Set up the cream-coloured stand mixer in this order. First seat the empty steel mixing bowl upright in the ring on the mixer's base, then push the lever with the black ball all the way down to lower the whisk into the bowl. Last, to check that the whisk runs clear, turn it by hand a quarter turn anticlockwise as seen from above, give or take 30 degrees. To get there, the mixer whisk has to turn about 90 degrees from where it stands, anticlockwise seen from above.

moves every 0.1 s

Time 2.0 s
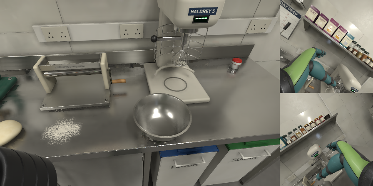C541 R585513295431517571566475571096t515488623i521606624m504606625r487607622l472604602e610596229 L434490327577513563558526423096t515512623i521394624m504394625r487393622l472396602e367564270

Lr500501500
L502504504501501503500t500494501i500506501m500506500r500506500l500504502
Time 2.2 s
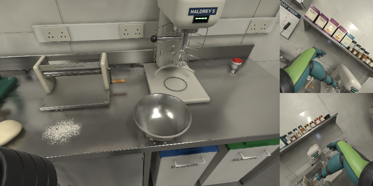C541 R585513295431517571566475571096t515488623i521606624m504606625r487607622l472604602e610596229 L434490327577513563558527423096t515512623i521395624m504394625r487394622l472396602e367564270

L504511510501502507500t500489501i500511501m500512500r500512500l500509504
L507520517502503514500t500488501i500512501m500512500r500512500
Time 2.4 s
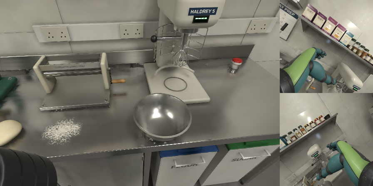C541 R585513295431517571566475571096t515488623i521606624m504606625r487607622l472604602e610596229 L435494330577518561555531422086t515504624i521403626m504402625r487402622l472402605e367566270

L511529525504505520500t500487500i500512500m500512500r500512500
L514535530505507524500t500488500i500511500m500512500r500512500l501506503
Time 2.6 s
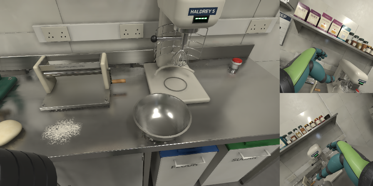C541 R585513295431517571566475571096t515488623i521606624m504606625r487607622l472604602e610596229 L438501336576529558544543421072t515496624i521410626m504409625r488409622l472405606e368569270

L515538531505507525500t500488500i500511500m500512500r500512500l501510503
L516539529505508525500t500487500i500511500m500512500r500512500l501515502
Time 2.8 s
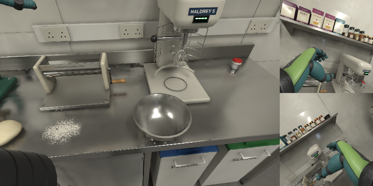C541 R585513295431517571566475571096t515488623i521606624m504606625r487607622l472604602e610596229 L441508341574538556534550421060t515491624i521416626m504415625r488415622l473409608e368572269

L517541528505509526500t500499500i500500499m500501500r500505500l500510501
L518542526505509525500t500491499i500504499m500502499r500505500l500507500
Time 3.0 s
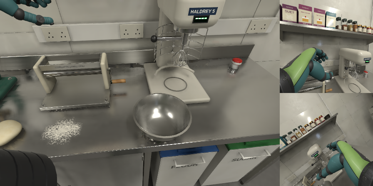C541 R585513295431517571566475571096t515488623i521606624m504606625r487607622l472604602e610596229 L445520348568552552514560421052t515486624i521419625m504419625r488421622l473419609e369573269

L520544523505510525500t499500500i500503500m500503500l500502500e500499503
L523546520506513524500t500497500r500504500l500504500e500498506
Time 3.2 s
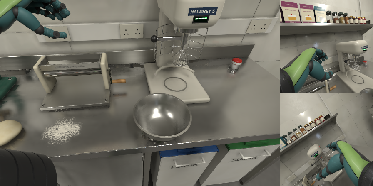C541 R585513295431517571566475571096t515488623i521606624m504606625r487607622l472604602e610596229 L450530353561562548495564424046t515483624i521422625m504422625r488423622l473421609e369572269

L524547517506515523500t500498500i500504500m500504500e500496506
L525548511505516522500t501492499i500504500m500501500e499494506
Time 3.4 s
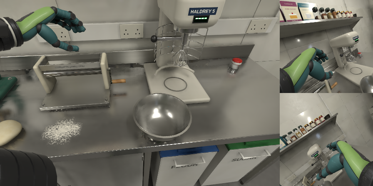C541 R585513295431517571566475571096t515488623i521606624m504606625r487607622l472604602e610596229 L455541356555570544475565428043t515482624i521425625m504424625r488425622l473423609e368572271

L527549505504517520500t501481497i500509499m500504499e499493508
L528548497503519517500t500498500i500501500m500501500e500495508
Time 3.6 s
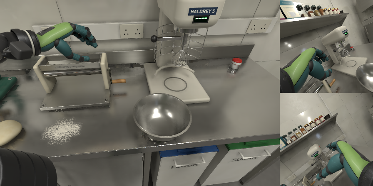C541 R585513295431517571566475571096t515488623i521606624m504606625r487607622l472604602e610596229 L459549357552575541461563433034t515475623i521428625m504424625r488425622l473423609e368570272

L529548490502521514500t500506501i500498500m500501500e500496508
L530546485502522512500e501497510
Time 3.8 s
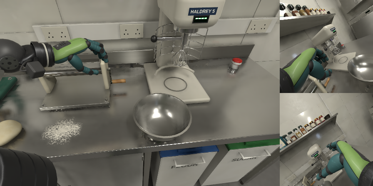C541 R585513295431517571566475571096t515488623i521606624m504606625r487607622l472604602e610596229 L467563353549581532441558444037t515478624i521427625m504425625r488425622l473423609e368569274

L529544482501522510500e502498514
L528543482500522509500e502497518
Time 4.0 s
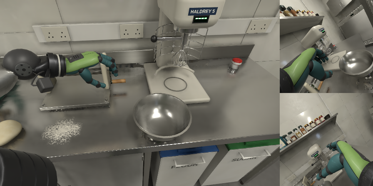C541 R585513295431517571566475571096t515488623i521606624m504606625r487607622l472604602e610596229 L472570350548584527431554452040t515480624i521426625m504425625r488425622l473423609e369569277

L528543483499521508500e503494522
L526543486499518507500e504492525
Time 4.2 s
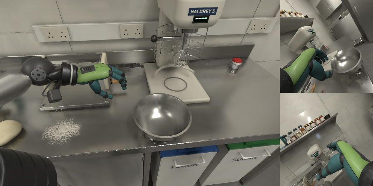C541 R585513295431517571566475571096t515488623i521606624m504606625r487607622l472604602e610596229 L479582345546587517419549466040t515481624i521426625m504425625r488425622l473423609e369568282

L523542489500515506500e505491526
L520541494500511505500e506491526
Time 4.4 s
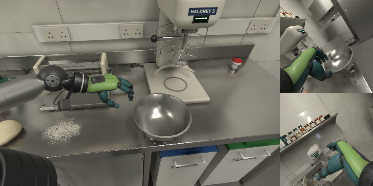C541 R585513295431517571566475571096t515488623i521606624m504606625r487607622l472604602e610596229 L484591343543589512414545475040t515481624i521426625m504425625r488425622l473423609e370566287

L517540498500508504500e507491525
L513534501500505502500e507493521
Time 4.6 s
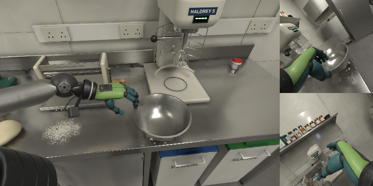C541 R585513295431517571566475571096t515488623i521606624m504606625r487607622l472604602e610596229 L487600342542590510412543480040t515481624i521426625m504425625r488425622l473423609e372564293

L509525502500503501500
L505515501
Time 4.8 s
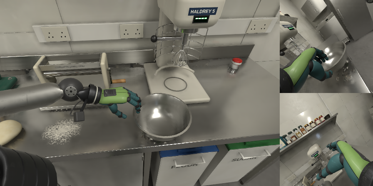C541 R585513295431517571566475571096t515488623i521606624m504606625r487607622l472604602e610596229 L489605343541591509411542481040t515481624i521426625m504425625r488425622l473423609e373562297

hold
L500501500
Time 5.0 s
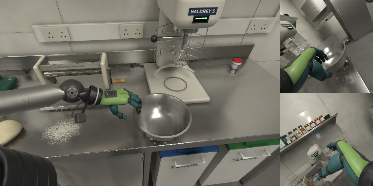C541 R585513295431517571566475571096t515488623i521606624m504606625r487607622l472604602e610596229 L489605343541591509411542481040t515481624i521426625m504425625r488425622l473423609e373562298

hold
Lt500499500r500501500
L502504499t500495500i500504500m500504500r500505500l500505500
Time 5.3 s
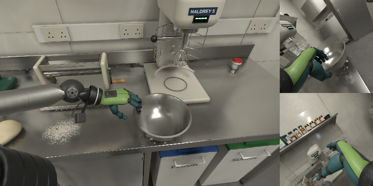C541 R585513295431517571566475571096t515488623i521606624m504606625r487607622l472604602e610596229 L489605343541591509411542481040t515480624i521426625m504425625r488426622l473423609e373562298

L506512498r500505500
L509519498t500495500i500504500m500504500r500505500l500505500
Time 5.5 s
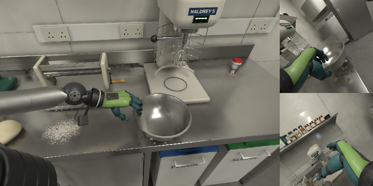C541 R585513295431517571566475571096t515488623i521606624m504606625r487607622l472604602e610596229 L491609342541591509411542481032t515476624i521429625m504429625r488430622l473428609e374561299

L510522499t500496500i500504500m500504500r500505500l500505500
L510524500t499496500i500504500m500504500r500505500l500505500e511488522
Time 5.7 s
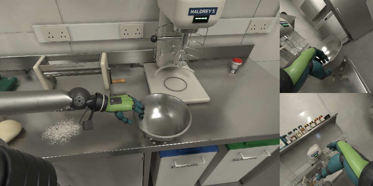C541 R585513295431517571566475571096t515488623i521606624m504606625r487607622l472604602e610596229 L493614342541591509411542481028t516474624i521431625m504431625r488433622l472431609e376559303

L510524501t499496500i500504500m500504500r500505500l500505500e513487524
L509521502t500496500i500504500m500504500r500505500l500505500e513490522
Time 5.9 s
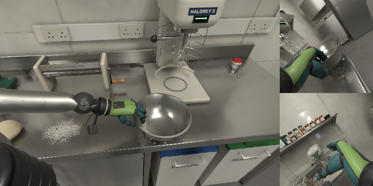C541 R585513295431517571566475571096t515488623i521606624m504606625r487607622l472604602e610596229 L495619342541591509411542481023t515472624i521434625m504434625r488436622l472434609e378556309

L508518502t500496500i500504500m500504500r500505500l500505500
L505512502t500496500i500504500m500504500r500505500l500505500
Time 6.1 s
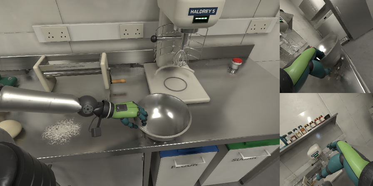C541 R585513295431517571566475571096t515488623i521606624m504606625r487607622l472604602e610596229 L497622343541591509411542481019t515470624i521436625m504435625r488438622l472436609e381555313

Lt500496500i500504500m500504500r500505500l500505500
Lt500496500i500504500m500504500r500505500l500505500
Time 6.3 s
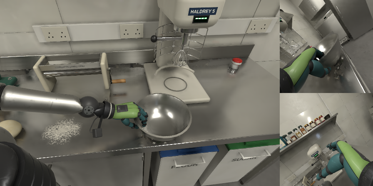C541 R585513295431517571566475571096t515488623i521606624m504606625r487607622l472604602e610596229 L497623343541591509411542481013t515467624i521439625m504438625r488442622l472439609e382555314

Lt500496500i500504500m500504500r500505500l500501500
Lt500496500i500504500m500504500r500505500
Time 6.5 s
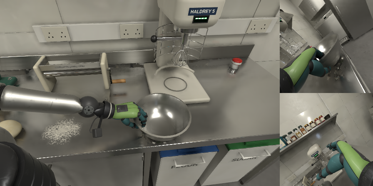C541 R585513295431517571566475571096t515488623i521606624m504606625r487607622l472604602e610596229 L497623343541591509411542481009t515465624i521441625m504441625r488445622l472440610e382555314

Lt500495500i500504500m500505500r500505500
Lt500495500i500504500m500505500
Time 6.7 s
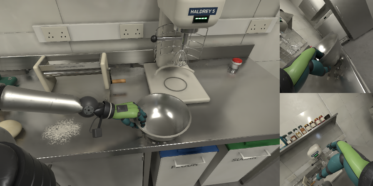C541 R585513295431517571566475571096t515488623i521606624m504606625r487607622l472604602e610596229 L497623343541591509411542481006t515464625i521443625m504443625r487447622l472440609e382555314

Lt500501500i500505500m500505500r500501500
Lt500501499i500505500m500505500
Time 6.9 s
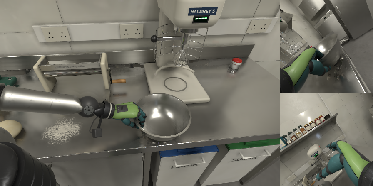C541 R585513295431517571566475571096t515488623i521606624m504606625r487607622l472604602e610596229 L497623343541591509411542481003t515463625i521445625m504446625r487447622l472440609e382555314

Lt500496499i500501500m500499500r500502499l500501500
Lt501482494i500505497m500501498r500503499l500502500
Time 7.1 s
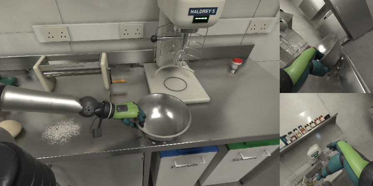C541 R585513295431517571566475571096t515488623i521606624m504606625r487607622l472604602e610596229 L497623343541591509411542481002t515464625i521446626m504447625r487448622l472440610e382555314

Lt502473490i499510495m500503497r501504498
Lt502474490i499511495m500505498r501505498l500503499
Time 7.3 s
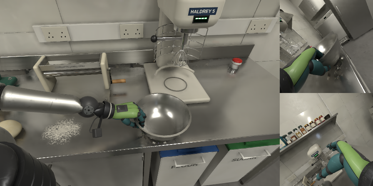C541 R585513295431517571566475571096t515488623i521606624m504606625r487607622l472604602e610596229 L497623343541591509411542481000t516460624i521446625m504449623r487448622l472440610e382555314

L500496500500500499500t503472488i499514494m500504498r501506497l501504499
L499490500500500498500t503470486i499516493m500505498
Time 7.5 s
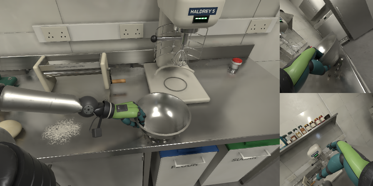C541 R585513295431517571566475571096t515488623i521606624m504606625r487607622l472604602e610596229 L497623343542590509412543481000t516460624i521446625m504450624r487448622l472441609e382555314

L499484500501500496500t503469485i498517492
L499479500501500494500t501473487i498516492m501503498r501504498e492503487
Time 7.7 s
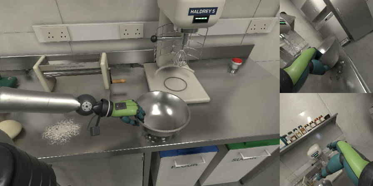C541 R585513295431517571566475571096t515488623i521606624m504606625r487607622l472604602e610596229 L497618343545589510413546481000t517459624i517446625m504451623r487450621l473443609e380556311

L500479499501500495500t500477489i500514494m501501499r501502499l500501500e492504488
L500484498501500496500t500474488i503514494m501502499e494506489
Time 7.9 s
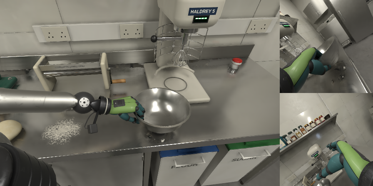C541 R585513295431517571566475571096t515488623i521606624m504606625r487607622l472604602e610596229 L497614343547588510414548482000t518460624i520446625m505450623r488450621l473443609e378556309

L501489499t500471486i500516493m500503499l500501500
L501494499500500498500t500469484r500503499
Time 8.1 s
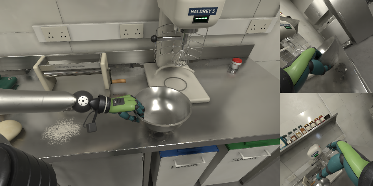C541 R585513295431517571566475571096t515488623i521606624m504606625r487607622l472604602e610596229 L497613343548587510415549482000t517460624i519446625m505450623r488449621l473443609e378557307

L501497499501500498500i501517492
Lt500470485m500503498
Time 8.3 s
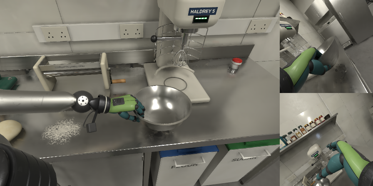C541 R585513295431517571566475571096t515488623i521606624m504606625r487607622l472604602e610596229 L497612343549586511416550482000t517459624i519446625m504451623r488450621l473444609e378557307

Ll500501500
hold
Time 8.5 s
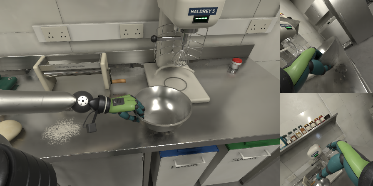C541 R585513295431517571566475571096t515488623i521606624m504606625r487607622l472604602e610596229 L497612343549586511415550482000t518460624i520446625m504451623r488450621l473443609e377557307

hold
L500499500t498470485i499516493l500502499
Le499506497
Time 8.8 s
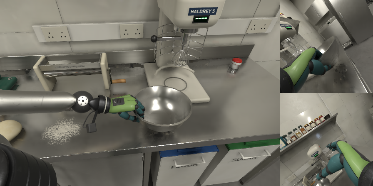C541 R585513295431517571566475571096t515488623i521606624m504606625r487607622l472604602e610596229 L497612343549586511415550482000t518460624i520446625m504451623r488450621l473443609e378557307

L501498501
L504498505500498499500t499470485i503518492e503498506
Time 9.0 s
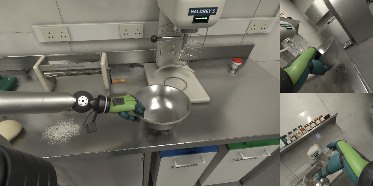C541 R585513295431517571566475571096t515488623i521606624m504606625r487607622l472604602e610596229 L497612343549586511416550482000t517459624i516446624m504451623r488451621l473445609e378558307

L507499508501496500500e507491512
L508499509501496500500
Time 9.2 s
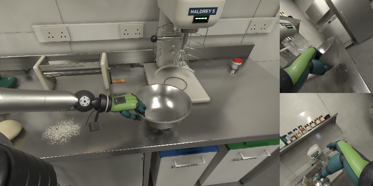C541 R585513295431517571566475571096t515488623i521606624m504606625r487607622l472604602e610596229 L498613345548587512416550480000t518460624i521446625m504451623r488450621l474444609e379556310

L509499507501497499500t497469484i499516493l499501500
L509499508501496499500e507501510
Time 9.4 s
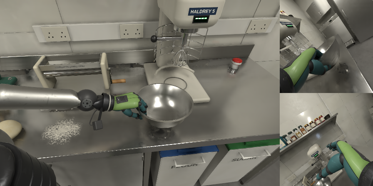C541 R585513295431517571566475571096t515488623i521606624m504606625r487607622l472604602e610596229 L500613347548587513416550478000t518460624i522447625m504451622r488450621l474444609e381555312

L509499508501496499500t495469484i498515493m500502499e506506508
L509498509501495500500e506506507
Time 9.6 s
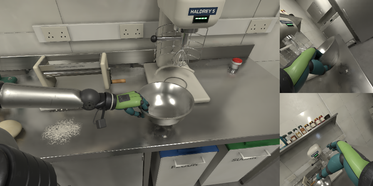C541 R585513295431517571566475571096t515488623i521606624m504606625r487607622l472604602e610596229 L502613349549586514417551477000t518460624i520446625m504451622r488450621l474444609e382556314

L508498508501494500500e506502508
L508499510501494499500i500517492e508496511
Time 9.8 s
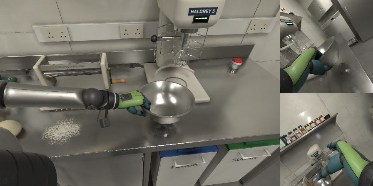C541 R585513295431517571566475571096t515488623i521606624m504606625r487607622l472604602e610596229 L503613350547587515417550475000t517460624i519446625m504451623r488450621l473444609e383556316

L508498511501495499500
L509497512501496499500
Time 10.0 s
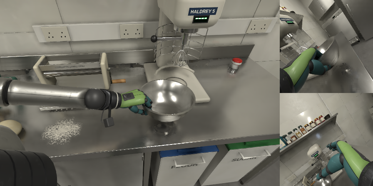C541 R585513295431517571566475571096t515488623i521606624m504606625r487607622l472604602e610596229 L505613352547587516418549473000t517460624i519446625m504451623r488450621l473444609e385555319

L509497511501496499500
L513498517502493499500t495470484l500502499
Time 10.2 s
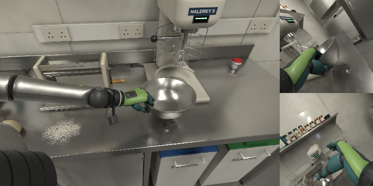C541 R585513295431517571566475571096t515488623i521606624m504606625r487607622l472604602e610596229 L507613355546587518418549470000t517460624i519446625m504451623r488450621l473444609e388552322

L523497528502489499500e529489528
L531497535502487499500e536495532
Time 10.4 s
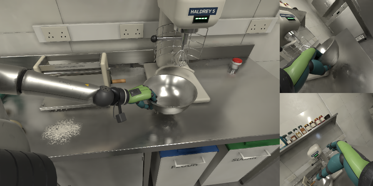C541 R585513295431517571566475571096t515488623i521606624m504606625r487607622l472604602e610596229 L512613361544587523421550464000t516460624i519446625m504451623r488450621l473444609e394549328

L534498538501485499500e541501531
L533497539501484499500e543501529
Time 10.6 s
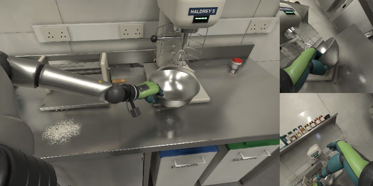C541 R585513295431517571566475571096t515488623i521606624m504606625r487607622l472604602e610596229 L519613370541587528425550456000t516460624i519446625m504451623r488450621l473444609e403549336

L531498539502483500500e545499526
L530498539503482500500
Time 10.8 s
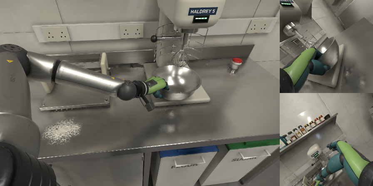C541 R585513295431517571566475571096t515488623i521606624m504606625r487607622l472604602e610596229 L526613379537587533431550447000t516460624i519446625m504451623r488450621l473444609e413548341

L529499539502481500500
L526500536502483500500t494470485m501502500r500502499
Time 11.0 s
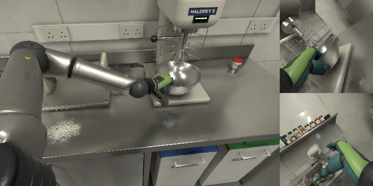C541 R585513295431517571566475571096t515488623i521606624m504606625r487607622l472604602e610596229 L532613388532587539439550439000t516460624i519446625m504451623r488450621l473444609e424548346

L522502530502486500500e542499512
L514505521502490500500e532499507
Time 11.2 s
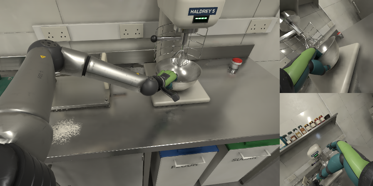C541 R585513295431517571566475571096t515488623i521606624m504606625r487607622l472604602e610596229 L536613393528586542444550434000t516460624i519446625m504451623r487450621l473444609e433548349

L507507511502494500500e518503504
L501508503e506506501
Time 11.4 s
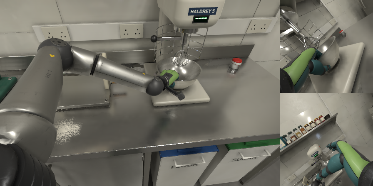C541 R585513295431517571566475571096t515488623i521606624m504606625r487607622l472604602e610596229 L539616397525586544448550431000t516460624i519446625m505451624r487450621l473444609e437549350

L499504500e501504500
Le500501500
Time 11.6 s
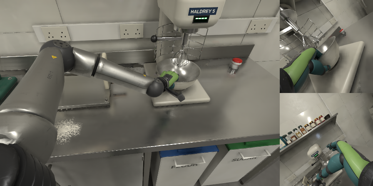C541 R585513295431517571566475571096t515488623i521606624m504606625r487607622l472604602e610596229 L539617397525586544449550431000t516460624i519447625m505451624r487450621l473444609e438549350

hold
hold
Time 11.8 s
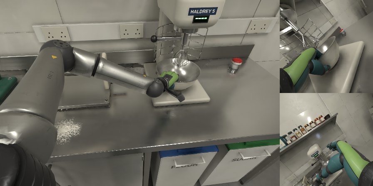C541 R585513295431517571566475571096t515488623i521606624m504606625r487607622l472604602e610596229 L539617397525586544449550431000t516460624i519446625m505451624r487450621l473444609e438549350

L500501500500500501500t496481492i501510496m500502499r500501500l501501500
L500502501t499497499i500502500m500501500r500501500l500501500
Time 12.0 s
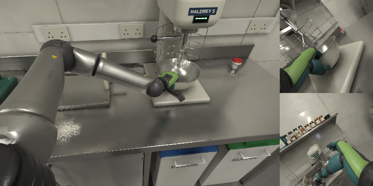C541 R585513295431517571566475571096t515488623i521606624m504606625r487607622l472604602e610596229 L539617398524587544448550430000t516460624i519446625m505451624r487450622l473444609e438549350

Lt500501500i500499500m500499500r500499500l500499500
Lt499501500i499499500m500498500r500498500l499498500
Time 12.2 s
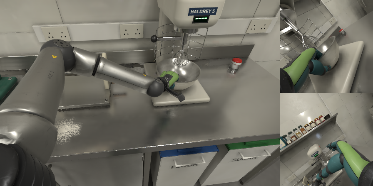C541 R585513295431517571566475571096t515488623i521606624m504606625r487607622l472604602e610596229 L539617398524586544448550431000t517462625i519445625m505450624r487449622l473443609e438549350

Lt499501500i500498500m500497500r500497500l500498500
Lt499502500i500498500m500497500r500497500l500497500
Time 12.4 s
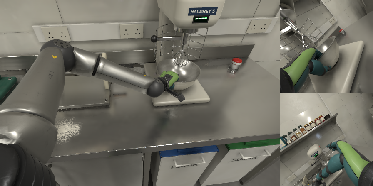C541 R585513295431517571566475571096t515488623i521606624m504606625r487607622l472604602e610596229 L539617398524586544448550431002t516463625i519443625m505448624r487447622l473442609e438549350

Lt499508499i500492499m500493500r500490500l500493500
L500499499t499512499i501484499m500485501r500485500l499489500
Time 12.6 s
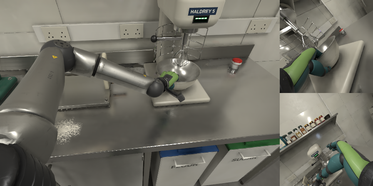C541 R585513295431517571566475571096t515488623i521606624m504606625r487607622l472604602e610596229 L539617398524586544448550431010t515467624i519440624m505444624r487442622l473438609e438549350

L498492496t499516500i502483500m500480502r500482500l498484500
L496482494t500517500i502481500m500479501r500482500l499485500
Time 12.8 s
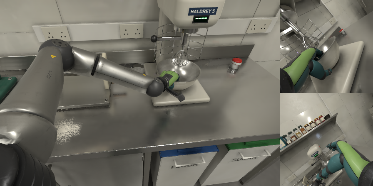C541 R585513295431517571566475571096t515488623i521606624m504606625r487607622l472604602e610596229 L538615397524586544448550431033t515477624i520427625m505431625r487430622l472428609e437549350

L495473492t500513500i501489501r500486500l501489500
L494468490i501495501l501494500
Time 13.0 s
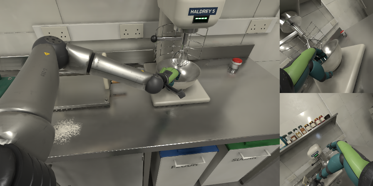C541 R585513295431517571566475571096t515488623i521606624m504606625r487607622l472604602e610596229 L537610395524586544448550431047t515484624i521420625m505422625r487423622l472421609e434546349

L491465490501501500500m499497500l500496500
L486464491502502501500e477483492
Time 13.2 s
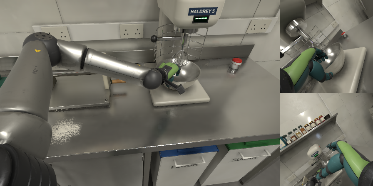C541 R585513295431517571566475571096t515488623i521606624m504606625r487607622l472604602e610596229 L535601393524586545447551432052t515487624i521419626m504420625r487419622l473418609e430544348

L475462494504504502500e466483487
L466461497505507503500
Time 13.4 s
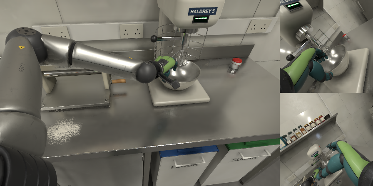C541 R585513295431517571566475571096t515488623i521606624m504606625r487607622l472604602e610596229 L529592392524585547444552436052t515487624i521419626m504420625r487419622l472418609e423540345

L462462498506508503500
L462462498506508503500
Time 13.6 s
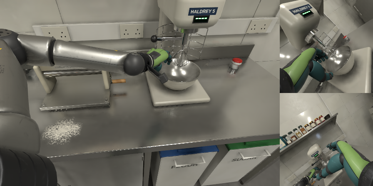C541 R585513295431517571566475571096t515488623i521606624m504606625r487607622l472604602e610596229 L520584391526583550439554442052t515487624i521419626m504420625r487419622l472418609e413539340

L464462499506507504500
L466463503506507503500
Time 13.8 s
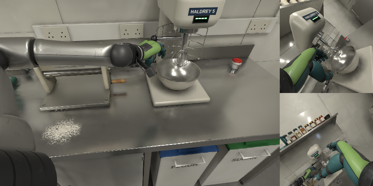C541 R585513295431517571566475571096t515488623i521606624m504606625r487607622l472604602e610596229 L513575391526581552435555448052t515487624i521419626m504420625r487419622l472418609e403540334

L473466511505506502500
L482471517504505502500
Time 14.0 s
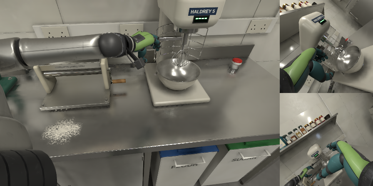C541 R585513295431517571566475571096t515488623i521606624m504606625r487607622l472604602e610596229 L508568394528580554432556453052t515487624i521419626m504420625r487419622l472418609e397542330

L491479518503503502500
L496486515
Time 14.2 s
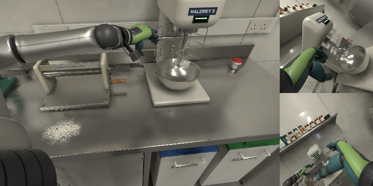C541 R585513295431517571566475571096t515488623i521606624m504606625r487607622l472604602e610596229 L506564398528579555430556455052t515487624i521419626m504420625r487419622l472418609e396542329

L498494509
hold
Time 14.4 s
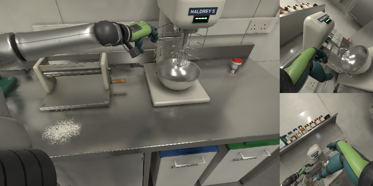C541 R585513295431517571566475571096t515488623i521606624m504606625r487607622l472604602e610596229 L506563399528579555430556455052t515487624i521419626m504420625r487419622l472418609e396541329

L500500500
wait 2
Lt500503501i499496501m500505499r500501500
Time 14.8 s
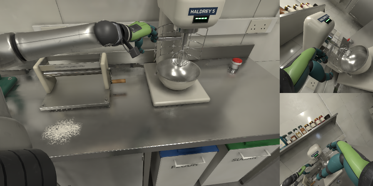C541 R585513295431517571566475571096t515488623i521606624m504606625r487607622l472604602e610596229 L506563399528579555430556455052t515487624i521419626m504420625r487419622l472418609e396541329

Lt500510501i497488501m501518489r501515495l501507500
Lt500519500i495481499m501531471r502534478l504528493
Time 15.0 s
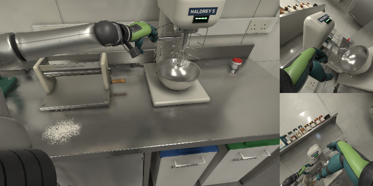C541 R585513295431517571566475571096t515488623i521606624m504606625r487607622l472604602e610596229 L506563399528579555430556455055t515491625i520414627m504427622r487423621l473419609e396541329

Lt500520498i495483498m502530458r502536458l507543472
Lt500516498i498487498m501516465r501522455l505533457
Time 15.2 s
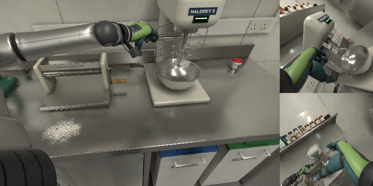C541 R585513295431517571566475571096t515488623i521606624m504606625r487607622l472604602e610596229 L506563399527579555430556455063t515504625i517401626m505451597r489453599l477447600e396541329

Li498493498m501506482r501508471l502515462
Lm501501491r501502490l500501478
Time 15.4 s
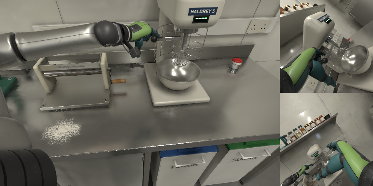C541 R585513295431517571566475571096t515488623i521606624m504606625r487607622l472604602e610596229 L506563399528579555430556455070t515511623i516396624m506455580r489459575l479462574e396541329

Lr500500498
L501500502t500493502i499503501r500500496l500499496
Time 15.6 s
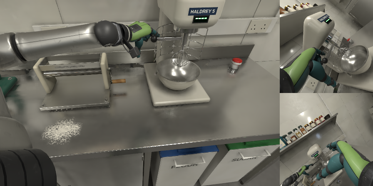C541 R585513295431517571566475571096t515488623i521606624m504606625r487607622l472604602e610596229 L506563399528579555430556455072t515512623i515395624m506456576r490460571l478462562e396541329

L504499508t500487502i499509502
L508498514t500484501i500512501
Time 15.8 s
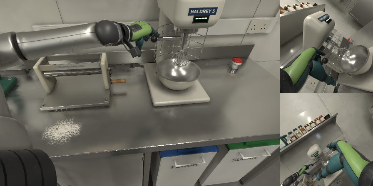C541 R585513295431517571566475571096t515488623i521606624m504606625r487607622l472604602e610596229 L507563401527579555430556455064t515506625i515398625m506456575r490460568l478461560e397540330

L511497520i500512501
L512497523t500492499i500510499r500500499
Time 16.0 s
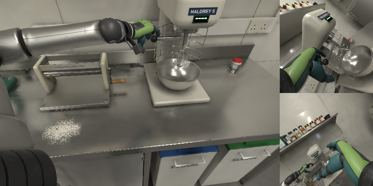C541 R585513295431517571566475571096t515488623i521606624m504606625r487607622l472604602e610596229 L509562405527579555430556455050t515496625i515407626m506456575r490460567l478461559e401538332

L512502522t500497500i500504500
L510509519t501485500i501515500m500500498r500499498l501500499
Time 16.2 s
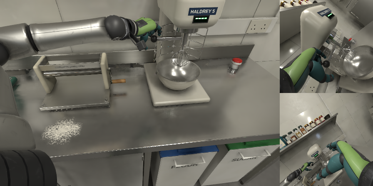C541 R585513295431517571566475571096t515488623i521606624m504606625r487607622l472604602e610596229 L512563410527579555430556455044t515493624i515412625m506456575r490460566l478461559e405536335

L506522512t500497500i500503500m500501500r500499500l501500500
L502532504t500494500i500507500m500500499r500500499
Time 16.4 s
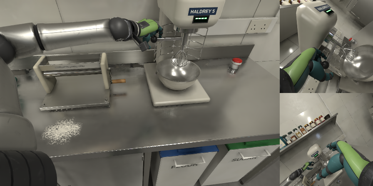C541 R585513295431517571566475571096t515488623i521606624m504606625r487607622l472604602e610596229 L513566413528579555430556455034t515486625i515417625m506456573r490460565l479461559e407537337

L499542502t499505500i500499500m500500501r500500501
L499544502i501500500
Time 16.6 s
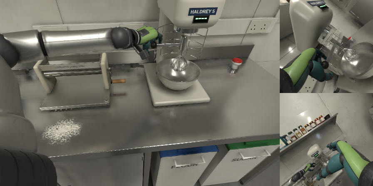C541 R585513295431517571566475571096t515488623i521606624m504606625r487607622l472604602e610596229 L513573413528578555431557456036t515487625i514415625m506456574r490460566l479461559e407540337

L499542502
L499538500i502504501
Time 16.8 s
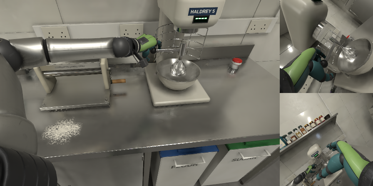C541 R585513295431517571566475571096t515488623i521606624m504606625r487607622l472604602e610596229 L513581413528578555431557455042t514490625i513411625m506456573r490460566l479461559e407544338

L500530499i502506501
L500523500i503507501
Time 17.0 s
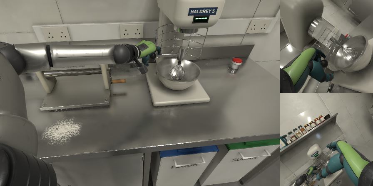C541 R585513295431517571566475571096t515488623i521606624m504606625r487607622l472604602e610596229 L513587413528579555431556455042t515491625i514411625m506456573r490460566l479461559e408547338

L500518500i503508501
L500515499i503509501
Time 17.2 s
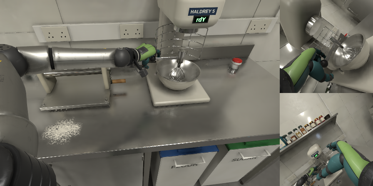C541 R585513295431517571566475571096t515488623i521606624m504606625r487607622l472604602e610596229 L513591413528579555431556455042t514491625i514412625m506456573r490460566l479461559e408548339

L500511498i502509500
Li502510500m499500502
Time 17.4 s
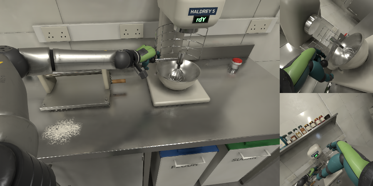C541 R585513295431517571566475571096t515488623i521606624m504606625r487607622l472604602e610596229 L513592413528578555431556455042t514491625i515412625m506456573r490460566l479461559e408549339

Li502511500
L501505499500501501500
Li502512500m500500502
Lt501500500
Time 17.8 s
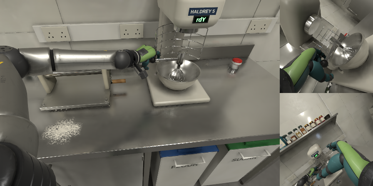C541 R585513295431517571566475571096t515488623i521606624m504606625r487607622l472604602e610596229 L513592414528578556431557455041t514491625i515413625m506457573r490460566l479461559e408549339

L500504497t501499500i502505500
L499496495t501494500i501501500m500500501
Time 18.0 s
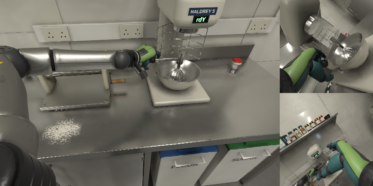C541 R585513295431517571566475571096t515488623i521606624m504606625r487607622l472604602e610596229 L513592413527578556431556455041t515491625i515412625m506457574r490460566l479461559e408549339

L497486491500502501500t500499500i501504500e494489496
L495473483503503503500t500490499i501515500m501500498r500500498l500500499
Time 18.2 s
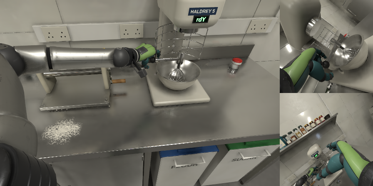C541 R585513295431517571566475571096t515488623i521606624m504606625r487607622l472604602e610596229 L512588411528578556429556456037t515488625i515415625m506457574r490460566l479461559e407547338

L493467478507505507500t500484498i501521499m501500497r500500497l500500497
L504478479512508512500t501481497i501520497m500500497r500500497
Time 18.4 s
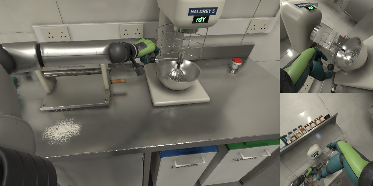C541 R585513295431517571566475571096t515488623i521606624m504606625r487607622l472604602e610596229 L511581406525576560424554463019t515477623i516429625m507457572r490460564l479461557e403544335

L519493483517511515500t500503500i500499500m500500502r500500501l500500502
L531506488519512516500t500508501i499492501m500500502l500500502
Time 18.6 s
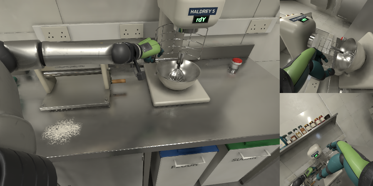C541 R585513295431517571566475571096t515488623i521606624m504606625r487607622l472604602e610596229 L516580403522570568415548478018t516476623i516430624m506457573r490460565l479461558e405543336

L534514492519512516500t499509502m500500502
L535517493518512516500m500500501l500500501
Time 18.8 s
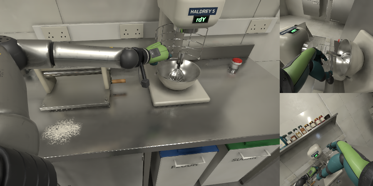C541 R585513295431517571566475571096t515488623i521606624m504606625r487607622l472604602e610596229 L522583402521564574410542489025t515481624i515425625m506457574r490460566l478461559e410543339

L535518493518512516500e533495516
L535518494519512517500
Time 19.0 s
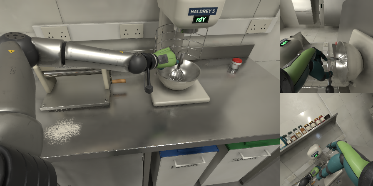C541 R585513295431517571566475571096t515488623i521606624m504606625r487607622l472604602e610596229 L531587401520554582404528506026t515482625i515425625m506457574r490460566l478461560e417542343

L535518496519512516500
L530518505516510514500
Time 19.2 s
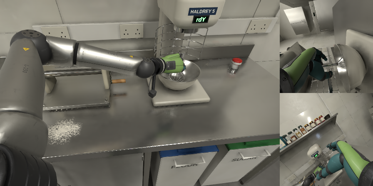C541 R585513295431517571566475571096t515488623i521606624m504606625r487607622l472604602e610596229 L539591401522545587403515517026t515482625i515425625m506457574r490460566l478461560e425541346

L523517515514509513500
L514513519510507509500
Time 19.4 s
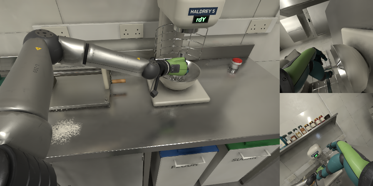C541 R585513295431517571566475571096t515488623i521606624m504606625r487607622l472604602e610596229 L543594405524538589403504524026t515482625i515425625m506457574r490460566l478461560e432542348

L507509517506504505500
L502504510
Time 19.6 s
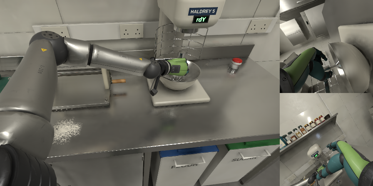C541 R585513295431517571566475571096t515488623i521606624m504606625r487607622l472604602e610596229 L544596408524536590403500526026t515482625i515425625m506457574r490460566l478461560e434543349

hold
L500500500500500500500
hold
L501500501t500495500i500502500
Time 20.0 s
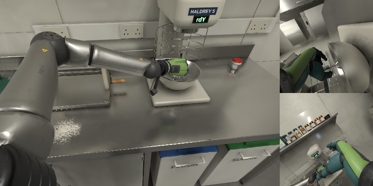C541 R585513295431517571566475571096t515488623i521606624m504606625r487607622l472604602e610596229 L544596408524536590403500526026t515482625i515425625m506457574r490460566l478461560e435543349

L502502507t500493500i500504500
L504506513i500504500
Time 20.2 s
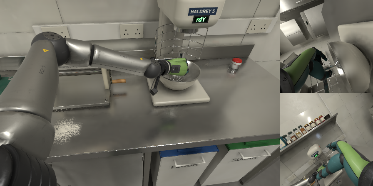C541 R585513295431517571566475571096t515488623i521606624m504606625r487607622l472604602e610596229 L545596410524536590403500526022t515478625i515426625m506457574r490460566l478461560e436544349

L506509518t500495500i500504500
L506510520t500495500i500504500
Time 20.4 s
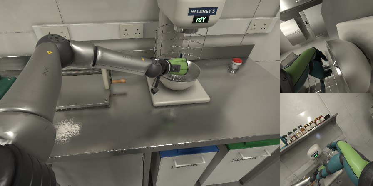C541 R585513295431517571566475571096t515488623i521606624m504606625r487607622l472604602e610596229 L546598414524536590403500526017t515475625i515429625m506457574r490460566l478461560e438546350

L505508519t500495500i500504500
L504506515t500495500i500504500
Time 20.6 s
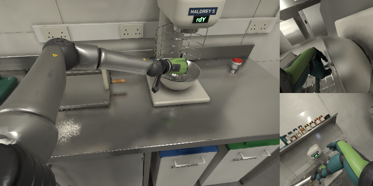C541 R585513295431517571566475571096t515488623i521606624m504606625r487607622l472604602e610596229 L547600418524536590403500526013t515472625i515431625m506457574r490460566l478461560e440549350

L503503508t500495500i500504500
Lt500495500i500504500
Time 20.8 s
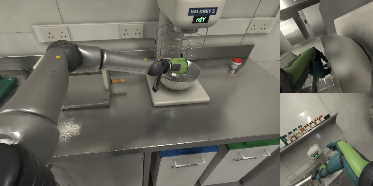C541 R585513295431517571566475571096t515488623i521606624m504606625r487607622l472604602e610596229 L548601419525536590404500526009t515469625i515433625m507457573r490460566l478461560e442550351

Lt500495500i500504500
Lt500495500i500504500
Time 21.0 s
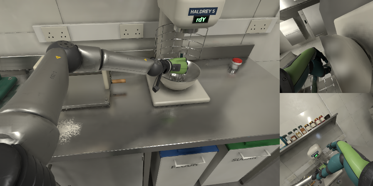C541 R585513295431517571566475571096t515488623i521606624m504606625r487607622l472604602e610596229 L548601419525536590404500527005t515467625i516436625m507457573r490460565l478461560e442550351

Lt500500499i500504500
Li500505500
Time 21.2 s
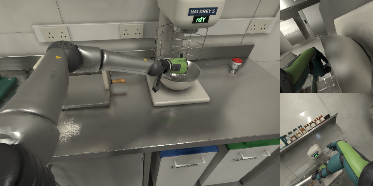C541 R585513295431517571566475571096t515488623i521606624m504606625r487607622l472604602e610596229 L548601419525536590404500526004t515466625i516438625m507457573r490460566l478461560e441550351

Li500505500
Li500505500
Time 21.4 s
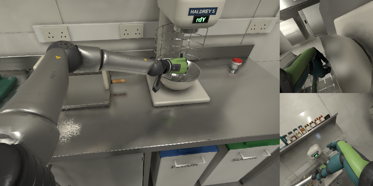C541 R585513295431517571566475571096t515488623i521606624m504606625r487607622l472604602e610596229 L548601419525536590404500526003t515467624i516441626m507457573r490460566l478461560e441550351

Lt500501500i501505500
Li501505500
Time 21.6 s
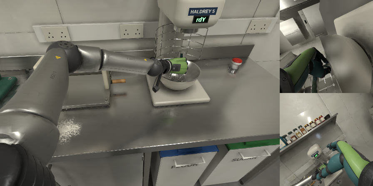C541 R585513295431517571566475571096t515488623i521606624m504606625r487607622l472604602e610596229 L548601419525536590404500527002t515467624i516444626m507457573r490460566l478461560e441550351

Li501505500
Lt500496499i500504498
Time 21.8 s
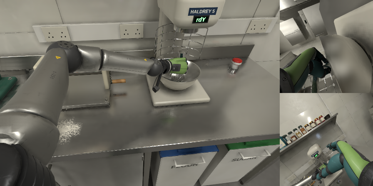C541 R585513295431517571566475571096t515488623i521606624m504606625r487607622l472604602e610596229 L548601419525536590404500527002t515468624i516445626m507457573r490460565l478461560e441550351

Lt501490497i502510495m500499499r500500498l501500498
Lt502484495i503516492m500500497r500500497
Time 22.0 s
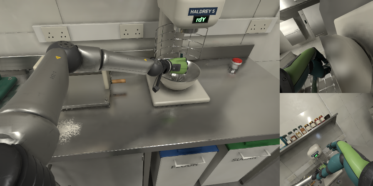C541 R585513295431517571566475571096t515488623i521606624m504606625r487607622l472604602e610596229 L548601419525536590404500527000t515466624i516446625m507457572r490460565l478461559e441550351

L499501502t502484495i503516493m500500497l501500497
Li502514494m500500497r500500497l501500497
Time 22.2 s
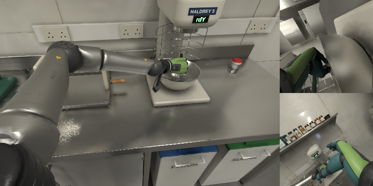C541 R585513295431517571566475571096t515488623i521606624m504606625r487607622l472604602e610596229 L548601420525535590404500526000t515465624i517448624m507457570r490459563l479461557e442550351

Lm500500497r500500497
Lm500500497l500500498
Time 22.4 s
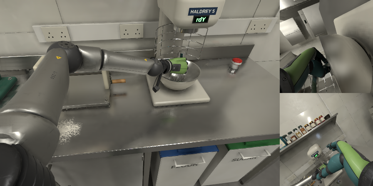C541 R585513295431517571566475571096t515488623i521606624m504606625r487607622l472604602e610596229 L548601420525535590404500526000t515465624i517448624m507456569r490459562l479461556e442550351

Lm500500497r500499497l500500498
hold
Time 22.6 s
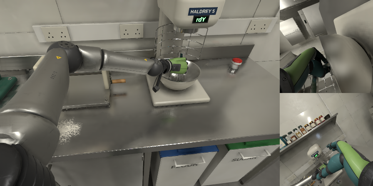C541 R585513295431517571566475571096t515488623i521606624m504606625r487607622l472604602e610596229 L548601420525535590403500526000t515464623i517448624m507456566r490459559l479461554e442550351

Lt502490497i502510496m500500498r500500498
L499501500t501497499i501504499m500500501r500501501
L499502500t500501500i500499500l500500501
Lt500502500
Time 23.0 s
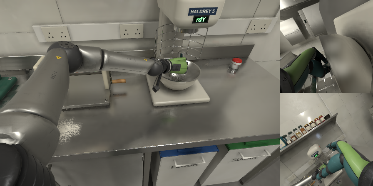C541 R585513295431517571566475571096t515488623i521606624m504606625r487607622l472604602e610596229 L548601420525535590403500526000t515465624i517446625m507456566r490459559l479461554e442551351

L499502500t500502500i499499499r500500501
Lt500502500i499498500
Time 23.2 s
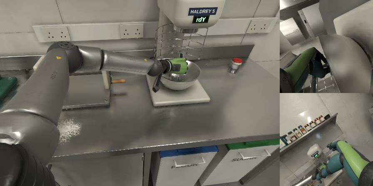C541 R585513295431517571566475571096t515488623i521606624m504606625r487607622l472604602e610596229 L548601420525536590403500526000t515466624i516445625m507456567r490459559l478461554e442551351

Lt500506500i499493500m500500501r500500502l500500501
L498499498i499489500m500501503r500500504l500500502
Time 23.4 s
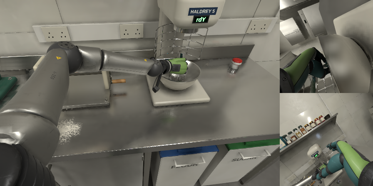C541 R585513295431517571566475571096t515488623i521606624m504606625r487607622l472604602e610596229 L548602420524536590403500526004t515468624i516443625m507456567r490459560l478461555e442551351

L497498496m500502504r500500506
Lt500502501m500501504l501500502
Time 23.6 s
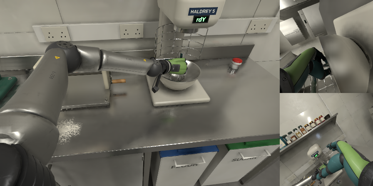C541 R585513295431517571566475571096t515488623i521606624m504606625r487607622l472604602e610596229 L547601419524536590403500526010t515471624i515437625m507457569r490460562l478461556e441550350

Li500499501
Lm500500502l500500502
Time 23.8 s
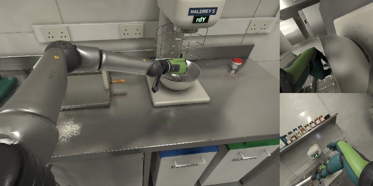C541 R585513295431517571566475571096t515488623i521606624m504606625r487607622l472604602e610596229 L547601419524536590403500526012t514473624i515433625m507458572r490459566l479461557e440550350

Lm499499502l500500502
Lt501496500i500502500m499499502l500500502
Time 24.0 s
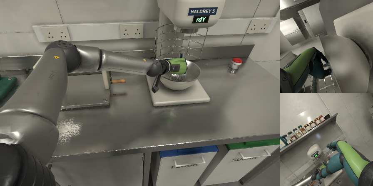C541 R585513295431517571566475571096t515488623i521606624m504606625r487607622l472604602e610596229 L547601419524536590403500526012t515473625i515434626m506457573r490459566l479461559e440550350

Lt500494500i500506500
Lm500499501
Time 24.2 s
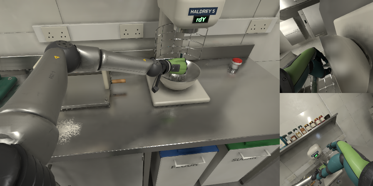C541 R585513295431517571566475571096t515488623i521606624m504606625r487607622l472604602e610596229 L547601419524536590403500526007t515469625i515437626m506457574r490459566l479461559e440550350

Lt500495500i500506500
Lt500495500i500506500
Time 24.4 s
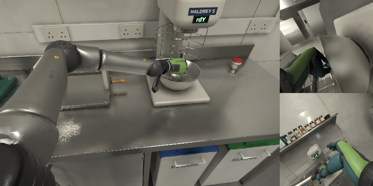C541 R585513295431517571566475571096t515488623i521606624m504606625r487607622l472604602e610596229 L547601419525536590403500526003t515466625i515440626m506456574r490459566l479461560e440550350

Lt500495500i501506500
Lt500499499i500503499
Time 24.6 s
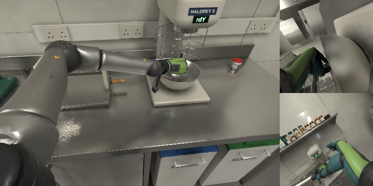C541 R585513295431517571566475571096t515488623i521606624m504606625r487607622l472604602e610596229 L547601419525536590404500526001t515465625i516441627m506456574r490459566l479461560e441550350

Lt501493498i502508497m500500499r500500499l500500499
Lt502487495i503514494m500500497r500500497l500500497
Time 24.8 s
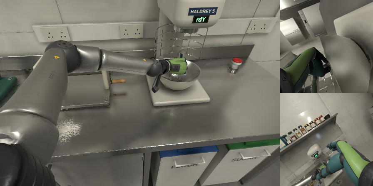C541 R585513295431517571566475571096t515488623i521606624m504606625r487607622l472604602e610596229 L547601419524536590403500526000t515464624i516442626m506456574r490459565l479461559e441550350

Lt502483494i503518493l501500497
Lm500500497r500500497
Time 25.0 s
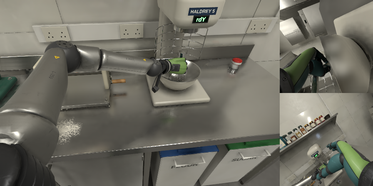C541 R585513295431517571566475571096t515488623i521606624m504606625r487607622l472604602e610596229 L547601419524536590403500526000t515463624i516443625m506456572r490459563l479461557e441550350

Lm500500497r500500497l501499498
Lm500500497l501500498
Lm500500497r500500497l500500498
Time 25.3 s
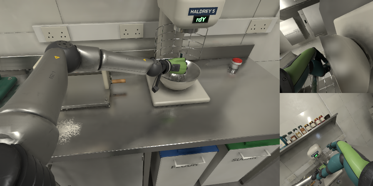C541 R585513295431517571566475571096t515488623i521606624m504606625r487607622l472604602e610596229 L547601419524536590403500526000t515463624i516443625m506456569r490459561l479460555e441550350

Lm500500497r500500497l500500498
hold
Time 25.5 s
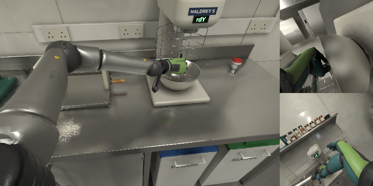C541 R585513295431517571566475571096t515488623i521606624m504606625r487607622l472604602e610596229 L547601419524536590403500526000t515463624i516443625m506456568r491460560l479460554e441550350

L500500498500496500500m500500497r499499497l500499498
L501500498500492500500
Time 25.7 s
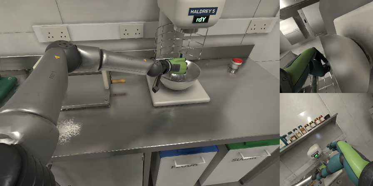C541 R585513295431517571566475571096t515488623i521606624m504606625r487607622l472604602e610596229 L547601419522536591403500524000t515463624i516443625m506456566r490459558l479460553e441550350

L502500498500488500500m500500497l500499498
L502500497500484500500
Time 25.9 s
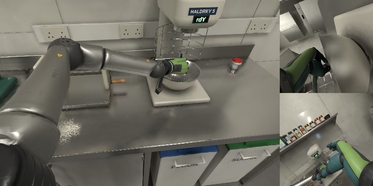C541 R585513295431517571566475571096t515488623i521606624m504606625r487607622l472604602e610596229 L547601419515536592401500515000t515463624i516443625m506456565r490459557l479459552e444548351

L503500497500482500500m500499498r500499499l500499499
L503500498500482500500
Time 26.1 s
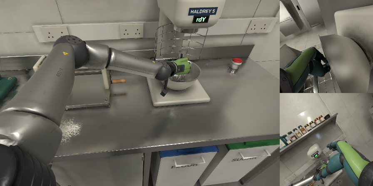C541 R585513295431517571566475571096t515488623i521606624m504606625r487607622l472604602e610596229 L547601419502536593400501502000t515463624i516443625m506455563r490459557l478459551e449546351

L503500498500482501500
L503500498500482501500
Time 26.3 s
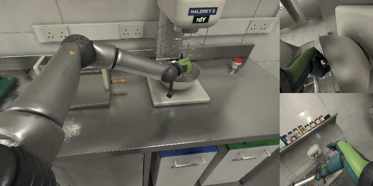C541 R585513295431517571566475571096t515488623i521606624m504606625r487607622l472604602e610596229 L547601419493536593400501492000t515463624i516443625m506455563r490458556l478458551e454546351

L503500498499482500500
L504500498499482500500
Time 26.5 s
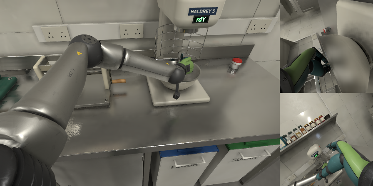C541 R585513295431517571566475571096t515488623i521606624m504606625r487607622l472604602e610596229 L547601419477536591403500476000t515463624i516443625m506455563r490458556l478458551e460546351

L504501498500482500500
L504501498500483500500
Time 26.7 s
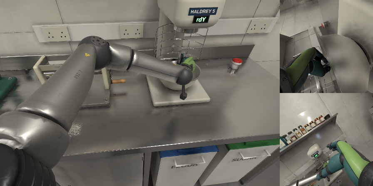C541 R585513295431517571566475571096t515488623i521606624m504606625r487607622l472604602e610596229 L547601419465536587407500463000t515463624i516444625m506455563r490458556l478458551e466547350

L503500498500487500500
L503501498500490500500
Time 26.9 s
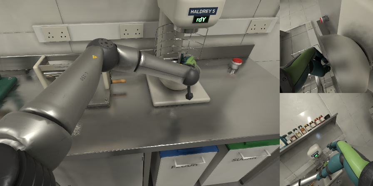C541 R585513295431517571566475571096t515488623i521606624m504606625r487607622l472604602e610596229 L547601419456536583412500453000t515463624i516444625m506455563r490458556l478458551e471548349

hold
hold
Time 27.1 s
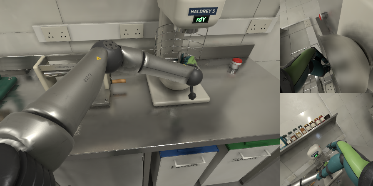C541 R585513295431517571566475571096t515488623i521606624m504606625r487607622l472604602e610596229 L547601419453536580414501449000t515463624i516443625m506455563r490458556l478458551e473549349

hold
Lt501492497i501508497
L502502497t499500500i500501500
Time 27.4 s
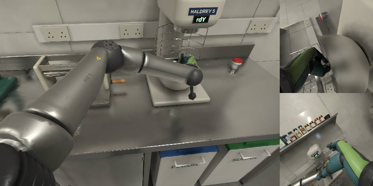C541 R585513295431517571566475571096t515488623i521606624m504606625r487607622l472604602e610596229 L547601419453536580414501449000t515463624i516443625m506455563r490458556l478458551e473549349

L502503497t500501500i500499500
Lt501501500i500499500
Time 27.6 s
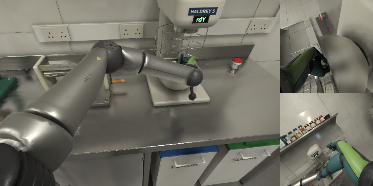C541 R585513295431517571566475571096t515488623i521606624m504606625r487607622l472604602e610596229 L548602419453536581414501449002t513465624i516441626m506455563r490458556l478458551e473549349

L501501498500506501500t501502500i500499500
L499499498500513501500i500498499
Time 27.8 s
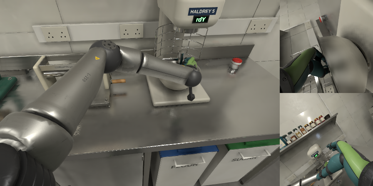C541 R585513295431517571566475571096t515488623i521606624m504606625r487607622l472604602e610596229 L548602419457535583411500455005t514467624i516440626m506455563r490458556l478458551e472549349

L497498499500519500500t501507499i499491499m500502503r500500503l500501503
L497499499500524500500t501510499i499489499m500501503r500501504e461492505
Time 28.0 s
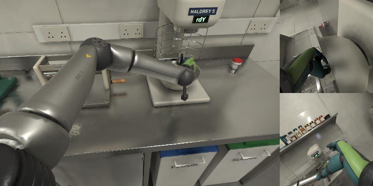C541 R585513295431517571566475571096t515488623i521606624m504606625r487607622l472604602e610596229 L548601418471536589405500469009t515470624i515436625m506456564r490458558l478459552e465548350

L496500499500527500500t501508500i500493500m500501508r500503505l501502506e459494503
L496499499500527500500t500503501m500499505r500501506e460498501
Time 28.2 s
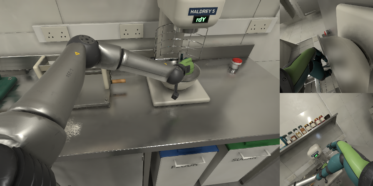C541 R585513295431517571566475571096t515488623i521606624m504606625r487607622l472604602e610596229 L548601418489536593401500489017t515476624i515431625m506456568r490460561l478460556e457546351

L496500500500527500500m500500503l500500503e462502500
L496500500499526500500i500501500m500500502r500499503l500500502
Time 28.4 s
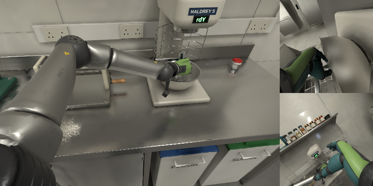C541 R585513295431517571566475571096t515488623i521606624m504606625r487607622l472604602e610596229 L548601418508536593400500509017t515476625i516431625m506456570r490460564l478460557e449547351

L496501501499521500500t500499500m500500502r500500502l500500502
L497501501500514500500m500500502
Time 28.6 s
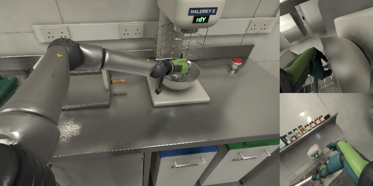C541 R585513295431517571566475571096t515488623i521606624m504606625r487607622l472604602e610596229 L548601418521536591403500522016t515475625i516431625m506456571r490460565l478460559e443548351

L499501501500507500500m500500502
L499500501500502500500m500500502
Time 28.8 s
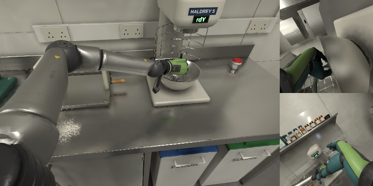C541 R585513295431517571566475571096t515488623i521606624m504606625r487607622l472604602e610596229 L548601418524536590403500526016t515475625i516431625m506456572r490460566l478460559e441550350

Lm500500502
hold
Lt500497500i499501500
Lt500494500i499503500
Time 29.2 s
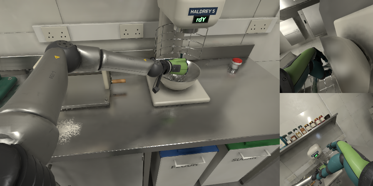C541 R585513295431517571566475571096t515488623i521606624m504606625r487607622l472604602e610596229 L548601418524536590403500526016t515474625i515431625m507456574r490460566l478460559e441550350

Li500504500
Lt500495500i500504500
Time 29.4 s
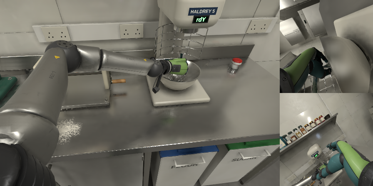C541 R585513295431517571566475571096t515488623i521606624m504606625r487607622l472604602e610596229 L548601418524536590403500526010t515470625i515434625m507456574r490460566l478460559e441550350

Lt500495500i500504500
Lt500495500i500504500
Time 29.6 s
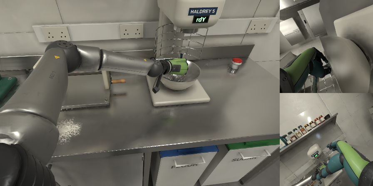C541 R585513295431517571566475571096t515488623i521606624m504606625r487607622l472604602e610596229 L548601418524536590403500526007t515468625i515436625m507456574r490460566l478460559e441550350

Lt500500499i501504500
Lt500501499i501504500
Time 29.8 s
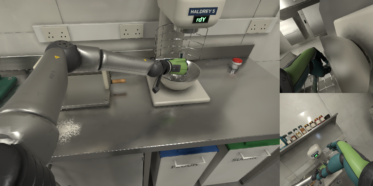C541 R585513295431517571566475571096t515488623i521606624m504606625r487607622l472604602e610596229 L548601418524536590403500526005t515468625i515438625m507456574r490460566l478460559e441550350

Li500504500
Li500504500
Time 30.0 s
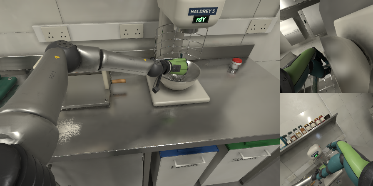C541 R585513295431517571566475571096t515488623i521606624m504606625r487607622l472604602e610596229 L548601418524536590403500526006t515469624i516441625m507456574r490460566l478460559e441550350

Li500504500
Li501505500
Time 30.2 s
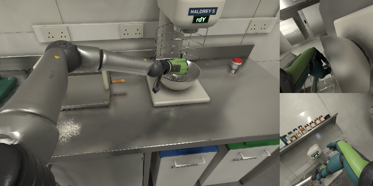C541 R585513295431517571566475571096t515488623i521606624m504606625r487607622l472604602e610596229 L548601418524536590403500526005t515469624i516442626m507456574r490460566l478460559e441550350

Lt500497500i500503499
Lt501490498i502509497m500500498r500500498l501500499
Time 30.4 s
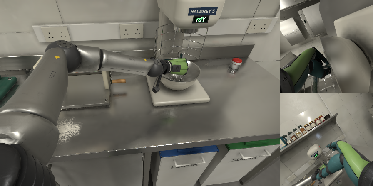C541 R585513295431517571566475571096t515488623i521606624m504606625r487607622l472604602e610596229 L548601418524536590403500526004t515469624i516443626m507456574r490460566l478460559e441550350

Lt502484495i503514494m500500497r500500497l501500497
Lt502483494i503516493m500500497
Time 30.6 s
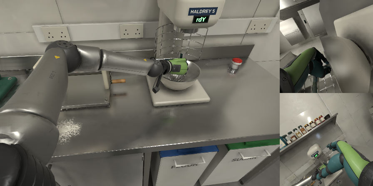C541 R585513295431517571566475571096t515488623i521606624m504606625r487607622l472604602e610596229 L548601418524536590403500526002t515467624i517444625m507456572r490460564l479460558e441550350

Lt501483494i502517493m500500497r500500497
Lt501484495m500500497r500500497l500500498
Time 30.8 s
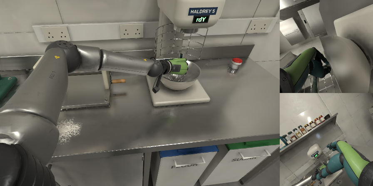C541 R585513295431517571566475571096t515488623i521606624m504606625r487607622l472604602e610596229 L548601418524536590403500526001t515467624i516444625m507456570r490460562l479460556e441550350

Lm500500497l500500498
Lm500500497r500500497l500499498
hold
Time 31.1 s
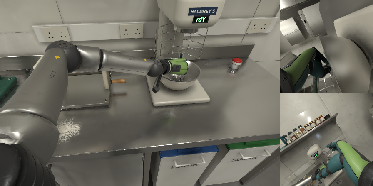C541 R585513295431517571566475571096t515488623i521606624m504606625r487607622l472604602e610596229 L548601418524536590403500526002t515467624i516444625m507456567r490460560l479460554e441550350

Lm500500497r500499497l500499498
L501500499500496500500
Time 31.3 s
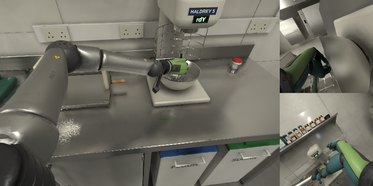C541 R585513295431517571566475571096t515488623i521606624m504606625r487607622l472604602e610596229 L548601418523536590403500525001t515466624i516444625m507456566r490460558l478459553e441550350

L502500498500492500500
L502500498500487500500m500499498r500499499l500499498
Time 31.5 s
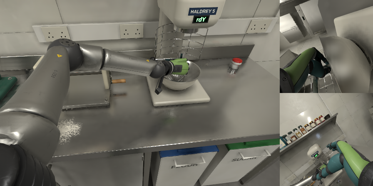C541 R585513295431517571566475571096t515488623i521606624m504606625r487607622l472604602e610596229 L548601418516536592402500518002t515467624i516444625m507456565r490459557l478459552e443549351

L502500498500484500500
L503500498500483500500
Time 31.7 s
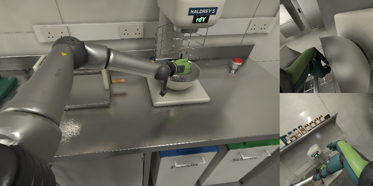C541 R585513295431517571566475571096t515488623i521606624m504606625r487607622l472604602e610596229 L548601418505536593400500505002t515467624i516444625m507455564r490459557l478458551e446547351

L503500498500482500500m500500499r499499499
L503500498500482500500
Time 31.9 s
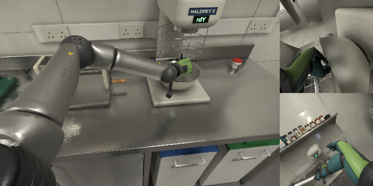C541 R585513295431517571566475571096t515488623i521606624m504606625r487607622l472604602e610596229 L548601418492536593400500492002t515467624i516444625m507455563r490458556l478458551e452547351

L503500498500482500500
L503500498499482500500
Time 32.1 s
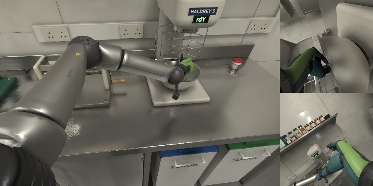C541 R585513295431517571566475571096t515488623i521606624m504606625r487607622l472604602e610596229 L548601418480536591402500479002t515467624i516444625m507455563r490458556l478458551e457547351

L503500498499482500500
L503500498500482501500
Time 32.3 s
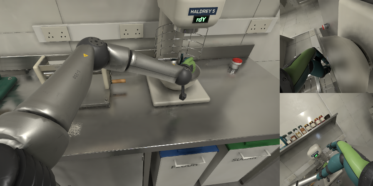C541 R585513295431517571566475571096t515488623i521606624m504606625r487607622l472604602e610596229 L548601418468536588406500466002t515466624i516444625m507455563r490458556l478458551e463548351

L503500498500483501500
L502501498500486500500
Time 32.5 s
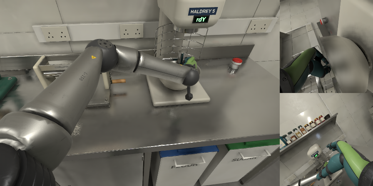C541 R585513295431517571566475571096t515488623i521606624m504606625r487607622l472604602e610596229 L548601419457536583411499455002t515466624i516443626m507455563r490458556l478458551e469549350

L502501498500490500500
hold
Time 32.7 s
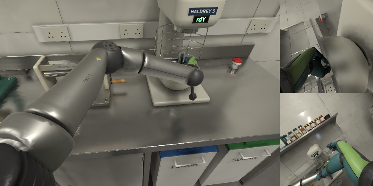C541 R585513295431517571566475571096t515488623i521606624m504606625r487607622l472604602e610596229 L548601419453536581413500450002t514466624i516443626m507455563r490458556l478458551e473550349

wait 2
Lt502492498i502509497
L501502497t500501500i500501500
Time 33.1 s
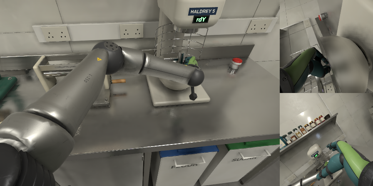C541 R585513295431517571566475571096t515488623i521606624m504606625r487607622l472604602e610596229 L548601419452536580414500449002t515466624i516443626m507455563r490458556l478458551e473550349

Li500499500
L501502498t500502500i500499500
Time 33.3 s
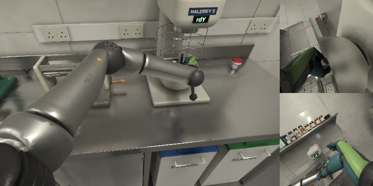C541 R585513295431517571566475571096t515488623i521606624m504606625r487607622l472604602e610596229 L548601418452536580414499449004t514467624i516441626m507455563r490458556l478458551e474550349

Lt500502500i500499499
L500500499t500502500i499498500
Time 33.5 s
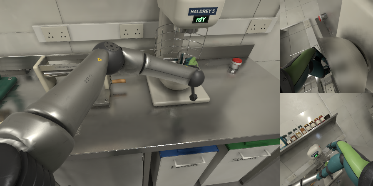C541 R585513295431517571566475571096t515488623i521606624m504606625r487607622l472604602e610596229 L548602418452536580414499449006t514468624i516440626m507455563r490458556l478458551e474550349

L503497493t500508500i499490499m500502503r500500503l500501503
L508493486t501513500i500485499m500502505r500501504
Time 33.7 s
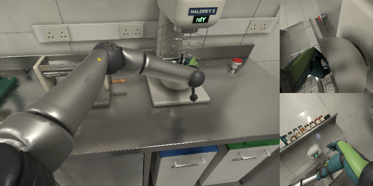C541 R585513295431517571566475571096t515488623i521606624m504606625r487607622l472604602e610596229 L549602418452536580414499449007t514469624i515439626m507455563r490458556l478458551e474550349

L513490480t501517500i500483499m500501508r501503505l501502506
L515488476t501511500i500489500r500501505l500501503e510491497
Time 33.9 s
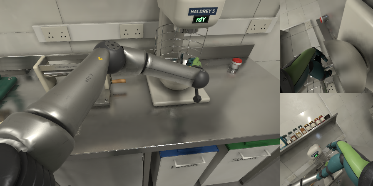C541 R585513295431517571566475571096t515488623i521606624m504606625r487607622l472604602e610596229 L552599413453536580414500449024t515480624i515426625m507457568r490459560l478459554e475549349

L515486472500501500500m499499506r500500504l500500503e508489497
L515484468500504500500t500501500r500499503l500500502e503488498
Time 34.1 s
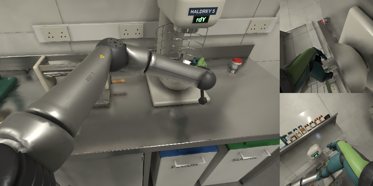C541 R585513295431517571566475571096t515488623i521606624m504606625r487607622l472604602e610596229 L555596407453536581413500450032t515486624i515421625m507457572r490460563l478460556e477547348

L513482463500511500500r500500502e493485501
L512479459500517500500m500500501r500500502
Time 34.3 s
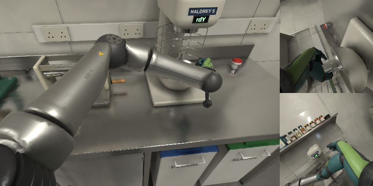C541 R585513295431517571566475571096t515488623i521606624m504606625r487607622l472604602e610596229 L558592399459536584410500457032t515486624i515421625m506456574r490459564l478460558e476543348

L510479460500519500500l501500501
L508481465500517500500r500500501
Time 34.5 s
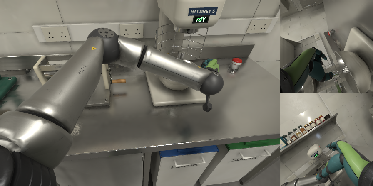C541 R585513295431517571566475571096t515488623i521606624m504606625r487607622l472604602e610596229 L561589392469536588406500467032t515486624i515421625m506456574r490460565l478460558e472540349

L506486474500513500500
L505490483500509500500l500501501
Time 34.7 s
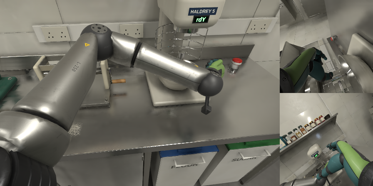C541 R585513295431517571566475571096t515488623i521606624m504606625r487607622l472604602e610596229 L563584384482536592402500481032t515486624i515421625m506456574r490460566l479460559e468538349

L502496492500505500500
hold
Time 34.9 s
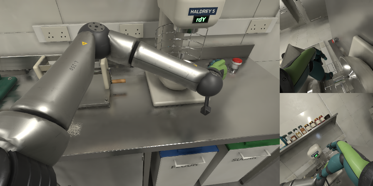C541 R585513295431517571566475571096t515488623i521606624m504606625r487607622l472604602e610596229 L564583382485536592401500484032t515486624i515421625m506456574r490460566l479461559e467537349

hold
hold
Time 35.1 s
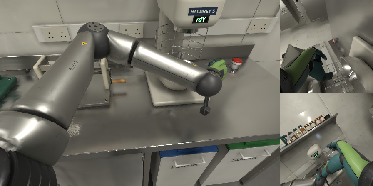C541 R585513295431517571566475571096t515488623i521606624m504606625r487607622l472604602e610596229 L564583381486536592401500485032t515486624i515421625m506456574r490460566l478461560e467537349

hold
hold
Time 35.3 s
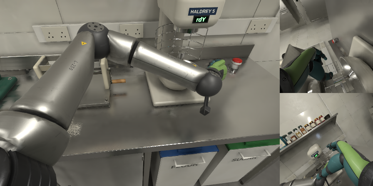C541 R585513295431517571566475571096t515488623i521606624m504606625r487607622l472604602e610596229 L564583381486536592401500485032t515486624i515421625m506456574r490460566l478461560e467537349

hold
hold
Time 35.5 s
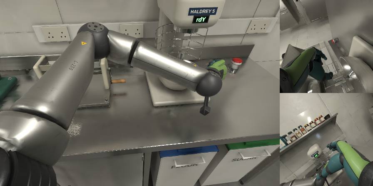C541 R585513295431517571566475571096t515488623i521606624m504606625r487607622l472604602e610596229 L564583381486536592401500485032t515486624i515421625m506456574r490460566l478461560e467537349

hold
hold
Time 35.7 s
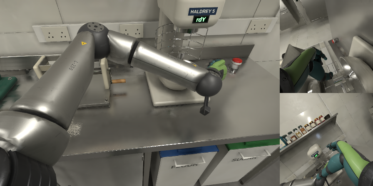C541 R585513295431517571566475571096t515488623i521606624m504606625r487607622l472604602e610596229 L564583381486536592401500485032t515486624i515421625m506456574r490460566l478461560e467537349

done
